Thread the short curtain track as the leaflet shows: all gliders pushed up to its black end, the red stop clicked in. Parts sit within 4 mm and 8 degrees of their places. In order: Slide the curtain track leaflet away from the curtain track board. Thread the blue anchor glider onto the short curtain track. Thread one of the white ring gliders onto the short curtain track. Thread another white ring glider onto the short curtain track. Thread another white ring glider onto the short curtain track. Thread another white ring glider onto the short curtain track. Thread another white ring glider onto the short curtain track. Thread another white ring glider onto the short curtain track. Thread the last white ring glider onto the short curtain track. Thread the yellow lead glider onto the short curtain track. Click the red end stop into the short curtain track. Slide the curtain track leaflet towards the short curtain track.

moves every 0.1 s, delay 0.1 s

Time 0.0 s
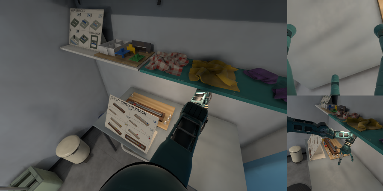C543 R588649340500600500502500600148t500416653i573542653m427542653e548576308

hold
R501501502501500498500t500506500i495497500m505497500
R503503505501501496500t500512500i490494500m510494500
R507505510503502492500i490494500m510494500e493517499
R511507515505504487500t500509500i491495500m509495500e490528497
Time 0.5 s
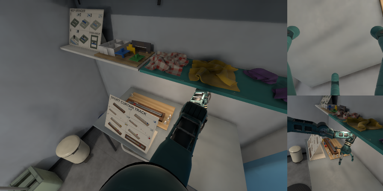C543 R590650342506600502503498600131t500426653i564537653m436537653e547578308

R515507519509507481500t500506500i491495500m509495500e486537497
R519505522512509476500t500505500i491495500m509495500e483540494
R519502519514511474500t500505500i491495500m509495500
R516497514516513475500t500507500i491495500m509495500
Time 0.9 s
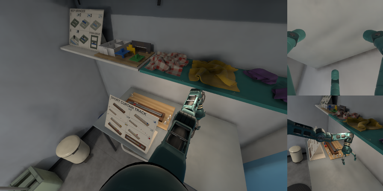C543 R598652350538591514513480597111t500433653i554531653m446531653e540594306

R511490507518514476500t500508500i490495500m510495500
R507485501519515477500t500508500i490494500m510494500
R501480496519515478500t500508500i490494500m510494500
R495475491520515480500t500508500i490494500m510494500
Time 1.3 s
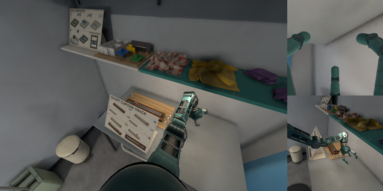C543 R602647352567571522520454587090t500442653i544525653m456526653e533608301

R489472486522515481500t500508500i490494500m510494500
R484469482523515482500t500508500i490494500m510494500
R478467478524514483500t500511500i495497500m505497500
R472465476525514484500t500512500i496497500m504497500
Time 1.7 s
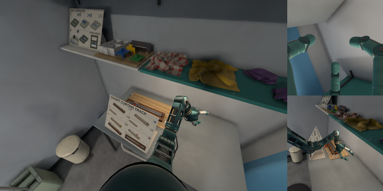C543 R597634346588542523520425562066t500451653i533519653m467519653e523622292

R466464474526513486500t500512500
R462464473528512488500t500503499i493496498m507496498
R458465473529511490500t500510496i484491494m516491494
R454467473529509491500t500503499i497498499m503498499
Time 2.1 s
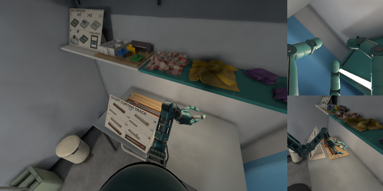C543 R583618335597516517511404525051t500463652i528516652m472516652e511632282

R451469475530507493500i505503501m496503501
R448471477531505496500t500498502i509505503
R445474481532502499500
R442477485532500501500
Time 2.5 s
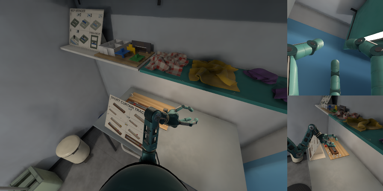C543 R558604324599501512504403475050t500466652i529517652m471517652e498638272

R446481490528498503500
R455486494523497504500
R468492498516497503500
R479496501510498502500
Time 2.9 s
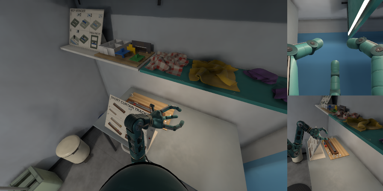C543 R540598320599501515509417445051t500465652i529517652m471517652e491639269

R489498501505499501500
hold
R499499501
hold
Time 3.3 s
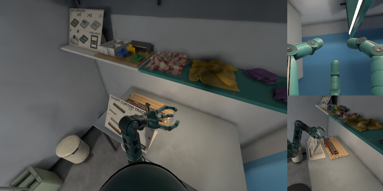C543 R536597321599501516511421440051t500465652i529517652m471517652e489640268

hold
hold
B500500501
B500500506
B500500514
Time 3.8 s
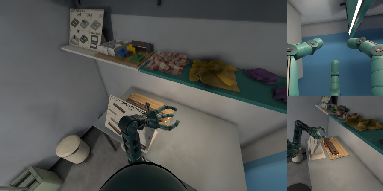C543 R536597321599501516511420440051t500465652i529517652m471517652e489639268

B500500525
R499500500500499500500 B500500535
B500500544
B500500552
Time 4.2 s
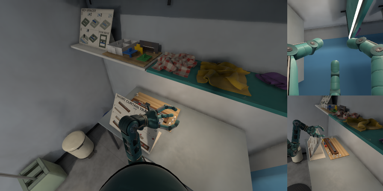C543 R536597321598501517511420440051t500465652i529517652m471517652e490639268

B500500560
B500500567
R499500500 B500500573
B500500576
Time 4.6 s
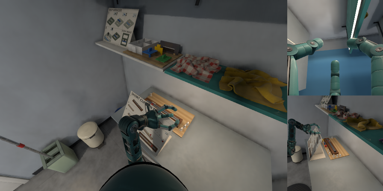C543 R536597321598501517511420440051t500465652i529517652m471517652e489640268

B500500579
B500500582
B500500584
B500500583
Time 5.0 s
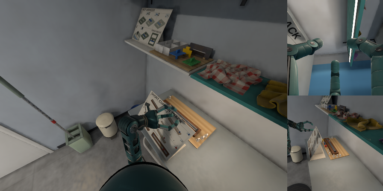C543 R536597321598501517511420440051t500465652i529517652m471517652e490640268

B500500581
B500500578
B500500575
B500500570
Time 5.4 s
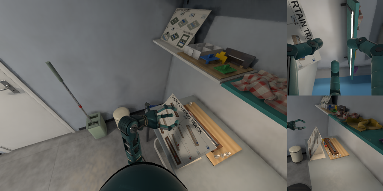C543 R536597321598501517511420440051t500465652i529517652m471517652e490640268

B500500563
B500500556
B500500547
R501500500 B500500539
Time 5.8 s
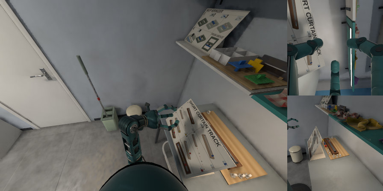C543 R536597321598501517511420440051t500465652i529517652m471517652e490640268

B500500529
R501500500 B500500520
B500500509
R501500500 B504500503
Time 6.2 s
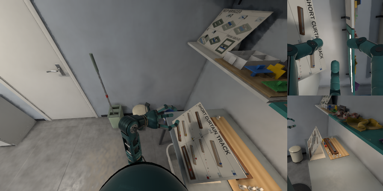C543 R536597321598501517511420440051t500465652i529517652m471517652e489640268

B512500499
B523500499
B535500499
B545500500
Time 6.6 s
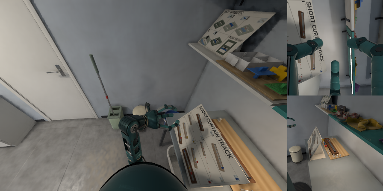C543 R536597321598501517511421440051t500465652i529517652m471517652e489640268

B554500500
B560500500
B564500500
B567500500
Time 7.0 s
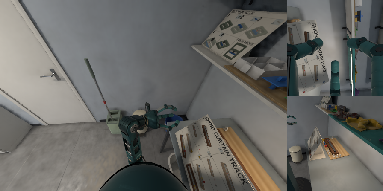C543 R536597321598501517511420440051t500465652i529517652m471517652e489640265

B569500500
B568500500
B565500500
B559500500
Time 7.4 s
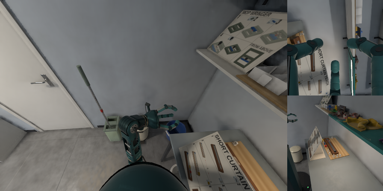C543 R536597321598501517511420441051t500465652i529517652m471517652e489640264

B552500500
B543500500
B534500500
B523500500
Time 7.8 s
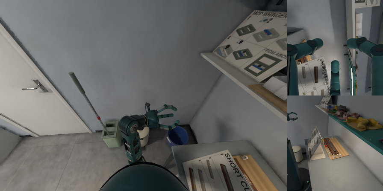C543 R536597321599501517511420441051t500465652i529517652m471517652e489639267

B511500500
B503500497
B499500491
B499500481
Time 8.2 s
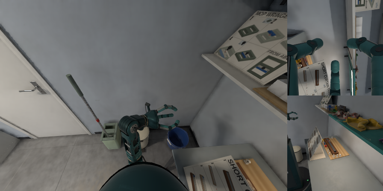C543 R536597321599501517511420440051t500465652i529517652m471517652e489640268

B500500472
R501501502 B500500463
R501501501500501500500 B500500455
R501500499 B500500447
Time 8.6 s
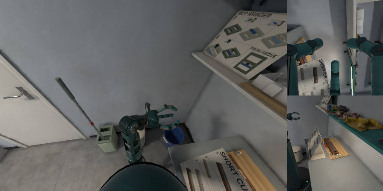C543 R536597321599501517511420441051t500465652i529517652m471517652e488640267

R501499498 B500500441
B500500435
B500500429
B500500424
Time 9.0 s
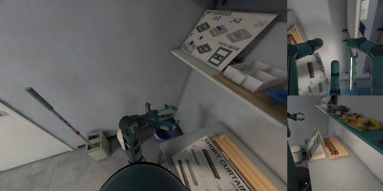C543 R536597321599501516511421440051t500465652i529517652m471517652e488640268

B500500421
B500500418
B500500416
B500500415
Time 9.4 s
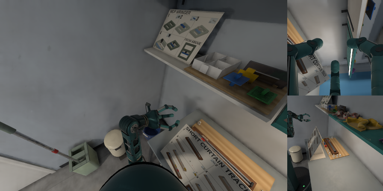C543 R536597321599501516511421440051t500465652i529517652m471517652e488640268

B500500415
B500500417
B500500419
B500500422
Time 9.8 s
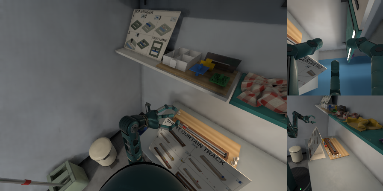C543 R536597321599501516511421440051t500465652i529517652m471517652e488640268

B500500425
B500500431
B500500437
B500500444
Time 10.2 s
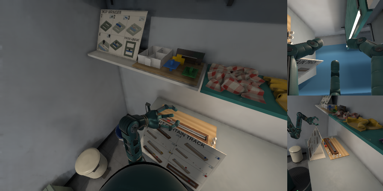C543 R536597321599501516511421440051t500465652i529517652m471517652e489640268

B500500450
B500500458
B500500466
B500500475
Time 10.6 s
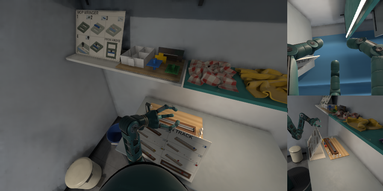C543 R536597321599501516511421440051t500465652i529517652m471517652e489640268

R499500500 B500500484
hold
R499500501
hold
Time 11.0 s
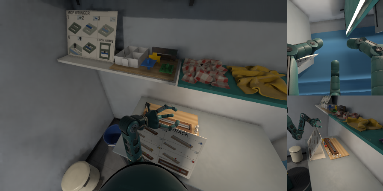C543 R536597321599501516511421440051t500465652i529517652m471517652e489640268

hold
hold
hold
R495499503501501500500
R487497506503502500500
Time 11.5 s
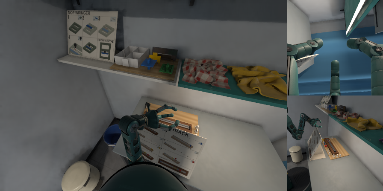C543 R536597321599501516511421440051t500465652i529517652m471517652e489639268

R475496510506503501500
R464495512509504501500
R452497511510505501500
R445499508510506501500
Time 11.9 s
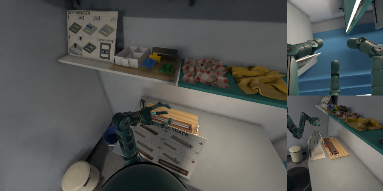C543 R524595325599500511508427432051t500465652i529517652m471517652e481637273

R443503503510506501500
R443508499510506501500
R444513495509505500500
R446517493508504500500
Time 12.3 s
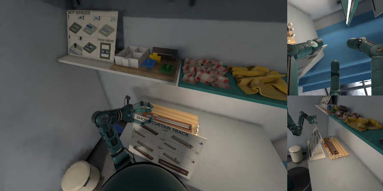C543 R500598326600500503502438422051t500465652i529517652m471517652e469633274

R449523492508504500500
R451528493507503500500
R456535496506502500500
R461540499505501500500
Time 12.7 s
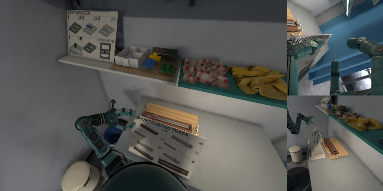C543 R480606324600499498498446416051t500465652i529517652m471517652e463632272

R470541502502501501500
R479537505
R487527505500500503500
R493518504
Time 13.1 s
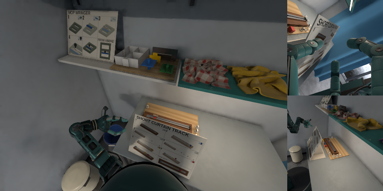C543 R467623325600499497497449414051t500465652i529517652m471517652e459630272

R498509502
hold
hold
hold
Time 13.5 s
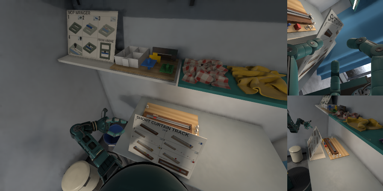C543 R465628326600501497498449414051t500465652i529517652m471517652e458629272

hold
hold
R500502500
R500507500e499507501
R500515500e499516501
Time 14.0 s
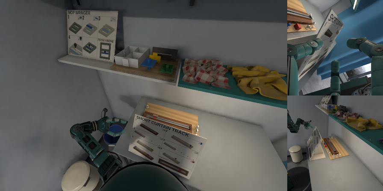C543 R465628326600501497498449414051t500465652i529517652m471517652e458630272

R500522500e500522501
R500527500e500522500
R500525500e500521500
R500522500e500520500
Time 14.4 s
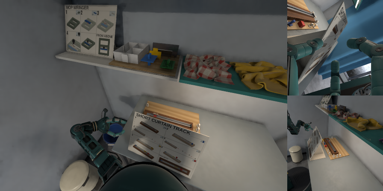C543 R465629326600501497498449414051t500465652i529517652m471517652e458629272

R500520500e499520501
R500520500e500520501
R500519500e500520501
R500519500e500520501
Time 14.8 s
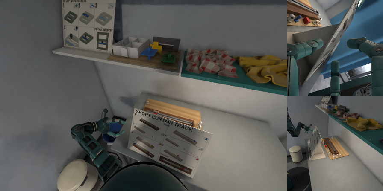C543 R465629326600501497498449414051t500465652i529517652m471517652e458629272

R500516500e499520501
R500510500e499516501
hold
hold
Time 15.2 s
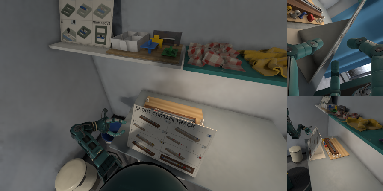C543 R465628326600501497498449414051t500465652i529517652m471517652e458629272

hold
hold
hold
R508500499499501500500t500505500i496498500m504498500
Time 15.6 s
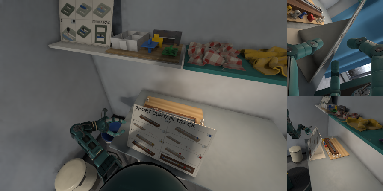C543 R465628326600501497498449414051t500465652i529517652m471517652e458629272

R516499497499502499500
R524498495500503498500t500505500i496498500
R529498494500504498500t500505500i496498500m504498500
R529498495500504498500t500505500i496498500
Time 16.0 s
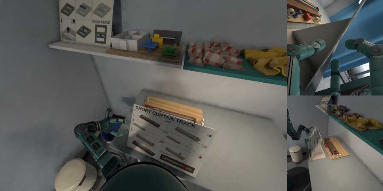C543 R474627324600500493494449414041t500471652i525515652m475515652e464633270

R524498496500503498500t500505500i496498500m503498500
R517498497500502498500t500505500i496498500m504498500
R510499498t500505500i496498500
R504500499500501499500t500505500i496498500m504498500
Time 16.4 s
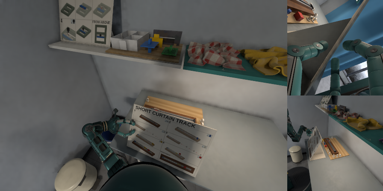C543 R482626322599497490490449415031t500478652i521512652m479512652e468635269

R501500499t500505500i496498500m504498500
Rt500505500i496498500
R500500500t500505500i496498500m504498500
Rt500505500i496498500m504498500
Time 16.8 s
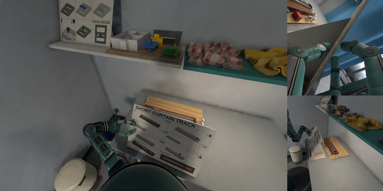C543 R482626322599497489489449415022t500483652i517510652m482510652e468635269

Rt500505500i496497500m504498500
Rt500505500i496497500m504498500
Rt500505500i496497500m504498500
Rt500499500i495497500m504498500
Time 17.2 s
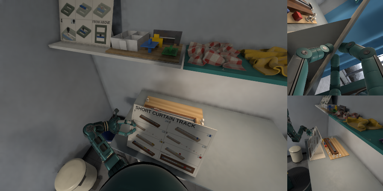C543 R482626322599497489489449415010t500489653i512507653m487508652e468635269

Rt500499500i495497500m504498500
R502500499i494497499m504497500
R503500499i494496499m505497500
R504500499i494497499m505497500
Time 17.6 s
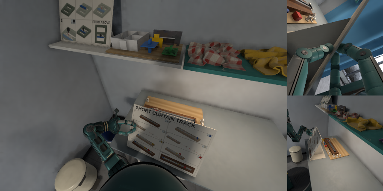C543 R482626322599497489489449415006t500487653i509505653m490506653e469635269

R505500499m505497499
Rt500504498i496498497m503498498
Rt500509496i490494493m509495494
Rt500514493i484491489m514492490
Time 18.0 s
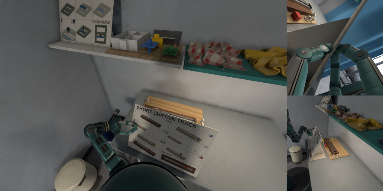C543 R484626322599497489489449415003t500487653i507504653m493504653e470636268

Rt500515492i482490488m516491489
R500501500
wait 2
R503501499
R507501498500499501500
R515501495
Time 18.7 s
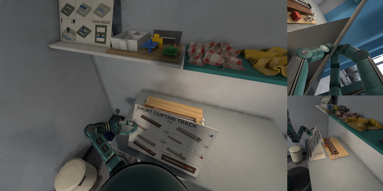C543 R485626321599496489489449415001t500488653i506503652m494504652e470636268

R523501492
R532501490500501500500
R538501488500502499500
R541502486500502499500
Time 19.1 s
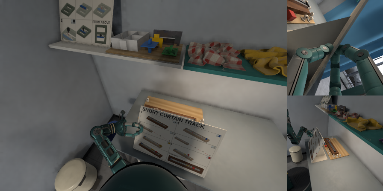C543 R495626318599497488488449415001t500488653i506503652m494503652e476639263

R541502486500502499500
R541501486500503499500
R541501486500503498500
R541502486
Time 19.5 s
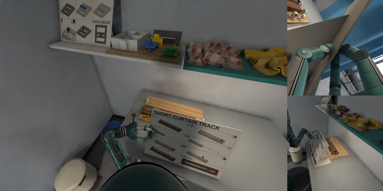C543 R514626311599494484483450415000t500489652i506503652m494503652e488643253

R541502486500502499500
R541501486500503499500
R540501486499503498500
R537502488499502498500
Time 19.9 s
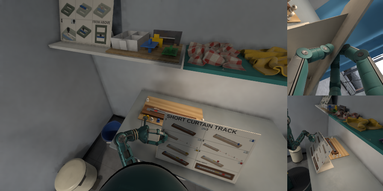C543 R530626304598492480479450416000t500489652i506503652m494503652e495644244

R532502489500502499500
R523501492
R514501495
R507502497
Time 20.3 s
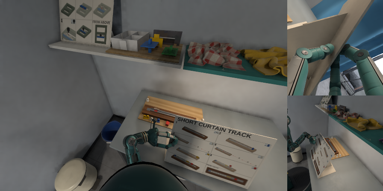C543 R539626301597491478477450416000t500489652i506503652m494503652e496644239

hold
hold
R506501498499501500500
R513501495499502499500
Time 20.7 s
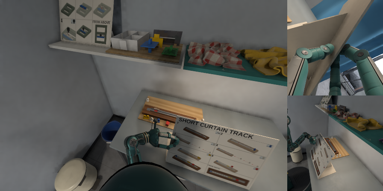C543 R541626300597491478476450417000t500489652i506503652m494503652e497644238

R522501492499503499500
R530501490500503499500
R537501487500502499500
R541501485500502498500
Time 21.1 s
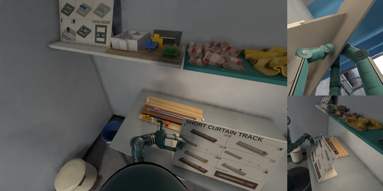C543 R550626297596489475473450418000t500489652i506503652m494503652e496643235

R543501485500503498500
R543501485
R543501485499502499500
R543501484
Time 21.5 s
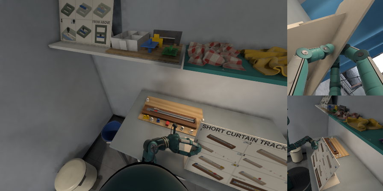C543 R568626290595487471468451419000t500489652i506503652m494503652e493643231

R543501484
R543500484
R543500485
R542500485
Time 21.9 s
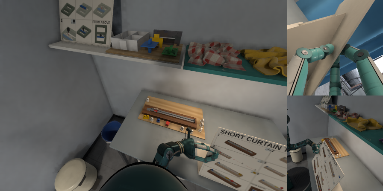C543 R586626283594486470467451419000t500489652i506503652m494503652e489643233

R536501487
R528500490
R519500493
R512500495
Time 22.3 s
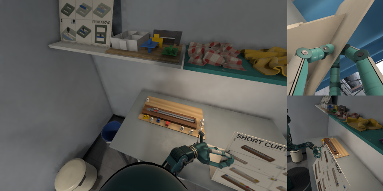C543 R600626278594486470467451419000t500489652i506503652m494503652e491644239

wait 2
R500500500
hold
Rt500510495i487493492m511493493
Rt500503499i496497498m504498498
Rt500499500i501500500m499500500
Rt500499500i501501500m499501500
Rt500498499i502501499m498501499
Rt500498499i502501499
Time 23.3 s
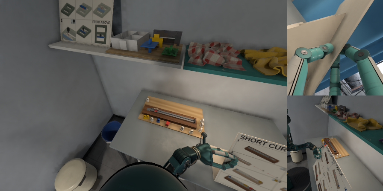C543 R601626277595486471468451419003t500487653i507504653m492504652e492644240

Rt500495500i506504500m494503500
Rt500489500i514508499m487507500
Rt500485500i517510500m484509501
Rm487508501
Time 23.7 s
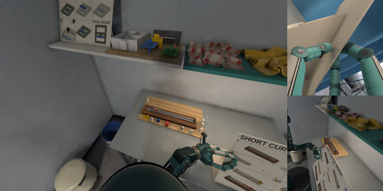C543 R601626277595486471468450419015t500482652i512507652m488507651e492644240

Rt500494500
hold
hold
hold
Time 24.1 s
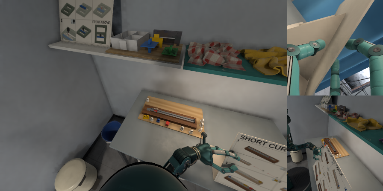C543 R601626277595486471468451419043t500470652i526515652m475515652e492644240

R498500501
R495500502
R491500503
R482500507501500501500
R473500511502499503500
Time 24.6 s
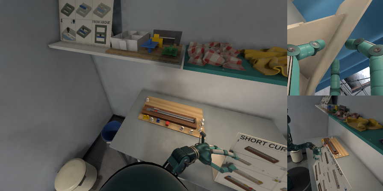C543 R599626278595486471468451419043t500470652i526515652m475515652e491643238

R465502518506497511500
R461504524510495519500
R463507529513495523500
R467510532513495524500
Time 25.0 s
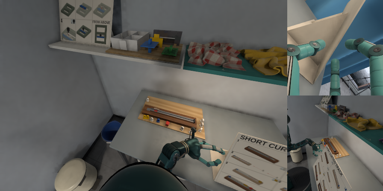C543 R584628287597507475481455413043t500470652i526515652m474515652e492643237

R469511536512495524500
R470511538512494525500
R470509542512494525500
R470507544510494525500
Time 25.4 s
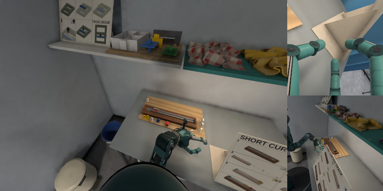C543 R572633300591539485499467406043t500470652i526515652m474515652e496644244

R470505545509494525500
R470502546508494525500
R470498547506494526500
R470495546504494526500
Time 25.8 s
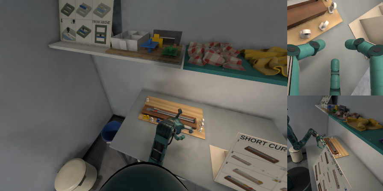C543 R558636322569572501518485403043t500470652i526515652m474515652e505640266

R469493544503494526500
R468493542501494526500
R467495537498493527500
R467499530496493527500
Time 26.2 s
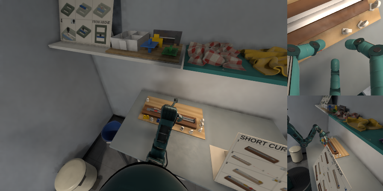C543 R545634339542590508528496404043t500470652i526515652m474515652e511634280

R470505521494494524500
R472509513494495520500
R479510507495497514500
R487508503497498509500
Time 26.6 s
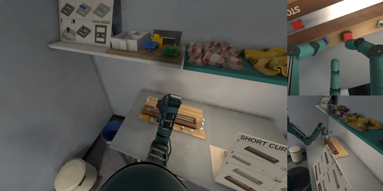C543 R531636348509600503537500407043t500470652i526515652m474515652e515627289

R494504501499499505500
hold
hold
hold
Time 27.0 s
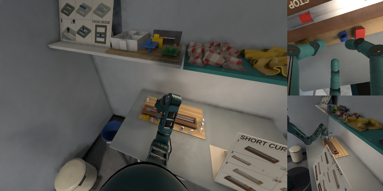C543 R528638349500600500539500408043t500470652i526515652m474515652e516627289

hold
hold
R505504498500496500500t500504500i496498500m504497500
R510508496499492500500
R511511495499489500500t500504500
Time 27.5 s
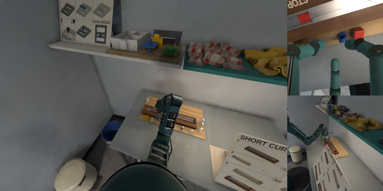C543 R529639349500600500542500409040t500472652i525514652m476514653e516627289

R510511495500487500500t500504500i496498500m503498500
R508512496500488500500t500503499i496498499m505497498
R505512498500492500500t500501500i499499500m501499500
R502508499500496500500t500502500i497498499m504498499
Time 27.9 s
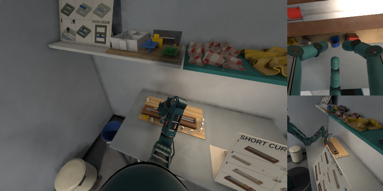C543 R533644347500600500557500418029t500477652i520512652m481511652e518627287

R500503500t500506498i492495497m508495497
Rt500501500i499499500m501499500
Rt500498501i502501501m497502501
R500501500
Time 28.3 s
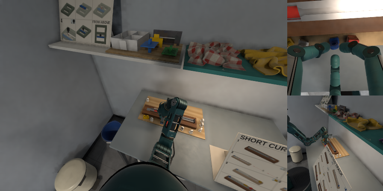C543 R533646347500600500558500419021t500480651i516509651m485509651e519628286

R500508500t500498501
R500516500
R500516500
R500512500
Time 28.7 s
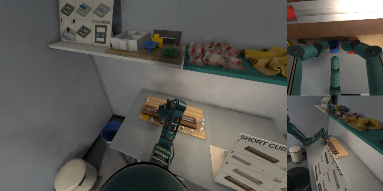C543 R533650347500600500558500419029t500477653i520511652m480511652e518629285

R500506500
hold
Ri502501501
Ri502501501
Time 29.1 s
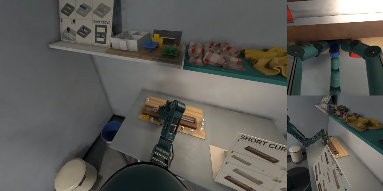C543 R533652347500600500559500419028t500477653i519511652m480511652e517630284

hold
Ri503502502
Rt500505500i497499501m504498500
hold
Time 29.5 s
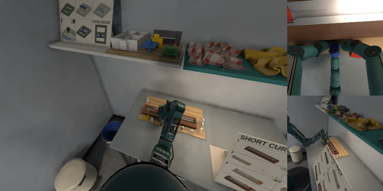C543 R533652347500600500558500419030t500477653i520512653m480511652e517630283

Rt500505500i495497499
R500500500t500505500i495497499m504498500
Rt500505500i495497500m504498500
Rt500505500m504498500
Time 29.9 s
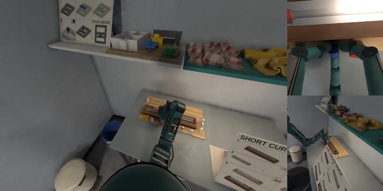C543 R533652347500600500558500419018t500483653i515509652m485509652e517630283

Rt500505500i496498500m504498500
Rt500505500i495497500m504498500
Rt500501500i495497500m501500500
Rt500502499i498499499m502499499
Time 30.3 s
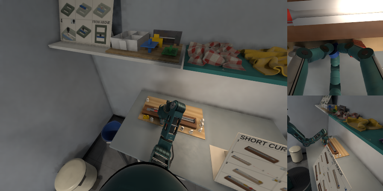C543 R533652347500600500558500419009t500488653i511506653m488507653e517630283

Rt500505497i495497496m506496496
Rt500507497i495497496m509495496
Rt500507497m508495496
Rm508495496
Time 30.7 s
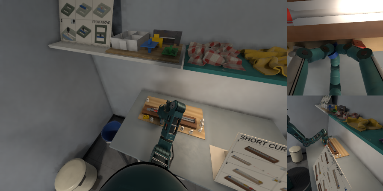C543 R533652347500600500558500419006t500489652i509505651m488507652e517630283

Rm507495496
Rm507495496
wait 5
Ri496498498m507494496
Ri496498498m507494496
Ri496498498m507494496
R499495501i496498498m507494496
R498487502500501500500i496499498m507494496
R492480510500505500500m507494496
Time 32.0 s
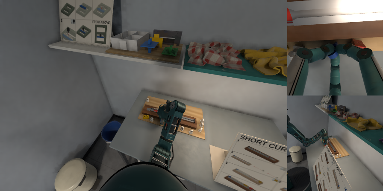C543 R533652347500600500558500419006t500489652i509505652m488507652e517630284

R482478521500510500500i497499499m507494496
R473480530500514500500m507494496
R468485536500517499500m507494496
R466489538500519499500m507494496
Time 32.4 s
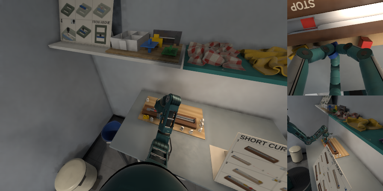C543 R526643355500600500547500412006t500489652i509505652m488507652e515626291

R466492538501519500500m507494496
R471496533501516500500t499506497m507494495
R478502524501512500500t499506497m507493495
R486504515501507500500t499506497i497499499m507493496
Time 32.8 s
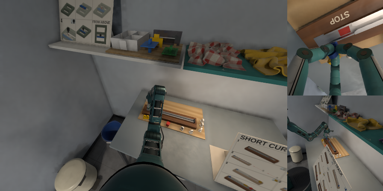C543 R512640372500600499521499402006t500489652i509505652m488507652e505619301

Rt499506497m507493496
R500500502t500504498i499500500m505495497
R501500500i499500499m505495497
R500500500i499500499m505495497
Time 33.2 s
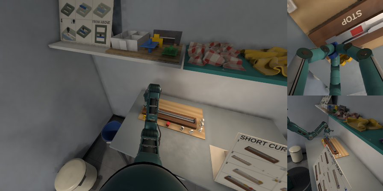C543 R510641374500600500517500401007t500489652i509505652m488507652e504619302

R500503500501499501500m506494497
R500507502502496502500i499500500m506494497
R501509502502496502500m506494497
R503508500501498502500m505494497
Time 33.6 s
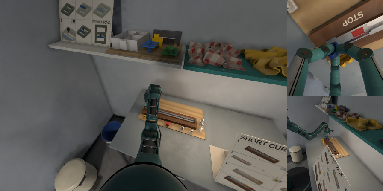C543 R510642375499600501519502402007t500489653i509505652m488507653e505620301

R509506497501499501500i498500499m505495496
R516503494i498500499m505495496
R522500492i498500499m505495496
R526500491i499500500m506494497
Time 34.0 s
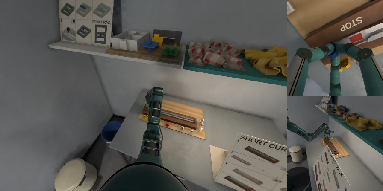C543 R514645373497600503522503402007t500489653i509505652m488507652e508621298

R526500491m505494497
R526500491m505495497
R525500491i498500499m505495497
R524501491499500500500i498500499m505495497
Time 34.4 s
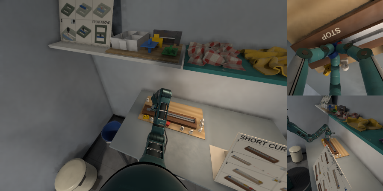C543 R524645370497600503521504402007t500489653i510506652m488507652e512622297

R521500493i498500499m505495497
R516500495t500505498i499500500m505494497
R510500496m505494497
Rm505495497
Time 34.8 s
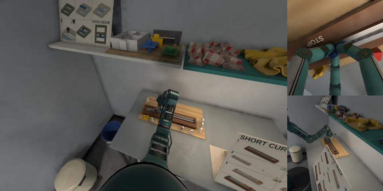C543 R533645366497600502522503402007t500489653i509505652m488507652e517622295

Ri498500499m505494497
Ri498500499m505494497
Ri498500499m505494497
Rt500503499i499500500m503497499
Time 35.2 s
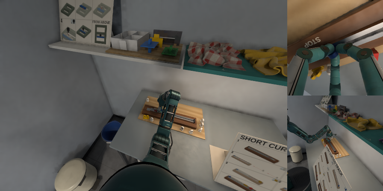C543 R534645366497600502521503402007t500489653i509505652m488507652e517622295

Rt500499500i500500501m501500500
Ri501501500m499500500
Rt500498500i502501500m499501500
Rt500498500i503502500m498501500
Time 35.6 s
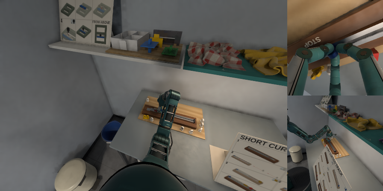C543 R534645366497600502521503402009t500487653i510506653m487507653e517622295

Rt500497500i503502500m497501500
Rt500491500i508504500m493504500
Rt500489500i509505500m491505500
Ri508505500m494504500
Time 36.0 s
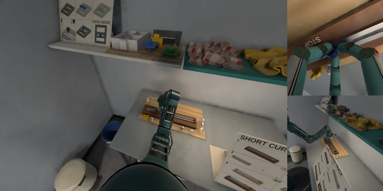C543 R534645366497600502521503402016t500484653i513508652m484509653e517622295

Rt500496499
hold
hold
R500497500500500499500
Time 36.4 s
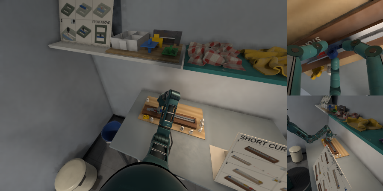C543 R534645366497600502521503402033t500475652i521512652m478512653e517622295

R500493500
R500487501499500498500
R500482501498500498500
R495484508498501498500
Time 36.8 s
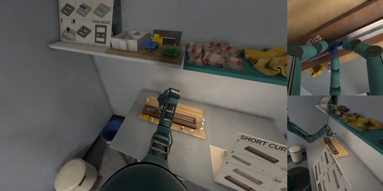C543 R534641366499600501522501402033t500475652i521512652m478513653e517621297

R486494522
R478502535500502500500
R474505541500503500500
R472506543500503500500
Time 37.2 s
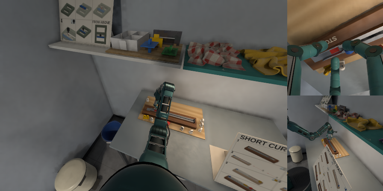C543 R528639376500600500519500402033t500475652i521512652m478513653e515615303

R472506544501503500500
R473506543
R474507542501502499500
R478509536501503500500
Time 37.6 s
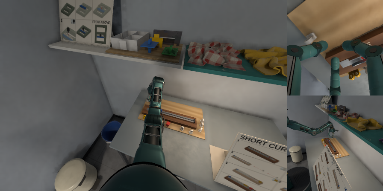C543 R515642397500600499515499401033t500475652i521512652m478513653e507599317

R483511527
R490509516502501500500
hold
R500501502
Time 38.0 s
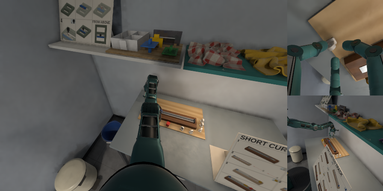C543 R510646404500600499513499401033t500475652i521512652m478513653e505589322

hold
R500501500
hold
R500501500t500502501i498499500m503498500
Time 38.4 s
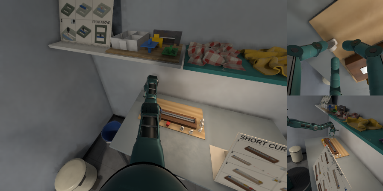C543 R510646405500600500513500401033t500475652i521512652m478513653e505589322

R500508499t500504501i496497500m505497500
R500516498t500505500
R500517498t500506500i496497500m505497500
R500512500t500506500i495497500m505497500
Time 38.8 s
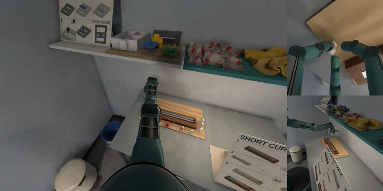C543 R510650404500600500513500401024t500479653i518510653m482510653e505590321

R500506500t500505500m505497500
Rt500506500i495497500m505497500
Rt500506500i495497500m506497500
Rt500506500i495497500m506497500
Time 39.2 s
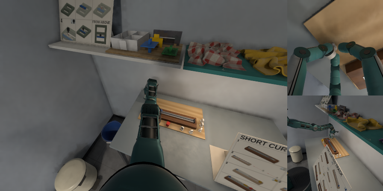C543 R510652404500600500513500401012t500486653i513507653m488507653e505591321

Rt500500499i495497500m501499499
Ri495497500
Ri495497500
Rt500504499i498499498m506497498
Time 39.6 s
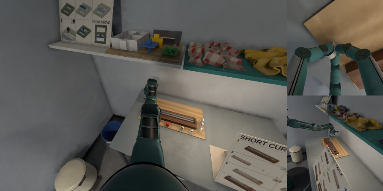C543 R510652404500600500513500401007t500486653i507504653m488507653e505591321

Rt500508498i495497496m510494496
Rt500508497i495497495
Rt500506498i497498498m507496497
R500499499i498499499
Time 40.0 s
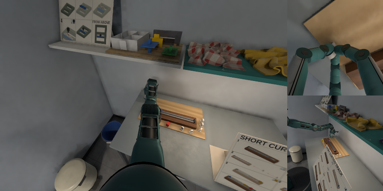C543 R510652404500600500513500401004t500488653i505503651m490506653e505591321

R500493494m507496496
R500486488
R500483477
R500483469499499500500t500506497i497498498m508495496
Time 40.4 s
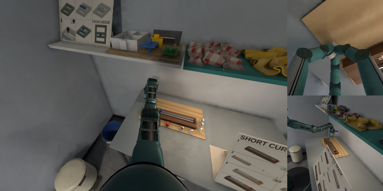C543 R510647399500600501513501401004t500488653i506503651m490506653e504600316

R501484462t500507496m509495495
R501483455499499500500i496498498
R501487453499499500500
R500494461i497498498
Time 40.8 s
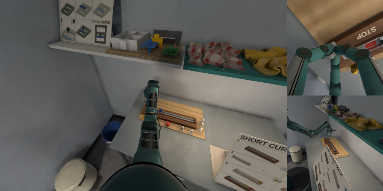C543 R510641381501600501515501401004t500488653i505503651m490506653e504615306

R500500474499499501500
R500502488
Rt500506497i498499499m508496496
Rt500506498i499499500
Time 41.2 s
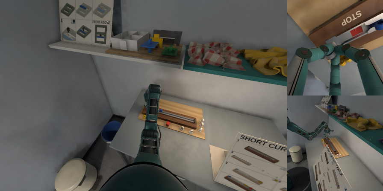C543 R510641374500600501516501401004t500488653i505503651m490506653e504619302

R500500501499500500500
Rm507496496
Rt500506497
R500501500
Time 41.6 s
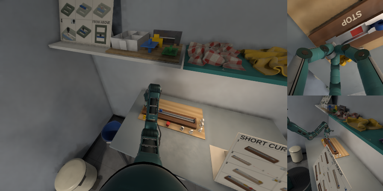C543 R510641375500600500516500401004t500488653i506503652m490506653e504619302

R501506499500500501500
R502509498501500502500
R504508498
R507505498
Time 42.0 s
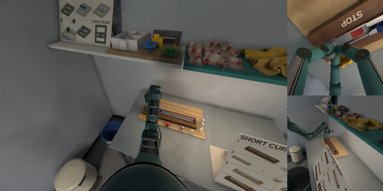C543 R510643374498600501516501401004t500488653i506503652m489506653e505620301

R512503496
R516502494
R518501493
R516500494
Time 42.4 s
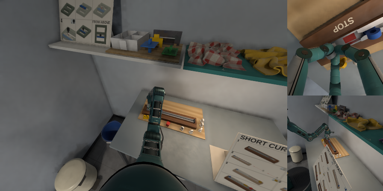C543 R516645372498600501516501401004t500488653i506503652m489506653e507621299

R513500496
R509500497
hold
Rm508497496
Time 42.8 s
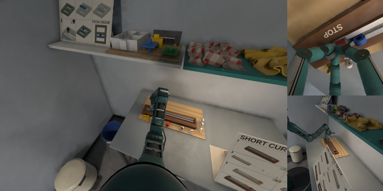C543 R521645370498600501516501401004t500488653i506503652m489506653e510622298

R500500500m508497496
Rm508497496
Rt500504498i499499499m505498498
Rt500501500i499500500m501500500
Rt500499500i501500500m499500500
Rt500498500i502501500m499501500
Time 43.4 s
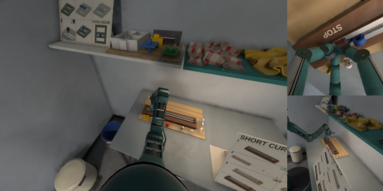C543 R521645370498600501516501401005t500487653i506503652m489506654e510622298

Rt500498499i503501500m498501499
Rt500497499i503502500m498501499
Rt500494499i509505500m494503499
Rt500489500i513508501m491505500
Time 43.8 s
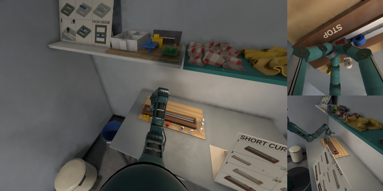C543 R521645370498600501516501401010t500484653i508505652m487508653e510622298

Rt500492500
Rm495503500
hold
Ri505503501
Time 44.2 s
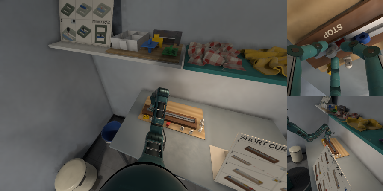C543 R521645370498600501516501401030t500475652i518510652m479512653e510622298

R501499500
R501495500i506503501
R501489499499500499500
R501482500i505503501
R506479499499501499500i501500500
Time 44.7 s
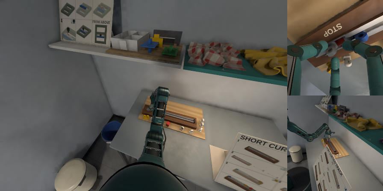C543 R521643370499600500516500401033t500475652i522513653m479512653e510621299

R521482496500502499500i498499500
R537487493500503500500
R548494490500504500500
R552500490500505500500
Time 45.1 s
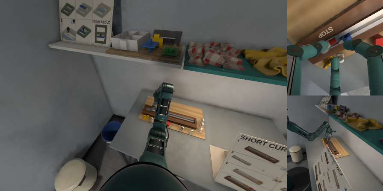C543 R529635368500600500513500401034t500475652i522513653m479512653e515617301

R554503489500505500500
R554503489500505500500
R553503489500505500500
R553503490500505499500
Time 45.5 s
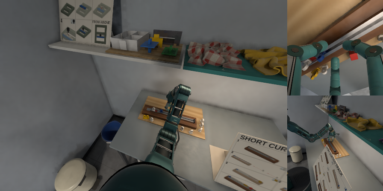C543 R551636363499600500506500400033t500475652i522513653m479512653e526615298

R554504490500505499500
R554503489500505500500
R554503489500505500500
R554503489500505499500
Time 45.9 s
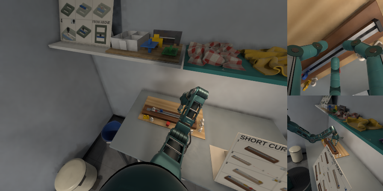C543 R577637358499600499498499400033t500475652i522512653m479512653e541608295

R554503489500505499500
R553504489501505499500
R551507490501505499500
R544512491500504499500
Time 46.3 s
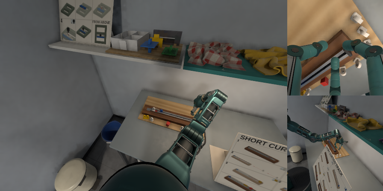C543 R597639353499600499491499400033t500475652i522512653m479512653e550600293

R530517494500503499500
R516517497
R506510500
hold
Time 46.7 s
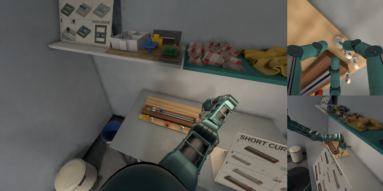C543 R610645350499600499487499401033t500475652i522512653m479512653e557591292

hold
hold
R499508500t500504500i495497500m504497500
R499516500501499500500t500505500m505497500
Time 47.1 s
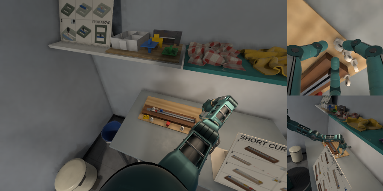C543 R611646350500600500487500401033t500475652i522512653m479512653e557591292

R499517500t500505500i495497500
R500512500t500505500i495497500m505497500
R500506500t500505500i495497500m505497500
R500502500t500505500i495497500m505497500
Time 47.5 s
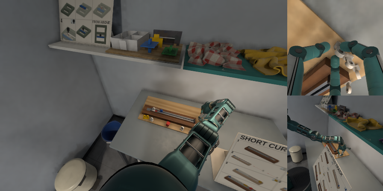C543 R611652350500600500488500401021t500481652i516509653m483510653e557591292

Rt500505500i495497499m505497499
Rt500505500i495497499m505497499
Rt500505500i497498500m505497500
Rt500505500i499500500m501500500
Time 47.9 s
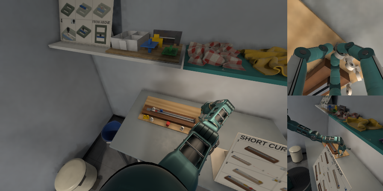C543 R611652350500600500488500401010t500487652i512507653m488507653e557591292

Rt500505500
Rt500505500
Rt500501499i495497498m505497498
Rt500503498i491495496m509495496
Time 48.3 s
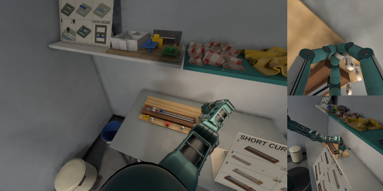C543 R611652350500600500488500401006t500493653i512507653m488507653e557591292

Rt500503497i491495495m510494495
R499498500i491495495
R499490500500499500500
R496480501500498500500t500502499
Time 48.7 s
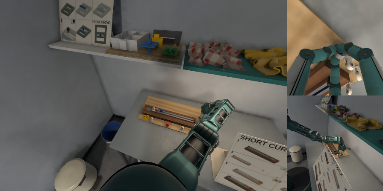C543 R611652350500600500488500401003t500494651i510506653m489506653e557592292

R486471503500495500500
R474467506500491500500
R461472509500486500500
R451482511499483501500
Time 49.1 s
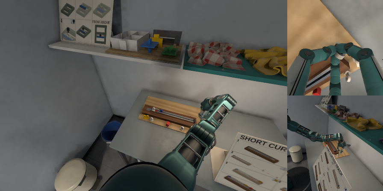C543 R603640352501600501498501400003t500494651i510506653m489506653e552597293

R447490512499481501500
R446493512500480501500
R445494512500480501500
R445494512499481501500
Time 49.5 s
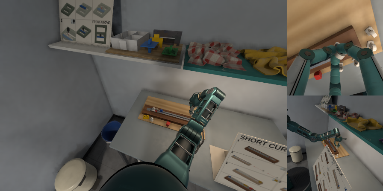C543 R584636357500600501521501402003t500494651i510506653m489506653e546603295

R446494513499481500500
R446494512500481501500
R446494512500480501500
R446494512500480501500
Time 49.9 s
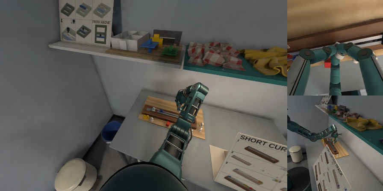C543 R561633362500600500548500412003t500494651i510506653m489506653e536607300

R446495512499481501500
R446494512499481500500
R446494512500481500500
R447494512500481501500
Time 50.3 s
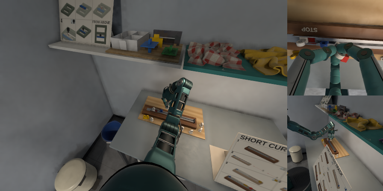C543 R539631368500600500571500429003t500494651i510506653m489506653e526607305

R447495512500481501500
R448498512500481501500
R453511511500483500500
R461523509500486500500
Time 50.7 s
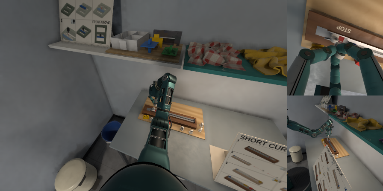C543 R516629374500600500588500452003t500494651i510506653m489506653e516605311

R476528505500492500500
R490526502
R499516500501499501500
hold
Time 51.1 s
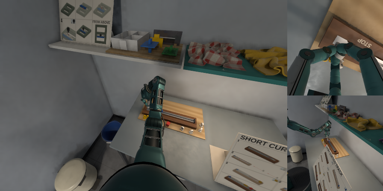C543 R505639376501600500593499464003t500494651i510506653m489506653e509608311

hold
R500500500
R500501500t500501499
R500506500499501496500
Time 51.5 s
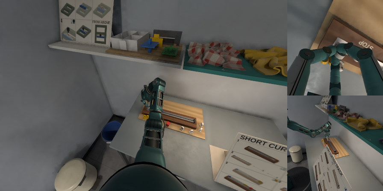C543 R505641376500600501594501465003t500494651i510506653m489506653e509608310

R501510499499502493500m510495495
R502510499499501495500
R504507499
R510504496500500499500
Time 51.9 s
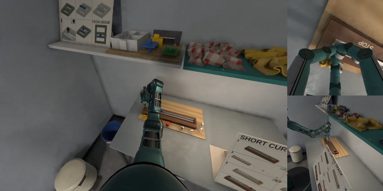C543 R506644376506600499593494463004t500494651i510506653m490506653e508610310

R516502494
R518500494
R517500494
R513501495
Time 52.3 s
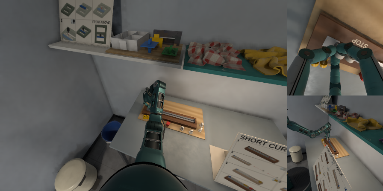C543 R512645374507600499593493463004t500494651i510506653m490506653e511611308

R510500496
R506500498
Rt500501500
R500500500
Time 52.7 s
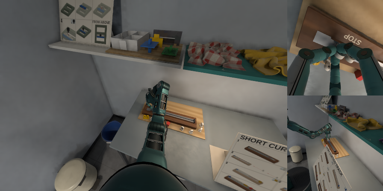C543 R516645372507600499593493463004t500494651i510506653m490506653e512611307

hold
Ri493496496m507496496
Ri498499499m502499499
Rt500499500i501500500m499500500
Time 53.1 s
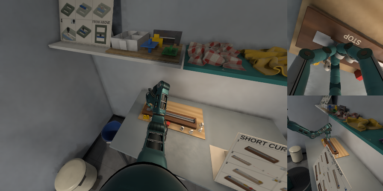C543 R516645372507600499593493463004t500494651i511506653m490506653e512611307

Rt500498500i501501500m499501500
Rt500497500i501501500m499501500
Rt500497500i502501500m498501500
Rt500493500i505503499m495503499
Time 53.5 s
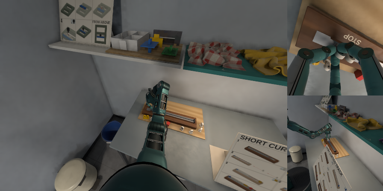C543 R516645372507600499593493463007t500492651i512507653m488507653e512611307

Rt500487501i509505499m491505499
Rt500486501
hold
hold
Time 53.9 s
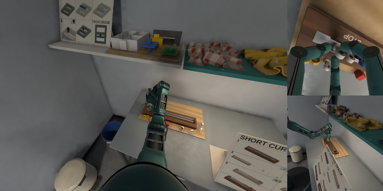C543 R516645372507600499593493463026t500480652i519511652m481511652e512611307

hold
R500499500
R500496500500500502500
R500490500500500503500
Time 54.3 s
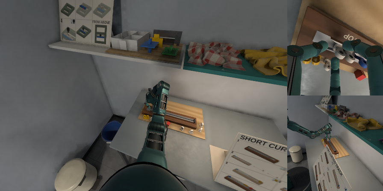C543 R516645372507600499593494463032t500476652i521512652m479512652e512611307

R501484500501500504500
R504481499501501505500
R518486494500507504500
R533494490500513501500
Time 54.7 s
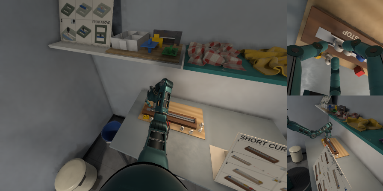C543 R517638372500600500592500462032t500476652i521512652m479512652e515609308

R544499486500517500500
R547499485500519500500
R548499485500519500500
R548499485500519500500
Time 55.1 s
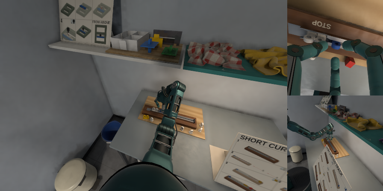C543 R535637366500600500580500440032t500476652i521512652m479512652e523611304

R548499484500519500500
R547499484500519500500
R547499485499519499500
R548499485499519499500
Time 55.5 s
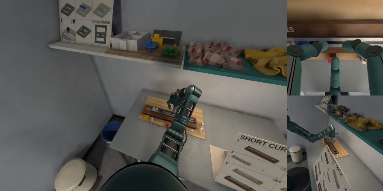C543 R555637359499600500560501420032t500476652i521512652m479512652e532612298

R548498485500519499500
R548499485500519500500
R548499485500518500500
R548499484500518499500
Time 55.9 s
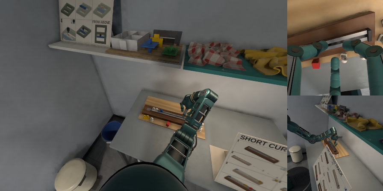C543 R575637352499600500536500407032t500476652i521512652m479512652e541610293

R548499485500519499500
R547501485500519499500
R545507486500518499500
R540516487500516499500
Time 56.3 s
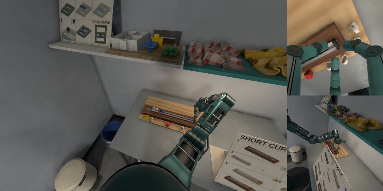C543 R596637345499600500509500400033t500476652i521512652m479512652e550605289

R527521491500511499500
R513522496501505499500
R504515499
hold
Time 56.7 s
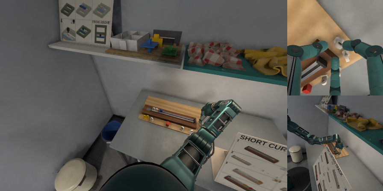C543 R606646341500600500495500400033t500476652i521512652m479512652e553604286

R500500500500500500500
hold
R500500500
R499502500t500502500i498499500m502499500
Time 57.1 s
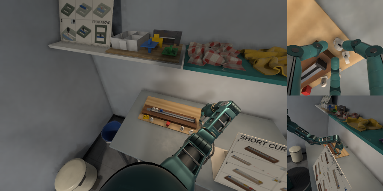C543 R606646341500600500495500400033t500476652i521512652m479512652e553603286

R499509501500500499500t500505500i496498500m504498500
R499515501
R500516500t500505500i496498500m504498500
R500512500t500505500i496498500m504498500
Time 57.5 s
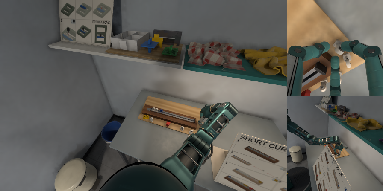C543 R605650342500600500495500400025t500480652i518511652m482511652e553605285

R500507500i496498500m504498500
Rt500505500i496498500m504498500
Rt500505500i496497500m504497500
Ri496497500m504497500
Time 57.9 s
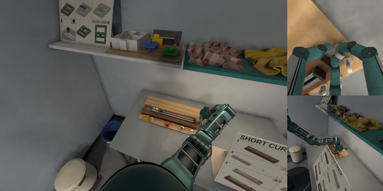C543 R605652342500600500495500400015t500485652i514508653m486508653e552606285

Rt500505500i496497500m505497500
Rt500505500i495497500m505497500
Rt500505500i500500499m500500499
Rt500505500i500500499m500500499
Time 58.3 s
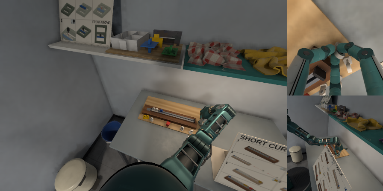C543 R606652342500600500495500400006t500491652i512507654m489506654e552606285

R500500500t500501499i494497497m506497497
Rt500503497i490494495m510494495
Ri490494496m510494496
R500498500t500503498i492495496m508495496
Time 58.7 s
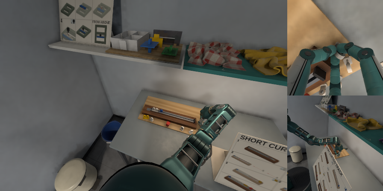C543 R606652342500600500495500400004t500494651i511506653m490506653e552606285

R500490500
R499479500i492495496m508495496
R497466501500499500500t500502499
R491457503500497500500
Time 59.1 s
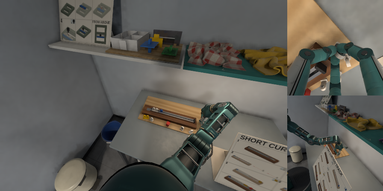C543 R605647342500600500495500400003t500494651i511506653m490506653e553605285

R476460508500492500500i492494495m508494495
R461471512499487500500i492494495m508494495
R451485516499483500500i492494495m508494495
R447494517500481501500i492494495m508494495
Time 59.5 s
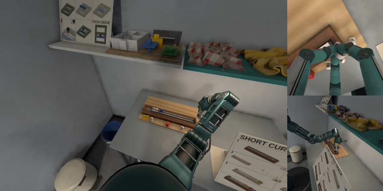C543 R594632346501600500509500400003t500494651i511506653m490506653e551603289

R446500517500481501500i492494495m508494495
R447500517499481501500i492494496m508494496
R447500517499481501500t500501500i492494496m508494496
R447501517500481501500i492494496m508494496
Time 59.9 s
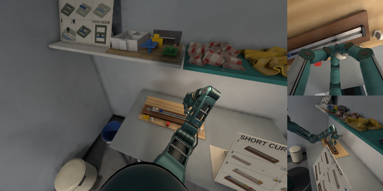C543 R569631354501600500540500408003t500494651i511506653m490506653e539609295

R446501517500481501500i492494495m508494495
R447500517500481500500i492493495m508494495
R447500517500481500500i492493495m508493495
R447500517499481501500i492493495m508493495
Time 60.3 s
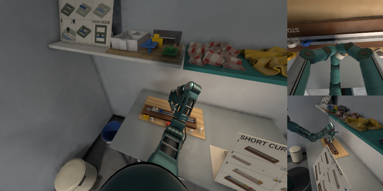C543 R546631362501600500563499423003t500494651i511506653m490506653e529611301

R447500517499481501500i492493495m508493495
R447500517500481501500i492493495m508493495
R447500517500481500500i492493495m508493495
R448501517500481500500i492493495m508493495
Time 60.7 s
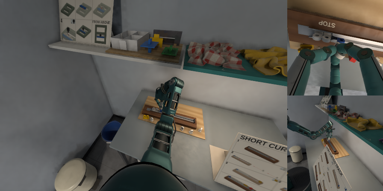C543 R527631369501600500580499441003t500494651i511506653m490506653e522609306

R450508516500482501500i492493495m508493495
R456517514500485501500i492493495m508493495
R471523510501490500500i492493495m508493495
R486523505501495500500i492493495m508493495
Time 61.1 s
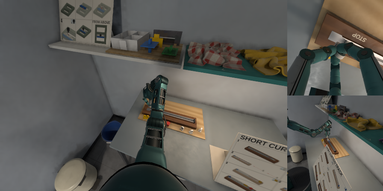C543 R507636375501600499592499462003t500494651i511506653m490506653e511607311

R496515501i492493495m508493495
Ri492493495m508493495
Rt500502499i492493495m508493495
Ri492493495m508493495
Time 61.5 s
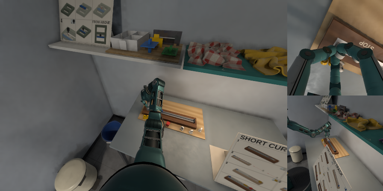C543 R505641376501600500593499464003t500494651i511506653m490506653e509609310

R500500500i492493495m508493495
R500504499499499496500i492492495m508493495
R501507499498499493500i492492495m508493495
R502508499498499494500i492492495m508493495
R504506499i492493495m508493495
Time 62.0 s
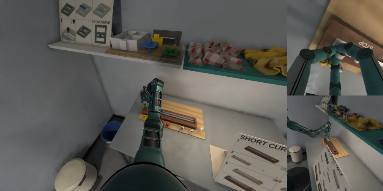C543 R505643376506600499593494465003t500494651i511506653m490506653e507609310

R510504496i492493495m508493495
R517502494i492492495m508493495
R518501493i492492495m508493495
R517500494i492492495m508493495
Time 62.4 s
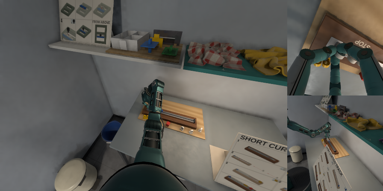C543 R510645374508600498593492465003t500494651i511506653m490506653e510610309

R513500495i492493495m508493495
R510500497i492493495m508493495
R505501498i492492495m508493495
R502500499i492492495m508493495
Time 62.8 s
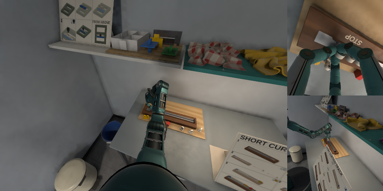C543 R515645372508600498594492465003t500494651i511506653m490506653e512611308

Ri492492495m508493495
Ri492492495m508493495
Rt500501499i494494496m506494496
Rt500501500i498498499m502498499
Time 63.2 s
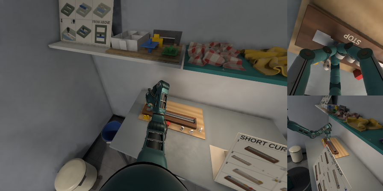C543 R516645372508600498594492465003t500494651i511506653m490506653e512611308

Rt500499500i501500500m499500500
Rt500498500i501501500m499501500
Rt500497500i502501500m498501500
Rt500497500
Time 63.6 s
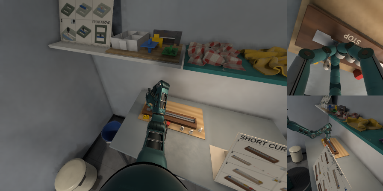C543 R516645372508600498594492465007t500493651i512507653m488507653e512611308

Rt500493500i505503499m495503499
Rt500487500i508505499m492505499
Rt500486501i509505500m491505500
Ri506503500m494504500
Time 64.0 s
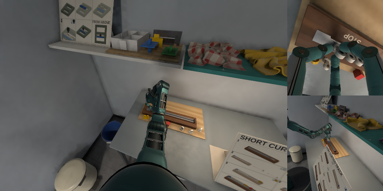C543 R516645372508600498594492465021t500483651i518510652m483510652e512611308

Rt500495501
hold
R500499500
R500496500500500502500
R500491500501500504500
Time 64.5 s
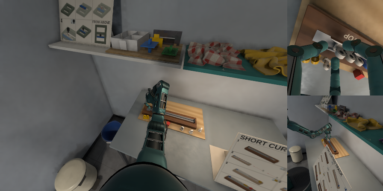C543 R516645372508600498594492465033t500476653i522513652m479512652e512611308

R501484500502501505500
R501480500502501505500
R501486500501500504500
R500495500
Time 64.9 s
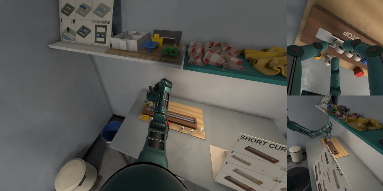C543 R516638372501600500594499465033t500476653i522513652m479512652e515609309

hold
hold
hold
hold
Re499497499
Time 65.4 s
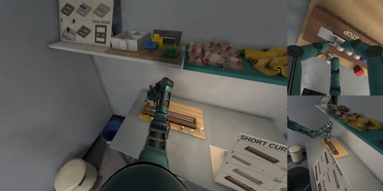C543 R516638372500600500594500465033t500476653i522513652m479512652e515608309

R500501500e499495498
Re499494497
Re499493497
Re499491496
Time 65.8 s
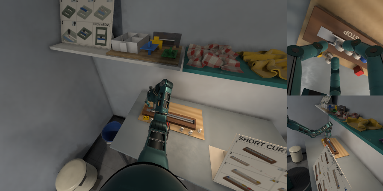C543 R516642372500600500594500465033t500476653i522513652m479512652e515610308

Re499490496
Re499489496
Re499487495
Re498485495
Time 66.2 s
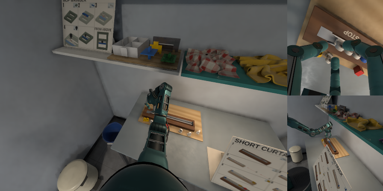C543 R516649372500600500594500465033t500476653i522513652m478512652e514612306

Re498484495
Re499484495
Re499484496
Re499484496
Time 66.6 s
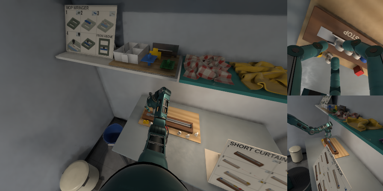C543 R516657372500600500594500465033t500476653i522513652m478512652e514615305

Re499483497
Re499482497
Re499481498
Re499481498
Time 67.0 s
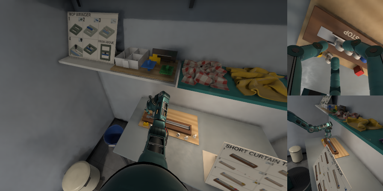C543 R516666372500600500594500465033t500476653i522513652m478512652e513617303

Re499481499
Re500480499
Re500480500
Re500483500
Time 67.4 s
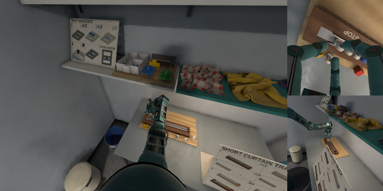C543 R516675372500600500594500465033t500476653i522513652m478512652e513617303

R500499500e500486501
Re500489501
Re500491501
hold
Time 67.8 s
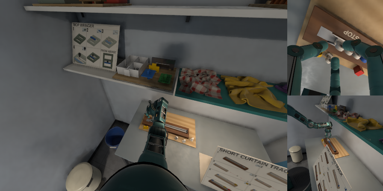C543 R516681372500600500594500465033t500476653i522513652m478512652e513616303

Re500495501
R500499500
hold
hold
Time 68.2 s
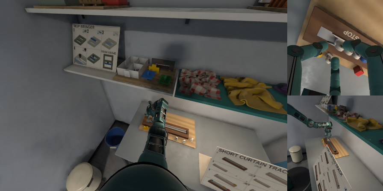C543 R516682372500600500594500465033t500476653i522513652m478512652e513616303

hold
R508495494500502500500
R517492487500504500500
R528495479500507500500
R536500474499509500500
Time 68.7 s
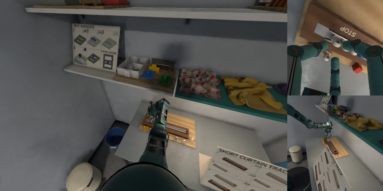C543 R519681369500600500593500462033t500476653i522513652m478512652e515618300

R541504471499510500500
R542506471500511499500
R541507471500511499500
R541507470500510500500
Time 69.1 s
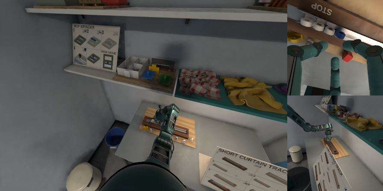C543 R537682356500600500585500448033t500476653i522513652m478512652e521626288

R541506470499510500500
R541507470499510500500
R540508472500510499500
R537509474500510499500
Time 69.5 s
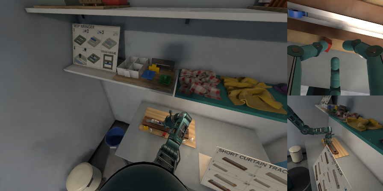C543 R552685345500600500578500437033t500476653i522513652m478512652e526628282

R528511480500508499500
R519512486499505500500
R509508493
hold
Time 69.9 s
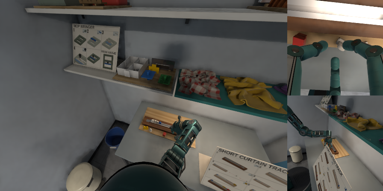C543 R564689335500600500570500428033t500476653i522513652m478512652e530629277

hold
hold
R500508500501501500500t500503500i498499500m502499500
R500517499501502500500t500505500i496497500m504497500
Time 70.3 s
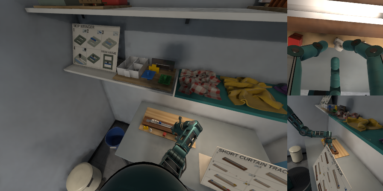C543 R565690335500600499570500428033t500476653i522513652m478512652e530628277

R499518499t500505500
R499512500t500505500i496497500m504497500
R500506500t500505500i495497500m505497500
Rt500505500
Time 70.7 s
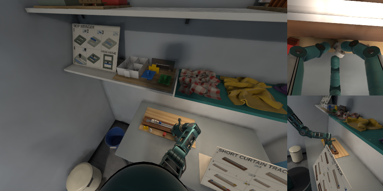C543 R565696335500600500568500427023t500481653i518510653m482510653e530628276

Rt500505500i495497500m505497500
Rt500505500i495497500m505497500
Rt500505500i495497500m505497500
Rt500505500i495497500m505497500
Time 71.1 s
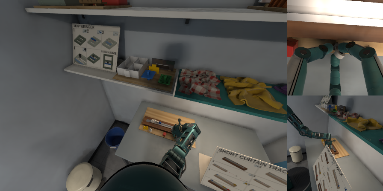C543 R565697335500600500568500427011t500487653i513507653m488507653e530628276

Rt500505499i499500499m501500499
Rt500505500
Rt500502499i494496497m506496497
Rt500504497i490494495m510494495
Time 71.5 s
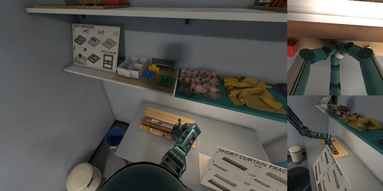C543 R565697335500600500568500427006t500493652i512507653m488507653e530628276

hold
R500498501
R498491501
R495483503500499499500t500502499
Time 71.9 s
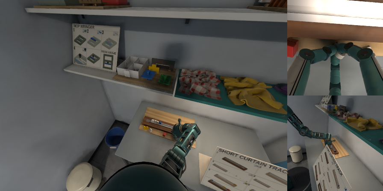C543 R565696335500600500568500427004t500494651i511506653m489506653e530628276

R486477509500497500500
R476473516500495500500
R467477522500493500500
R461484526500491500500
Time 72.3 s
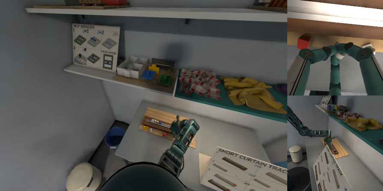C543 R558686340501600501572500431004t500494651i511506653m490506653e526630279

R458489528500491500500
R457491529500491500500
R457493528500491501500
R457493528500491501500
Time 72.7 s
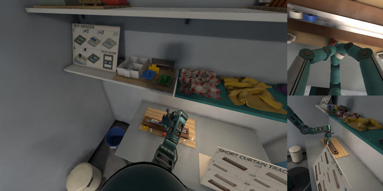C543 R543682350501600500580499440004t500494651i511506653m490506653e521628284

R457492528500491500500
R458492528500491500500
R458492528500491501500
R458494528501491501500m509494495
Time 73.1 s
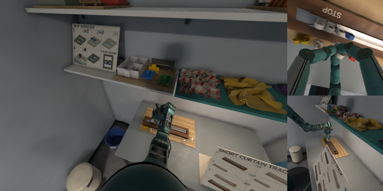C543 R525679363501600500587499451004t500494651i511506653m490506653e515624293

R460502527501491500500
R464511523500492500500
R476518515500495500500i491494495
R489520508t500502499i491494495
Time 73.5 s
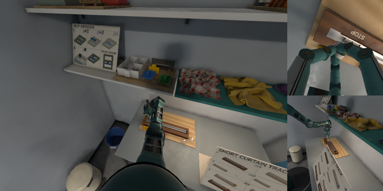C543 R508680374501600500593499462004t500494651i511506653m490506653e509616304

R497513503i491494495m509494495
Ri491494495m509494495
R501500500i491494495m509494495
Ri491494495m509494495
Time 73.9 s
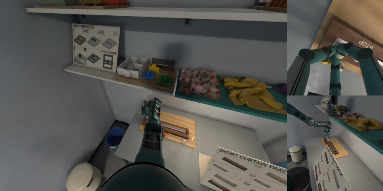C543 R505685376501600500593499464004t500494651i511506653m490506653e508613307

Ri491494495m509494495
R500501500500499500500i491494495m509494495
R500505499499499497500i491494495m509494495
R501509499499499495500i491494495m509494495
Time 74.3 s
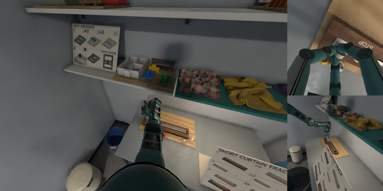C543 R505686376501600500593499464004t500494651i510506653m490506653e508613307

R502510498499500496500i491494495m509494495
R505507497t500501499i491494495m509494495
R512504496500500499500i491494495m509494495
R520502493i491494495m509494495
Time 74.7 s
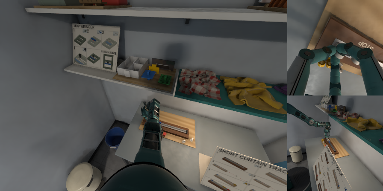C543 R506689375506600499593494465004t500494651i510506653m490506653e508612308

R525501491i491494495m509493495
R526500491i491494495m509493495
R526500491i491493495m509493495
R526501491i491493495m508493495
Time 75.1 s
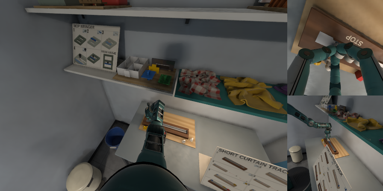C543 R517689372506600499593494465004t500493651i510506653m490506653e513615304

R524501491i491493495m508493495
R523500492i492493495m508493495
R519500493i492493495m508493495
R514500495i492493495m508493495
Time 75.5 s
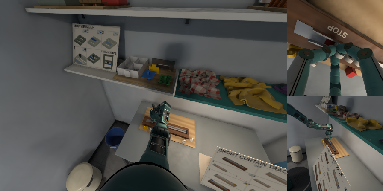C543 R526689368506600499593494465004t500493651i510506653m490506653e517615302

Ri492493495m508493495
Ri492493495m508493495
R500500500i492493495m508493495
Ri492493495m508493495
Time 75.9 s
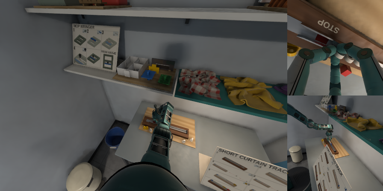C543 R529689367506600499593494465004t500493651i510506653m490506653e519615302

Ri492493495m508493495
Ri492493495m508493495
Rt500501500i496496498m504496498
Rt500499500i499500500m501500500
Ri501500500m499500500
Rt500498500i501501500m499501500
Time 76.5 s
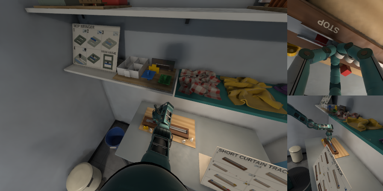C543 R530689367506600499593494465006t500493651i511507653m489507653e519615302

R500501500t500497500i502501499m498501499
Rt500497500i502501499m498501499
Rt500490500i507504499m493504499
Rt500486501i510506500m490506500
Ri508504500m492505500
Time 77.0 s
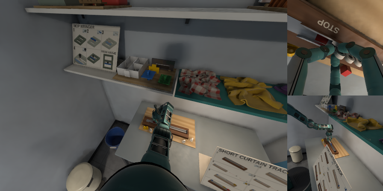C543 R530690367506600499593494465016t500486651i515509652m485509652e519615302

Rt500492501
hold
hold
R500497500500500501500
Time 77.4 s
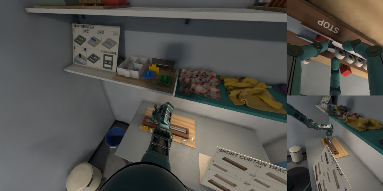C543 R530689367506600499593494465033t500475652i522512652m478513652e519615302

R500493500500500502500
R501487500501500504500
R501482500501500505500
R499482498501504504500
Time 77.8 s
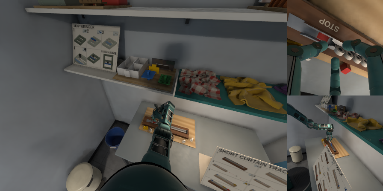C543 R530686367502600500594498465033t500475652i522512652m478513652e520615301

R496486495500511502500
R493493492499516500500
R492498491500518500500
R491501491500518500500
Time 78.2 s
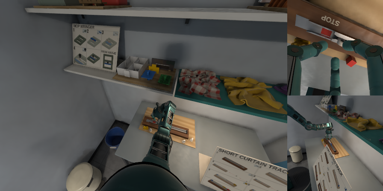C543 R528680365500600500586500450033t500475652i522512652m478513652e518621296

R492503492500518500500
R493504492500519500500
R493504492500519500500
R493504492500518500500
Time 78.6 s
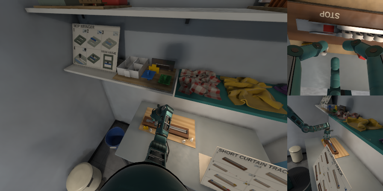C543 R524682361500600500567500426033t500475652i522512652m478513652e512630286

R492505492500518500500
R492505491500518500500
R493505491500518500500
R493505492500519500500
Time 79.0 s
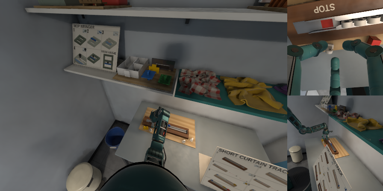C543 R521684358499600500548500412033t500475652i522512652m478513652e509633281

R493506492500519500500
R493506492500518500500
R493507491500518499500
R493509492500518499500
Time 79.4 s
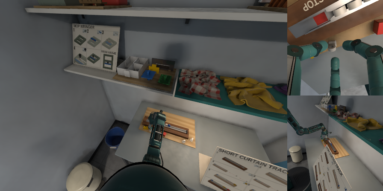C543 R518686354499600500519500402033t500475652i522512652m478513652e504637273

R493511493500516500500
R495510495500512500500
R497505497
hold
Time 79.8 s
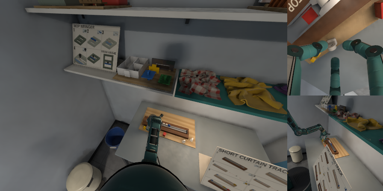C543 R516690352500600500502500400033t500475652i522512652m478513652e502639270

hold
hold
R501509499499501500500t500505500i496498500m504498500
R501517499
R500518500i496498500m504498500
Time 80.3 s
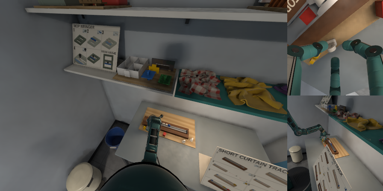C543 R516692351500600499501499400030t500477652i520512652m479512652e501639270

R500512500t500505500i496498500m504497500
R500506500t500505500i496498500m504498500
Ri496498500m504498500
Rt500505500i496497500m504497500
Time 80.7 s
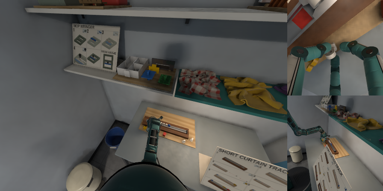C543 R516697352500600500501500400018t500484652i515509653m485509653e501639270

Rt500505500i496497500m504497500
Ri496497500m504497500
Rt500505500i495497500m505497500
Rt500499500i495497500m500500499
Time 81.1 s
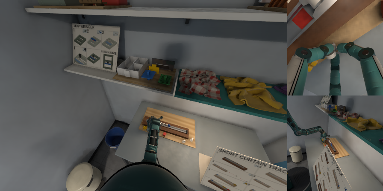C543 R516697352500600500501500400010t500488653i511506653m487507653e501639270

Ri495497500m500500499
Rt500499499i495497500
Rt500505498i497499498m505497498
Rt500508497i495497496m509495496
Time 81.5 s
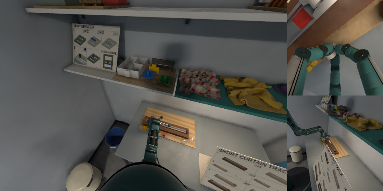C543 R516697352500600500501500400007t500487653i506503653m487507653e501639270

R500499500m509495496
R499491501
R499481504
R496473516500497500500
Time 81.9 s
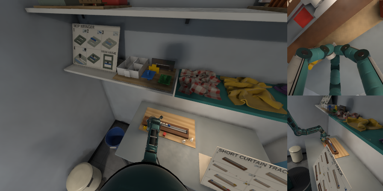C543 R516694352500600500501500400003t500489652i505503651m489507652e501639270

R492471528500494500500
R489478539500492500500
R488488545500492500500
R490499538500493500500
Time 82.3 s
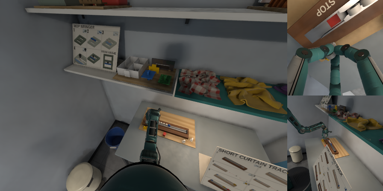C543 R513684365500600500510500400003t500489652i505503651m489507652e502635280

R492504527500495500500
R496504513
hold
hold
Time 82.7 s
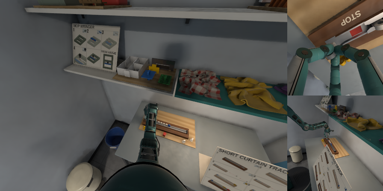C543 R510685374500600499515499401003t500489652i505503651m489507652e503627292

R502505500503497503500i497499498m509496496
R503510501504494505500
R505511500503495504500
R506507499
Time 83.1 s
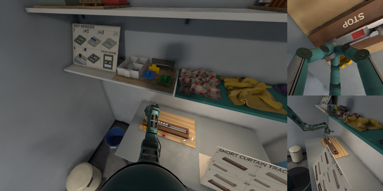C543 R511688375496600503520503402003t500489652i505503651m489506653e504628291

R510504496
R515501494
R517500494t500507497i498499499m509496495
R517501494m509496495
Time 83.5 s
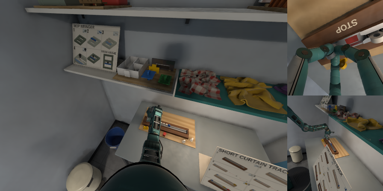C543 R516689373495600503521504402003t500489652i505503651m489506653e506628290

R514501495m509496495
R511500497m509496496
R506500498m509496496
Rt500506497m509497496
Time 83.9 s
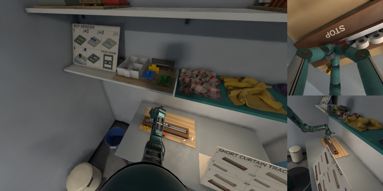C543 R521689371495600503521504402003t500489653i505503651m489507652e509629289

Rt500505498i499500500m508497497
Rm508497497
Rt500504498m506498497
Rt500501499m502499499
Rt500499500i500500499m499500500
Rt500499500i501501500m499501500
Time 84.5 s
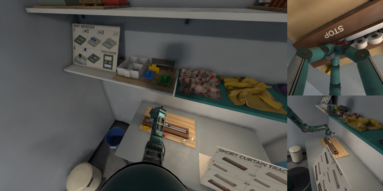C543 R521689371495600503521504402004t500488653i505503652m488507653e509629289

Rt500498500i502501500m498501500
Rt500498499i503502500m498501499
Rt500495499i507504500m495503499
Rt500490500i513507501m491505500
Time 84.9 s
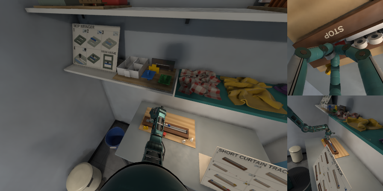C543 R521689371495600503521504402009t500486652i507504651m486508652e509629288

Rt500490500i513507501
Ri510506501m495503500
Ri508505501
Ri508504502
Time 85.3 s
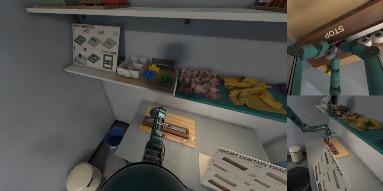C543 R521689371495600503521504402029t500476652i517510651m478512653e509629288

R501500500i508504502
R502496500499500499500i508504502
R502491500498500498500i508504502
R502485500498501497500
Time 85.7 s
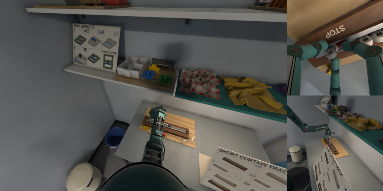C543 R521688371496600502521503402033t500475652i521512652m478513652e509629289

R503481498498502497500i503502501
R515486492498506498500i498499499
R531494485499510499500i496498499
R543498480500514500500
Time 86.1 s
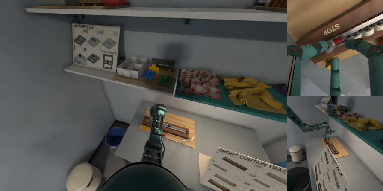C543 R524682370500600500517500401036t500475652i526515653m478513652e509629289

R548498478500516500500
R549499477499517500500
R549499477499517499500
R549498478500517499500
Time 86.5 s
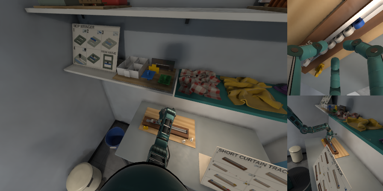C543 R545682359499600500492499400034t500475652i522513652m478513652e516631282

R548499478500517500500
R548499477500517500500
R549498477500517499500
R549498477500516499500
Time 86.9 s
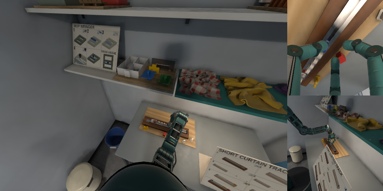C543 R563681350499600500470500405034t500475652i522513652m478513652e521631279

R549498478499516499500
R549499478499517499500
R548501478500517499500
R545508478500515500500
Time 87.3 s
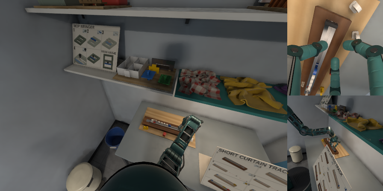C543 R587680339500600499445499416034t500475652i522513652m478513652e532627278

R540515481500513500500
R526521488500509499500
R512522494500505499500
R503515498
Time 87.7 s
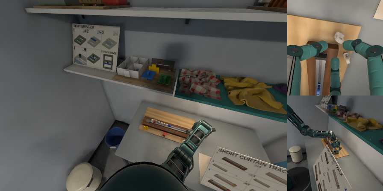C543 R600686332499600500433499426034t500475652i522513652m478513652e537624278

hold
hold
hold
R500509500t500502500i498499500m502499500
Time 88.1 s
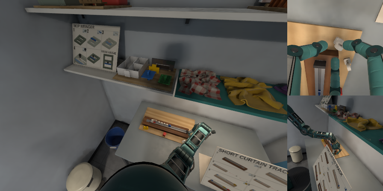C543 R601690331500600500431500427034t500475652i522513652m478513652e538623277

R500517500t500504500i496498500m504498500
R500517500501499500500
R500512500t500504500i496498500m504498500
R500506500t500504500i496498500m504498500
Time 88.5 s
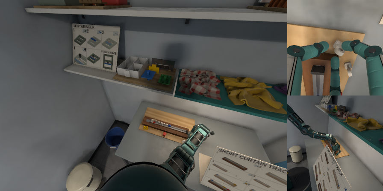C543 R601696331500600500432500427027t500479652i519511652m481511652e539622278

R500502500t500504500i496498500m504498500
Rt500504500i496498500m503498500
Rt500504500i496498500m504498500
Rt500504500i496498500m504498500
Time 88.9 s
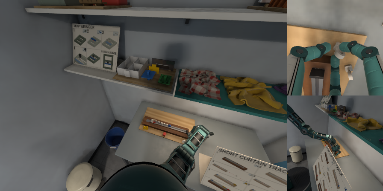C543 R601697332500600501432500427018t500483652i515509652m485509652e540622278

Rt500504500i496498500m504498500
Rt500504500i496498500m504498500
Rt500504500i495497500m504498500
Rt500504501i500500499m499500500
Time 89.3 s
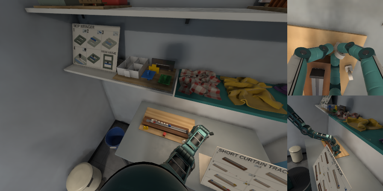C543 R601697332500600501432500427009t500488652i512507653m489507653e539622278

Rt500504500i500500499
Rt500505500
R500499500t500502498i496497498m504498498
R499491500t500503497i491495496m509495496
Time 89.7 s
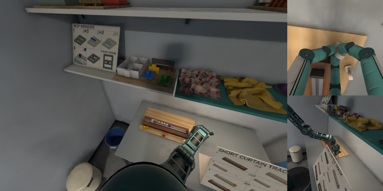C543 R601697332500600501432500427007t500493652i512507653m488507653e539622278

R497481501500498500500t500503497
R488472505500493500500
R479469509499488500500t500502499
R472476512499484500500
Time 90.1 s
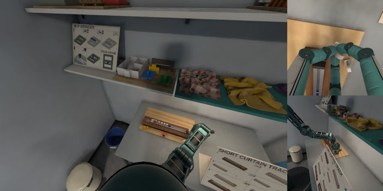C543 R598688333500600501437501422004t500494651i510506652m489506652e535626277

R468484515500482500500
R467492515500481500500
R467496515500481501500
R468497515500481501500
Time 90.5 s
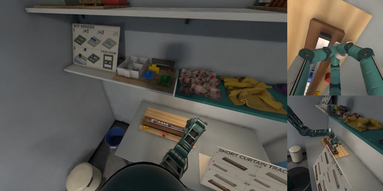C543 R587682338501600500456501410004t500494651i510506652m489506652e531628277

R468497514500481501500
R467497514500481500500
R468497515500481500500m508495496
R468498515500482501500i492495496
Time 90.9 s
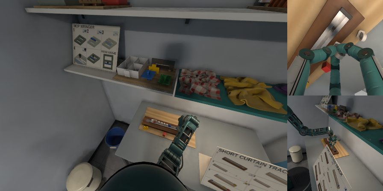C543 R573681345501600500483500401004t500494651i510506652m489506652e526630278

R467498514500482501500t500501500
R467498514500481500500
R467497514500481500500
R468497515500481501500t500502499
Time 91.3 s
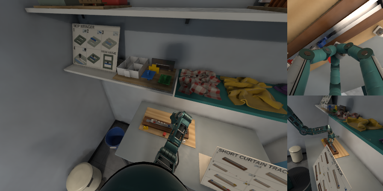C543 R559680351501600500511500401004t500494651i510506652m489506652e522630280

R468497515500481501500
R468497515500481500500
R467497514500481500500
R467498514500482501500
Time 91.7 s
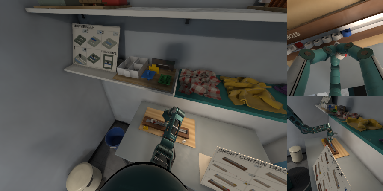C543 R546679358501600500538500407004t500494651i510506652m489506652e519629284

R468498514500482501500m508495496
R468497515500481500500m508495496
R468497515500481500500i492495496m508495496
R467497515500481500500i492495496m508495496
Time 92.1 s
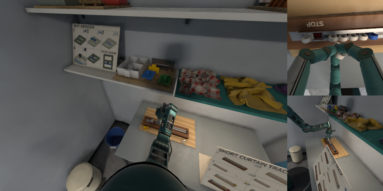C543 R532678364501600500562500421003t500494651i510506652m489506653e516626290

R467497514500481501500i492495496m508495496
R467498514500481501500i492495496
R468501514500481500500i492495496
R468507514500482500500t500501500i492494496
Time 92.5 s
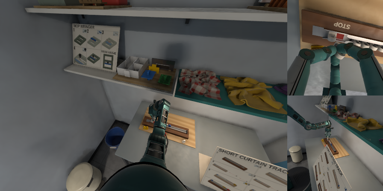C543 R518677371500600500581500442003t500494651i510506653m489506653e512622297

R470513514500483500500i492494495m508495495
R479519510500487500500i492494495m508494495
R489521506500493501500i493494495m508494495
R496514502i493494496m508494496
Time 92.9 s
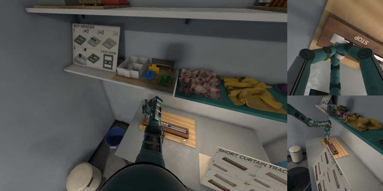C543 R506682376501600500593499463003t500494651i510506653m489506653e509614306

Ri493494496m508494496
R501500499501500500500i493494496m508494496
Ri492494495m508494495
Ri492494495m508494495
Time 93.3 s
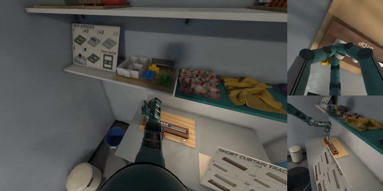C543 R505685377500600500594500465004t500494652i510506653m489506653e509612308

R500501500500500499500i492494495m508494495
R500505499499501496500i493494495m507494495
R500509498498501494500i493494495m507494495
R501509498499501495500i493494495m507494495
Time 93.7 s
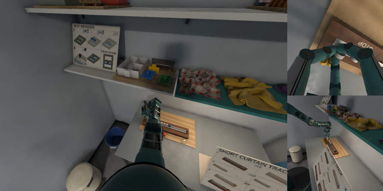C543 R505686376502600500593498464003t500494652i510506652m489506653e508613307

R504506498i493494496m507494496
R512504495i493494496m507494496
R520502493t500501499i493494496m507494496
R525500492i493494496m507494496
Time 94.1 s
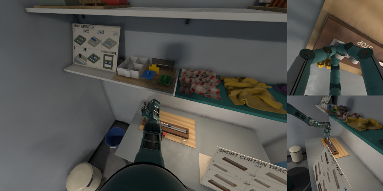C543 R509689375507600499593493464004t500494652i510506652m489506652e509614306

R526500491i493494496m507494496
R526500491i493494496m507494496
R525501490i493494496m507494496
R525500491i493494496m507494496
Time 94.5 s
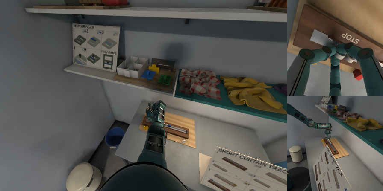C543 R518689371507600499593494463004t500494651i510506652m489506652e513615304

R523500492i493493496m507494496
R518500494i493493496m507494496
R513500495i493493496m507494496
R507500497i493493496m507494496
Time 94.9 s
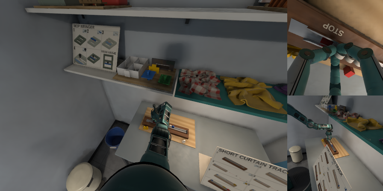C543 R527689368507600499593494464004t500494651i510506652m489506652e517616302

R502500499i493493496m507494496
Ri493493496m507494496
Ri493493495m507494496
Ri495495497m505495497
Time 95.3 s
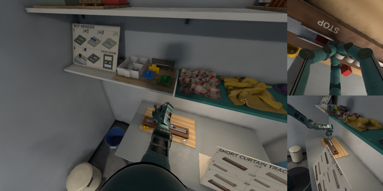C543 R530689367507600499593493464004t500494651i510506652m489506652e518616301

Rt500501500i498498499m502498499
Rt500499500i501500500m499500500
Rt500498500i501501500m499501500
Rt500497500i502501500m498501500
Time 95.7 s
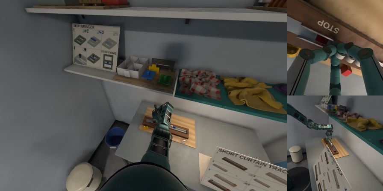C543 R529689367507600499593493464006t500493651i512507653m488507653e518616301

Rt500497500i502501500m498501500
Rt500492501i505503500m495503500
Rt500487501i509505500m491505500
Rt500487501
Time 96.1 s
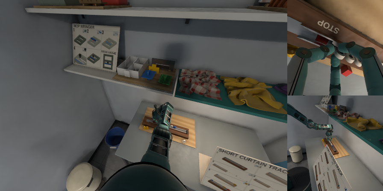C543 R529689367507600499593493464014t500487652i514508653m485509653e518616301

Rt500491500m495503500
Rt500495500
hold
R500499500
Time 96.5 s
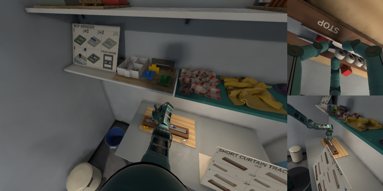C543 R529689367507600499593493464032t500476652i521512653m479512653e518616301

R500495500500500501500
R501491500500500503500
R501484500501500504500
R503480498501501505500
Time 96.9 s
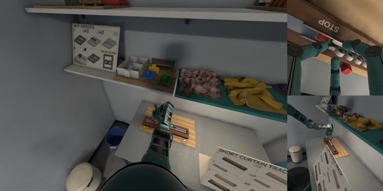C543 R530687367504600499593496464033t500475652i521512653m479512653e519616301

R513482490500504504500
R526488482500508501500
R536495475500511500500
R541502470500513500500
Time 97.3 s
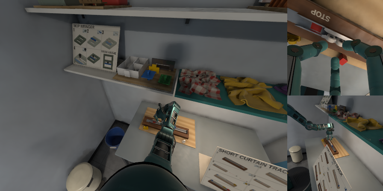C543 R537680362500600500590500456033t500475652i521512653m479512653e522619296

R543505469500514500500
R543507470499514500500
R543507470499513500500
R543507470500513500500
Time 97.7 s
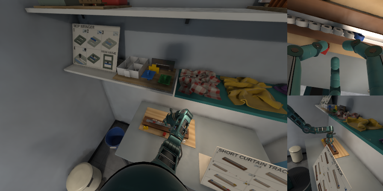C543 R557683347500600500578500437033t500475652i521512653m479512653e529624284

R543506470500514499500
R543506470500514499500
R542508470499513500500
R539509472499512500500
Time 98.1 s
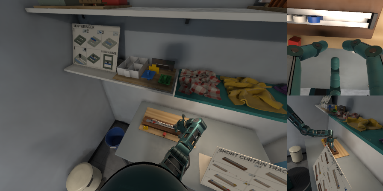C543 R572685335500600500566500425033t500475652i521512653m479512653e534625279

R530511479500509499500
R520511486500506499500
R509507493500503499500
hold
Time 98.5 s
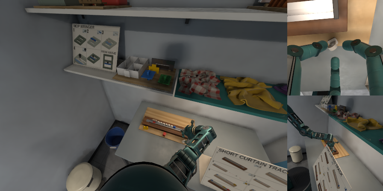C543 R584690327500600500556500417033t500475652i521512653m479512653e540624274

hold
R500500500
hold
R500502500t500502500i497498500m503498500
R499509500500500501500t500505500i495497500m505497500
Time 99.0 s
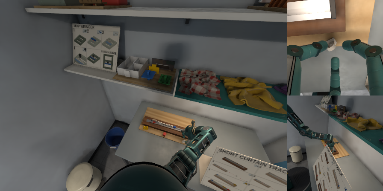C543 R584690327501600500556500417033t500475652i521512653m479512653e540624274

R499517500
R500517500t500505500i495497500m505497500
R500512500t500505500i495497500m505497500
R500506500i495497500m505497500
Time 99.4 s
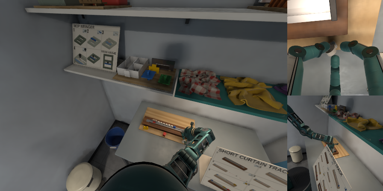C543 R584696327499600500556500417021t500481652i516509653m484509653e542622275

Rt500505500i495497499m505497499
Rt500505500i494497499m505497499
Ri495497500m505497500
Rt500499500i496498500m500500501
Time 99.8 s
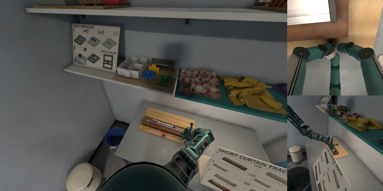C543 R584697327500600500556500417009t500486653i510506652m489506653e542622275

Rt500499500i496497500m500500499
Rt500502499i498499499m503498498
Rt500507498i495497497m508496497
Rt500508497i494497496m509495496
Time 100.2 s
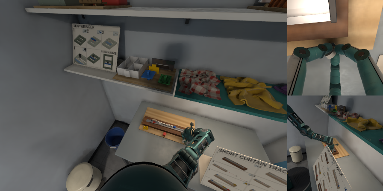C543 R584697327500600500556500417006t500486653i506504652m489506653e542622275

hold
Rt500505498i497498498m506497497
R499499500i498499498
R497492502500501500500
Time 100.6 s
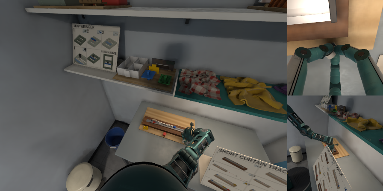C543 R584697327500600500556500417004t500487653i505503651m490506653e541622275

R493484504
R482480511500503500500
R470480518500505500500
R461483524500507500500i497498499m506496497
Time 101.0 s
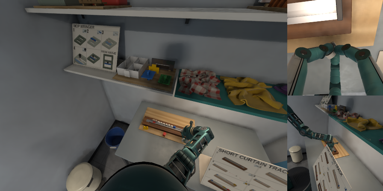C543 R580691329500600500554500416004t500487653i506503651m490506653e537625274

R457487527500507500500t500506497m507496496
R455490528500507500500m506496497
R456491528500507500500t500505498i498499499
R456492527500507501500
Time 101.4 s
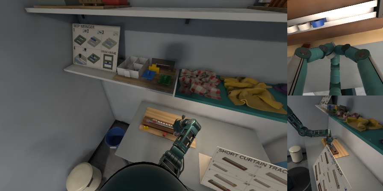C543 R563685340500600500545500411004t500487653i506503651m490506653e526631276

R456492527500508501500
R456492527500508500500
R456492528501507500500
R456491528501507500500
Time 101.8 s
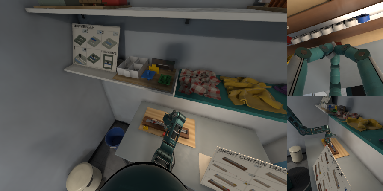C543 R544682352500600499535499406004t500487653i506503651m490506653e517632280

R456491528500507500500
R456491528500507500500
R456494527500507500500
R458501526501507500500
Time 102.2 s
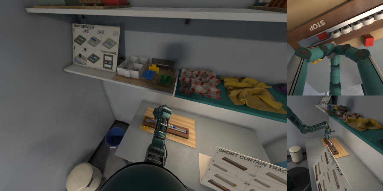C543 R526678364500600499525500403004t500487653i506503651m490506653e510631286

R463510523501506500500
R475518515500504500500
R488520507500502500500t500506497i498498499m507496496
R497513502t500507497i497498499m508495496
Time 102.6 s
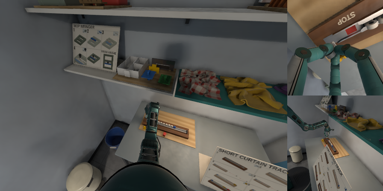C543 R511682374500600499517499401004t500487653i506503651m490506653e504628292

Rt500506497i498498499m507496496
R500501499i499499499m506497497
Rt500505497i499499499
R500501500501501501500i499499499
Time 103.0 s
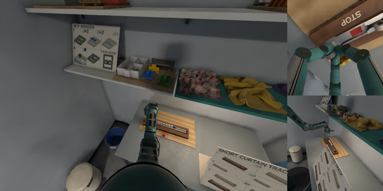C543 R510685374500600500516500401004t500487653i506503652m490506653e503627292

R500505499501502502500i499498499
R501510498501502503500
R503510498
R505507498
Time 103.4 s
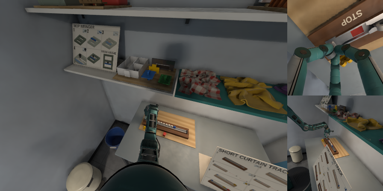C543 R510687374497600501514501401004t500487652i506503651m490506653e503628291

R510503496
R515502494
R517501493
R517501494
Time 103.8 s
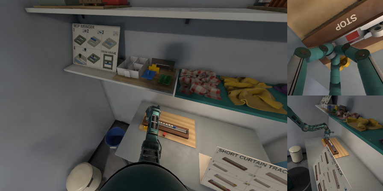C543 R515689372497600501514502401004t500487652i506503651m490506653e506629289

R514500495
R511500497
R505500498
hold
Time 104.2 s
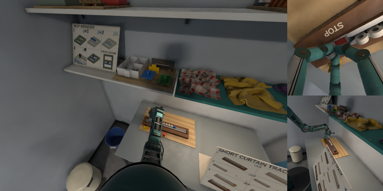C543 R520689370497600501514502401004t500487652i506503651m490506653e507629288

R500500500
hold
Rt500504498i499499499m505497497
Rt500501499i500499500m502499499
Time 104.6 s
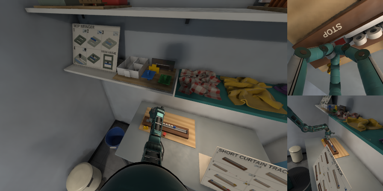C543 R520689370497600501514502401004t500487652i506503651m490506653e508629288

Rt500499500i501500500m499500500
Rt500499500i501501500m499501500
Rt500498500i502501500m498501500
Rt500498500i503502500m498501500
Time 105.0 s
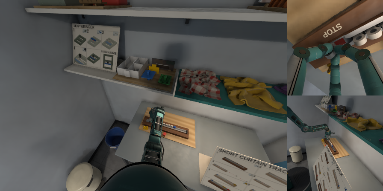C543 R520689370497600501514502401007t500485653i506504651m489506653e508629288

Rt500494500i507504501m494503500
Rt500490500i513507501m490506500
Rt500492500i512507501
Rt500496500
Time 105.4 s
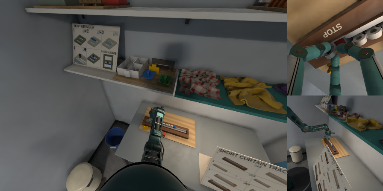C543 R520689370497600501514502401019t500479653i512507652m484509653e508629288

Ri507504501
Ri506503501
Ri505503501
R500496500500500499500
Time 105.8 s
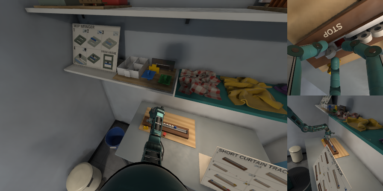C543 R520689370497600501514502401033t500475653i521512652m478513653e508629288

R500491500m500500499
R500484500499500498500i501500500
R499480499499499498500i498499500
R495486498499493498500
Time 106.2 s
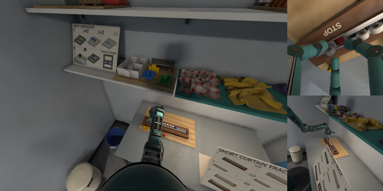C543 R521686370499600501514501401035t500475653i524514653m478513652e507629288

R491496496500486499500
R489500495500482500500
R488501494500481501500
R488501494500481501500
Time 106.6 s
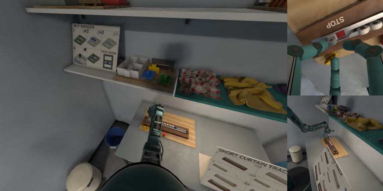C543 R517682368501600500534500406033t500475653i522513653m478513652e507630288

R489501494500481500500
R489501495499482500500
R489501495499482500500
R489501495500482500500
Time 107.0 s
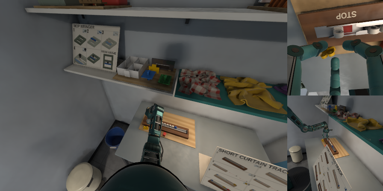C543 R513683366500600500555500417033t500475653i522513653m478513652e506630288

R489501494500481501500
R489501494500481501500
R489501494500482500500
R489502495500482500500
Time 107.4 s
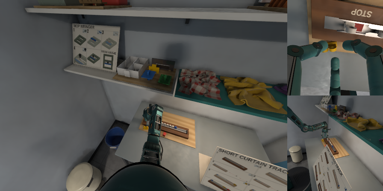C543 R507683364500600500578500438033t500475653i522513653m478513652e506630288

R489502495499482500500
R489502495499482500500
R488503494500482501500
R489506494500481501500
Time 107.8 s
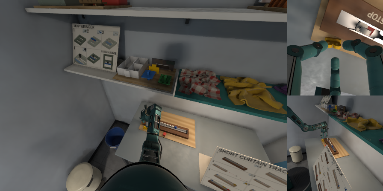C543 R503684362501600500591499458033t500475653i522513653m478513652e505629290

R490508494500482500500
R491512495500485500500
R492514496500488500500
R495510498499493500500
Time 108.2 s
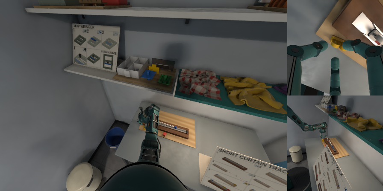C543 R499688359500600500598500482033t500475653i522513653m478513652e504628291

hold
hold
hold
hold
hold
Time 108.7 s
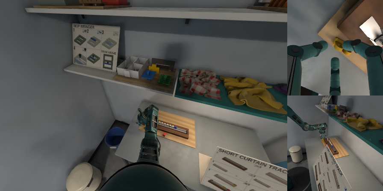C543 R497690359500600500599500488033t500475653i522513653m478513652e504627292

R500509500501499500500t500505500i495497500m504498500
R500516499
R501517499500499500500t500505500i495497500
R501512500t500505500i495497499m504498500
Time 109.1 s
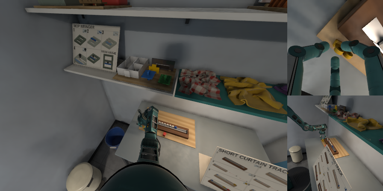C543 R497695359500600500599500489024t500480653i517510653m481511652e504627292

R500506500t500505500i495497500m504498500
Rt500505500i495497500m504498500
Rt500505500i496498500m504498500
Rt500505500i495497500m504498500
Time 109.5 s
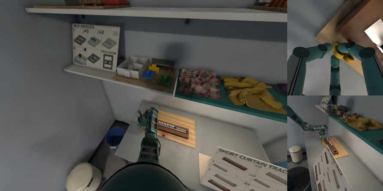C543 R497697359500600500599500490015t500485653i513507653m485509652e504627293

Rt500505500i495497500m504498500
Rt500505500i495497500m504498500
Rt500505500i499500499m500500499
Ri497498498m502499499
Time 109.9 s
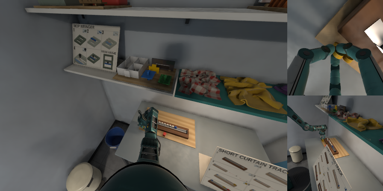C543 R497697359500600500599500490006t500491653i510506654m487507653e504627293

Rt500503498i493496496m506497497
Rt500504497i490494495m510495496
hold
R500499500
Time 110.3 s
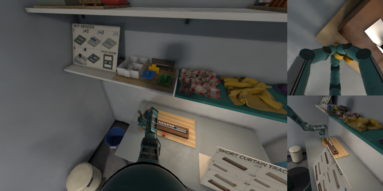C543 R497697359500600500599500490004t500493652i509505653m488507653e504627293

R500491501m508496496
R500482503500501500500i491496496
R501471510500504500500
R503466519500508500500m508496496
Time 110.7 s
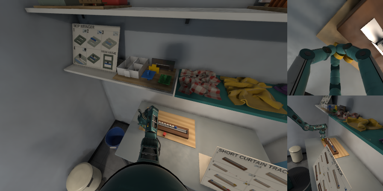C543 R497692360500600500599500488004t500493652i509505653m488507653e504627293

R505475533500512500500
R506489541500515500500
R504501536500513500500
R503507526500510500500
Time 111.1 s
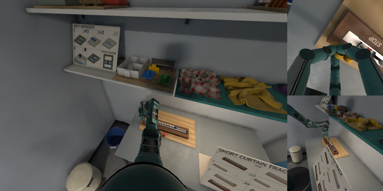C543 R500683373500600500596500471004t500493652i509505653m488507653e505619302

R502507512
R501502503501502500500t500503498i491496495m508496496
Ri491496495m509496496
Ri491496495m509496496
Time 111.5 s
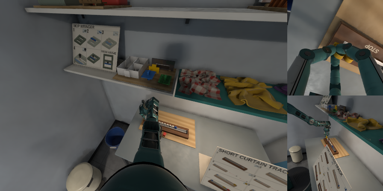C543 R500685378500600500593500464004t500493652i509505653m488507653e506611309

R500501501i491497495m509496495
R501506500501502499500i491497496m509496496
R502509499502505498500i491497496m509496496
R503510497i491497496m509496496
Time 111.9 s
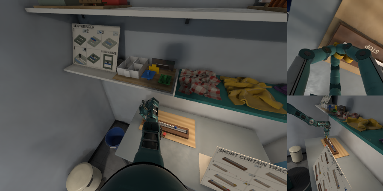C543 R501687378501600501592499461004t500493652i509505653m488507653e506613307

R505507498i491497496m509496496
R512504496i491497495m509496495
R519501494i490497495m509496495
R523501491i490497495m509496495
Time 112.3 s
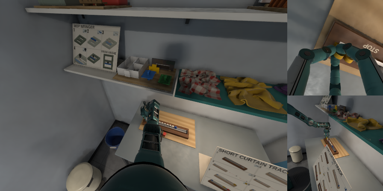C543 R505689377502600502592499460004t500493652i509505653m488507653e507614306

R525501491i491497496m509496496
R525501491t500502499i491497496m509496496
R525501491i491497496m509496496
R525501490i490497495m509496496
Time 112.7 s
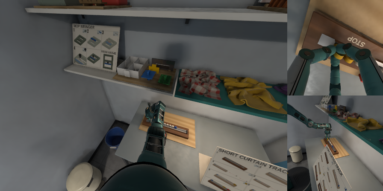C543 R515689373502600502592499460004t500493652i509505653m488507652e512616303

R525501490i490497495m509496496
R525501491i490497495m509497496
R524501491i490497496m509497496
R522501492i490497496m509497496
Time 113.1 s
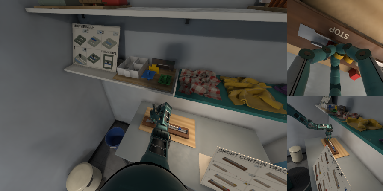C543 R526689368502600502592499460004t500493652i509505653m488507652e518617300

R519501493i490497496m509497496
R516501494i490497495m509497496
R513501495i490497495m509497496
R510501496i490497495m509497496
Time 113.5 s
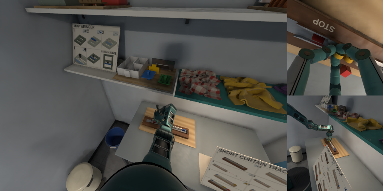C543 R533689366502600502592499460004t500493652i509505653m488507652e521617299

R507501497i490497495m509497496
Ri490497495m509497496
Ri490497495m509497496
Ri490497495m509497496
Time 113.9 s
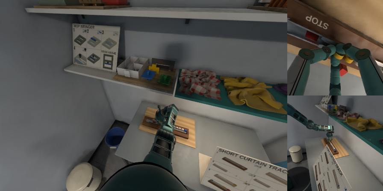C543 R535689365502600502592499460004t500493652i509505653m488507652e522616299

Ri490497495m509497496
Rt500502499i493498496m507497497
Rt500501500i497499499m502499499
Rt500499500i501500500m499500500
Rt500498500m499501500
Rt500498500i501501500m498501500
Rt500497500i502501500m498501500
Rt500493500i506504499m495503500
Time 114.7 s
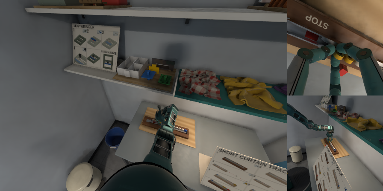C543 R535690365502600502592499460009t500490652i511506654m486508653e522616299

Rt500488501i511506499m491505500
Rt500483501i514508499m487507500
Rt500482501i514508500m486508500
Rt500487500m491505500
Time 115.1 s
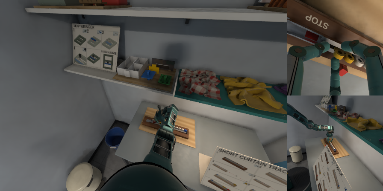C543 R535690365502600502592499460034t500476653i521512652m477514653e522616299

Rm496502500
hold
hold
R500499500
R500495500
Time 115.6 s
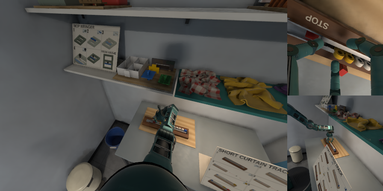C543 R535689365502600502592499460051t500466653i529517653m470517653e522616299

R501491500499500501500
R501485500498500502500
R501480500
R501485498499494500500
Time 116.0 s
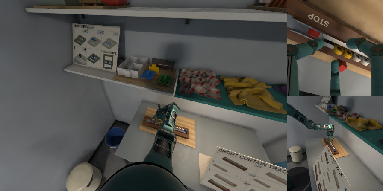C543 R535685365500600500592500460051t500466653i529517653m470517653e523616299

R501494496498488499500
R502498495498484499500
R504497496499483499500
R505496496499483499500
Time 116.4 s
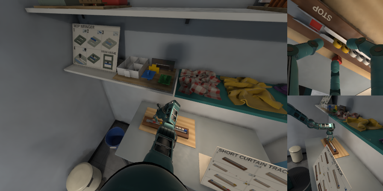C543 R536682363501600499597498477051t500466653i529517653m470517653e524614301

R505495496499482500500
R505495495499482500500
R506495496500482500500
R506495496500482499500
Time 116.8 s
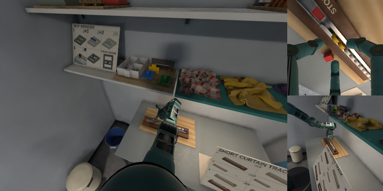C543 R539680361502600499600498507051t500466653i529517653m470517653e526607306

R505496495500483500500
R505497495499483500500
R506498493499482500500
R505499492500482500500
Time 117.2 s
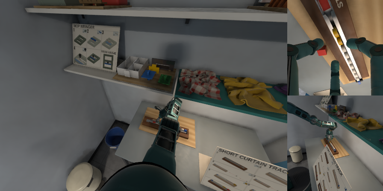C543 R541678359503600499595498532051t500466653i529517653m470517653e528602308

R504502490500483501500
R504505489499482501500
R504507488499482501500
R503511485499482501500
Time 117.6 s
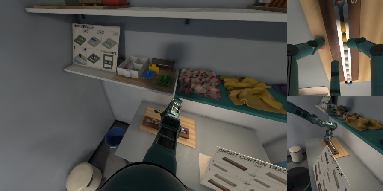C543 R543680355502600499585499553051t500466653i529517653m470517653e529600309

R502515482499483501500
R502519480498483502500
R501521479498483502500
R500517482499486501500
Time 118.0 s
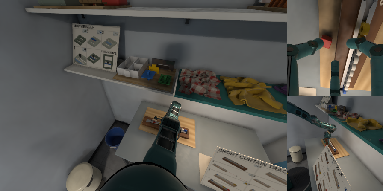C543 R543686348499600498568502573051t500466653i529517653m470517653e529602308

R499514486499491501500
R499507493499496500500
hold
hold
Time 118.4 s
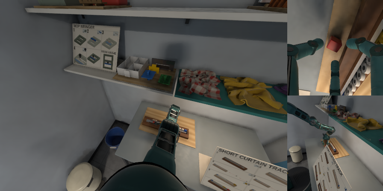C543 R543691343498600497559504580051t500466653i529517653m470517653e527606306

hold
R498508496501499500500t500506500i495497500m505497500
R497516493502498499500t500512500i490494500m510494500
R497517494502498499500t500513500i489494500m511494500
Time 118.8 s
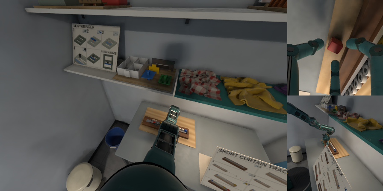C543 R542694341499600497559503581046t500469653i527515653m472516653e527608305

R498512498502499499500t500513500i489493500m511494500
R499506499t500502499i498499499m503498499
R500502500501500500500t500504498i494497497m506497497
Rt500506496i489494494m511494494
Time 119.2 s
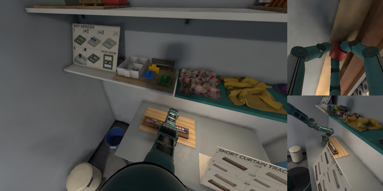C543 R542698341500600499558500582025t500481652i519511653m481511653e525611303

Rt500512495i483490491m516491491
Rm516491492
Rt500506497m516491492
hold
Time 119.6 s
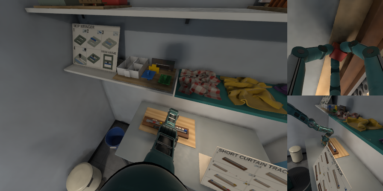C543 R542698341500600500558500582019t500487650i517510652m482510652e525612302

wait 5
R500497500500501500500
R498494501499503500500
R487493506498508501500m516492492
R474493512497513501500i484492491m516492492
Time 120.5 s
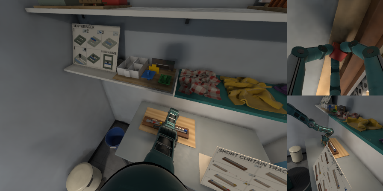C543 R542697341500600499559501581019t500487649i517510652m482510652e525613301

R467492514496517500500t500504498i484492491m516492492
R468490515496518500500i484492491m516492492
R472489516497519500500i484492492m516492492
R477489516498519499500i484492492m516492492
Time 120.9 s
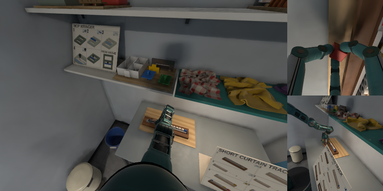C543 R530693346499600494576505565019t500487650i517510652m482510652e521611305

R482490516499519499500i484492492m516492492
R486491516500519499500i484492492m516492492
R491491516501519498500i484492492m516492492
R493493515501519498500i484492492m516492492
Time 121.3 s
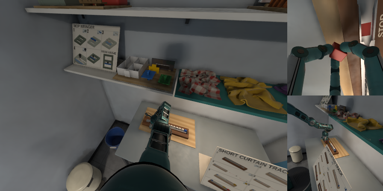C543 R521688354499600493592504538019t500487650i517510652m482510652e517611306

R496495515501519498500i484492492m517492492
R498496515502519498500i484492492m517492492
R500496515502519498500i484493492m517492492
R501497514502519499500i483493492m517492492
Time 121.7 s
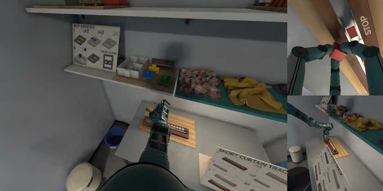C543 R520686360500600494599500514019t500487650i517510652m482510652e517612306

R502498513503519499500i483493492m517492492
R502500512503519499500i483493492m517492492
R502500512503519500500i483493492m517493492
R503499513503518500500i483493491m517493492
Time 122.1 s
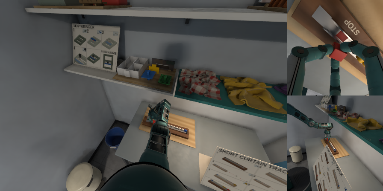C543 R520686366501600497599499486019t500487650i517510652m482510652e516613304

R502500510502514500500i483493491m517493492
R501500506502510501500i483493491m517493492
Ri483493492m517493492
R501500501i483493492m517493492
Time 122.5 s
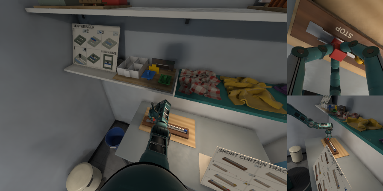C543 R521685370500600500594500465019t500487650i517510652m482510652e516615303

Ri483493492m517493492
Ri483493491m517493491
R500501500500500499500i483493491m517493491
R499503500500500497500i483493491m517493491
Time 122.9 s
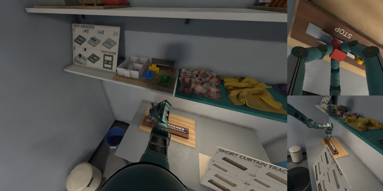C543 R522685370500600500593501464019t500487650i517510652m482510652e516615303

R499505501499500496500i483493491m517493492
R499506501i483493491m517493492
R500506500i483494491m517493492
R500506499i483494492m517493492
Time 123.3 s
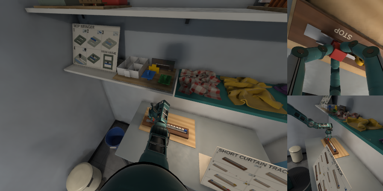C543 R521687371503600499593496464019t500487650i517510652m482510652e516614304

R500505500i483494492m517493492
R500504500i483494491m517493491
R500503500i483494491m517494492
Ri483494491m517494492
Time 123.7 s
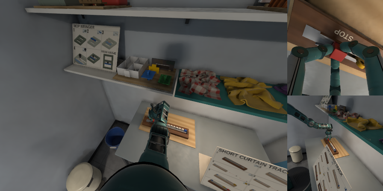C543 R521689370503600499593497464019t500487650i517510652m482510652e516614304

Ri483494492m517494492
Ri483494492m517494492
Ri483494492m517494492
R500501501t500507497i479492489m521492489
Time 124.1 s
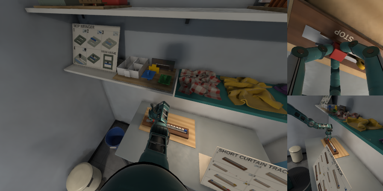C543 R521690370503600499593497464019t500487650i517510652m482510652e516614304

R500503501t500514492i471487481m529487481
R500505501t500515491i470486480m530486480
R500507500i470486480m530486480
R501509500i470487480m530486480
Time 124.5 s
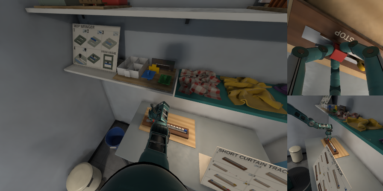C543 R521691371503600499593497464017t500488649i516509651m482510651e516613305

R501511500t500513493i470487480m530486481
R501513500i470487480m530487481
Rt500515492i473484482m528484482
hold
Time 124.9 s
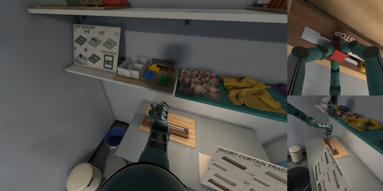C543 R522691372503600500593497464017t500488648i516509650m482510651e517611308

R501507500
R501503500
R501499500
R501497499
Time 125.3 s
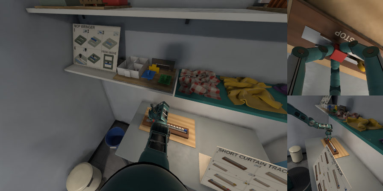C543 R521691371503600499593496464017t500488649i516509651m482510651e516613305

R501497499
hold
R501497500
Rt500515490i472484480
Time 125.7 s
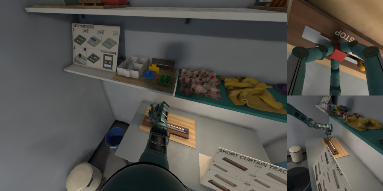C543 R521691370503600499593497464018t500488649i517510651m482510651e516614304

R500499499
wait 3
Rt500513493i475486484m524486485
Rt500505497i489494495m511494495
Rt500499500i500500501m500500501
Rt500499500i501500500m499500500
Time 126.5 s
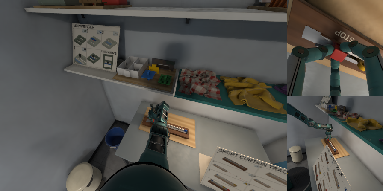C543 R521691370503600499593496464018t500488649i517510651m482510651e516614304

Rt500499500i501501500m499501500
Rt500498500i501501499m499501499
Rt500495500i503502499m497502499
Rt500485502i510506500m490506500
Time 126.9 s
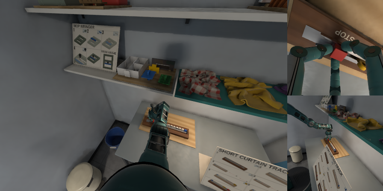C543 R521690370503600499593497464024t500485649i519511652m480512652e516614304

Rt500484503i513507500m490506501
R500500500t500486502i508505500m493504501
Rt500493501i503502500
hold
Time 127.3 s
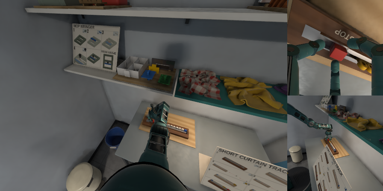C543 R521690370503600499593497464050t500468652i530517652m471517652e516614304

Rt500498500
R500495501
R501489501
R501483500
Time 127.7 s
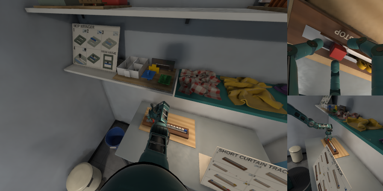C543 R521689370503600499593497464051t500466652i530517652m471517652e516614304

R501479499500501499500
R506477495501503494500
R514478488503505487500
R521481481504508482500
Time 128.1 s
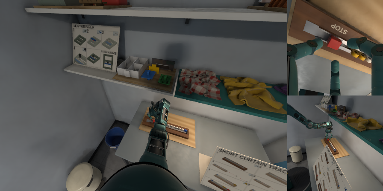C543 R523680369509600500592492462052t500466652i530517652m471517652e514618300

R529487475503512479500
R536493471503515477500
R540496468503517477500
R541497466503518477500
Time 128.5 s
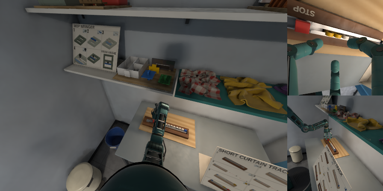C543 R537675358539592501577468445052t500465652i530517652m471517652e510629288

R542495464503518477500
R541494462503517477500
R540492461503516477500
R539490459503516477500
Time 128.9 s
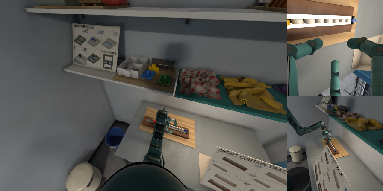C543 R557672340568573489543449426052t500465652i530517652m471517652e505638272

R537487457503515477500
R534486456503513477500
R531484456502512477500
R529482454502511476500
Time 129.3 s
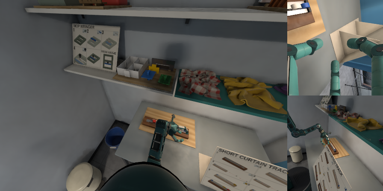C543 R570666323582552478514444418052t500465652i530517652m471517652e503641263

R526480453501510476500
R522478452501508475500
R518477451500505474500
R514479451499503474500
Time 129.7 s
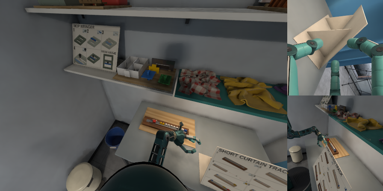C543 R581655300593518466480447418052t500465652i530517652m471517652e496644245

R508482454498500476500
R503487461497497480500
R499494472497496486500
R498499483497497492500
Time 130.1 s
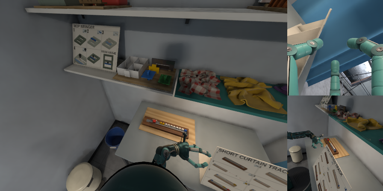C543 R583648284594492468468451419052t500465652i530517652m471517652e490643234

hold
R500500499
hold
hold
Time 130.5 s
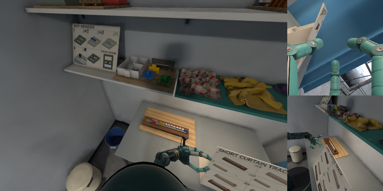C543 R583648281594487470468451419052t500465652i530517652m471517652e487642229

R500501500
R500506500e500506500
R500514500e500514500
R500521500e500520500
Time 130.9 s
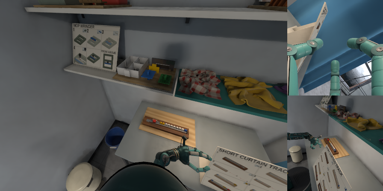C543 R583648282594487470467451419052t500465652i530517652m471517652e487641229

R500526500e500521500
R500526500e500521500
R500522500e500521500
R500519500e500521500
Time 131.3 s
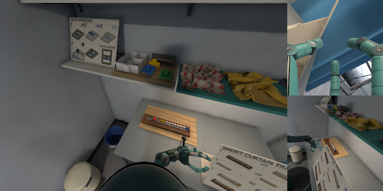C543 R583650281594487470467451419052t500465652i530517652m471517652e487641229

R500521500e500521500
R500521500e500521500
R500518500e500521499
R500513500e499520499
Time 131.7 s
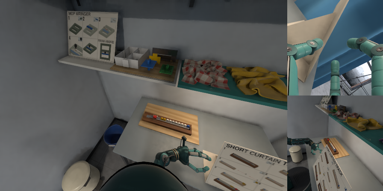C543 R583650282594487470467451419052t500465652i530517652m471517652e487641229

hold
hold
hold
hold
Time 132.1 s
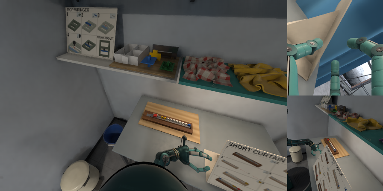C543 R583648281594487470467451419052t500465652i530517652m471517652e487642229

hold
R507500499501500500500t500502500i498499500m503499500
R516499497t500504500i497498500m504498500
R525499496
R529499495t500504500i497498500m504498500
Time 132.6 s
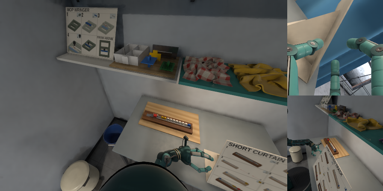C543 R586648281594487470467452419048t500467652i528516652m472516652e487642231

R529499495t500504500i497498500m504498500
R524498496i497498500m504498500
R517499498t500504500i497498500m504498500
R510500499t500504500i497498500m504498500
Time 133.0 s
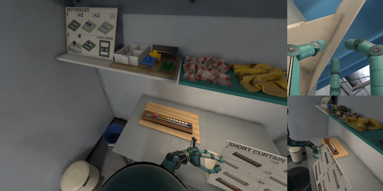C543 R598647278594487470467452419038t500472652i525514652m477513652e490643237

R505500499i497498500m504498500
Rt500504500i497498500m504498500
Ri497498500m504498500
Rt500504500i497498500m504498500
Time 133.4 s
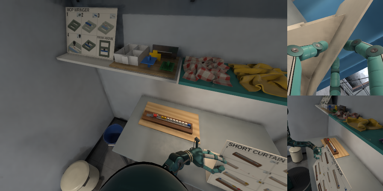C543 R600647278594487470467452419030t500476652i522512652m481511652e490643238

Rt500504500i497498500m504498500
Ri497498500m504498500
Rt500504500i497498500m504498500
Rt500504501i497498501m504498500
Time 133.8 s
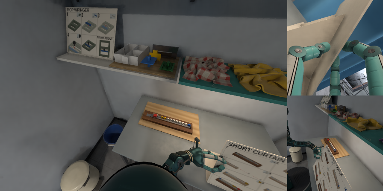C543 R600647278594487470467452419021t500481652i518510652m485509652e490643238

Ri497498501m504497500
R499500500t500504500i496498500m505497500
R496500501t500505500i495497500m505497500
R492500503t500505500i495497500m505497500
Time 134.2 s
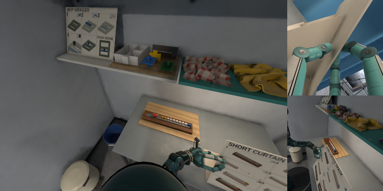C543 R600647278594487470467452419011t500486653i514508653m490506653e490643238

R483500507500500501500t500505500i495497500m506497499
R475500510t500500499i495497500
R465500513500500500500i495497499
R458500515i495497500
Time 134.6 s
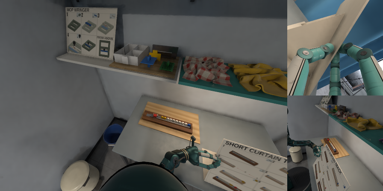C543 R593647281595488470468451419005t500488654i509505653m492505654e488643235

R454500516t500508497i494497496m508496495
R454500516t500513495i489494492m514492491
R455500516t500516493i484491488m519489487
R455500517
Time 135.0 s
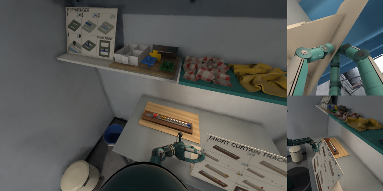C543 R575647288595488470468451419001t500488653i507504652m494504653e490643230

R455500517
R455499517m517490488
R455499517
R454499517
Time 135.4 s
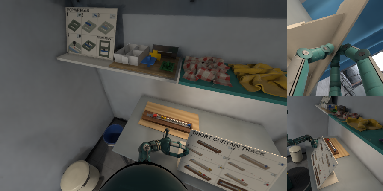C543 R554647296595488470468451419000t500489653i506504652m494503653e496643234

R454500517
R454500517
R455500518
R455499518
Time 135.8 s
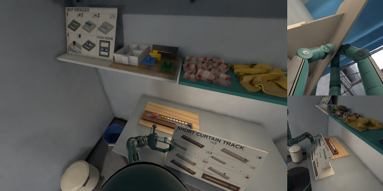C543 R534647303595488470468452418000t500489653i506504652m494503653e494644245

R454499517
R454500517
R454500517
R454499518
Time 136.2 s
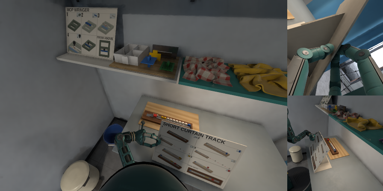C543 R515647310595487470468452419000t500489653i506504652m494503653e486642257

R454499517
R455499517
R458500516
R462500514
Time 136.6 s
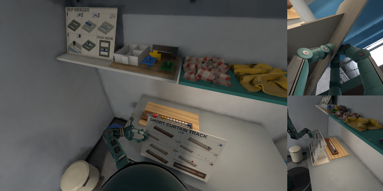C543 R496647318595487470468451419000t500489653i506504652m494503653e474636270

R469499511
R476499509
R484500506
R490500503
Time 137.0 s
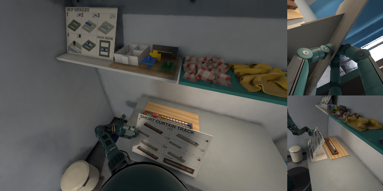C543 R484647323595487470468451419000t500489653i506504652m494503653e465630277

R496499501
hold
hold
R500500500
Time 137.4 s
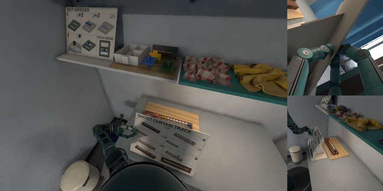C543 R482647323595488470468451419000t500489653i506504652m494503653e464629278

Rt500511495i489494493m513493492
Rt500504499i496498498m505498498
R500500500t500499500i501500500m499500500
Ri501501500m499501500
Rt500498499i502501499m499501499
Rt500498499i502501499m498501499
Rt500495499i505503500m494504499
Rt500490499i510506500m486508499
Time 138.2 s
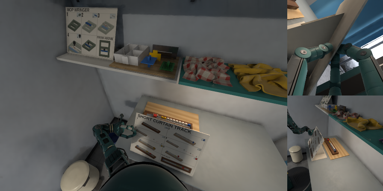C543 R482647323595488470468451419005t500486653i508505652m492505653e464629278

Rt500486500i514508501m484509500
Rt500483500i516509500m483510500
Rt500486501i515509501m487508501
Rt500492500
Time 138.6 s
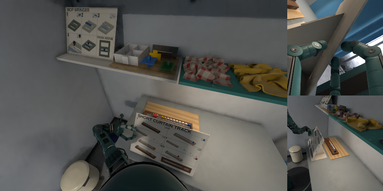C543 R482647323595488470468451419041t500469652i523513652m475514652e464629278

hold
hold
hold
R499500501
R498500501
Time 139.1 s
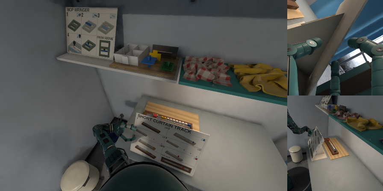C543 R482647323595488470468451419055t500464652i531518653m469518653e464629278

R494499501500499501500
R489499502501497501500
R482499504501494503500
R475498505502492504500
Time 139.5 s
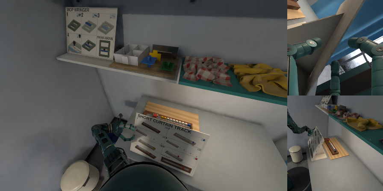C543 R478647324596489473471452417055t500464652i531518653m469518653e461628279

R470495503502490505500
R469494500502490505500
R473493496502491505500
R478492493502492504500
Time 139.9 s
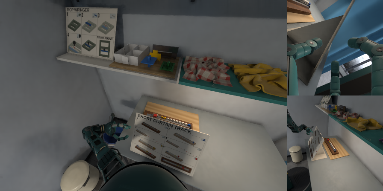C543 R468646326599496485484452413055t500464652i531518653m469518653e456626277

R485494493501494503500
R491496495
R497498498500499500500
R499499500
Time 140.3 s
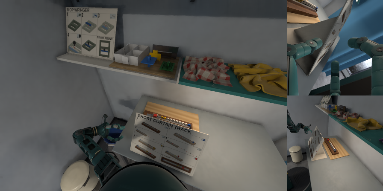C543 R460643324600501493494454412055t500464652i531518653m469518653e454627273

R500500500
hold
hold
hold
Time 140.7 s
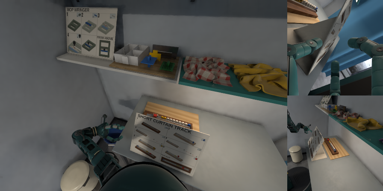C543 R460643324600500494494454412055t500464652i531518653m469518653e454627273

hold
hold
hold
hold
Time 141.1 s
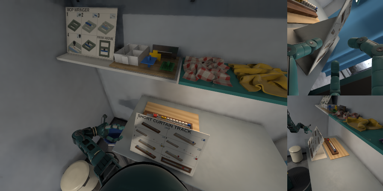C543 R460643324600500494494454412055t500464652i531518653m469518653e454627273

done
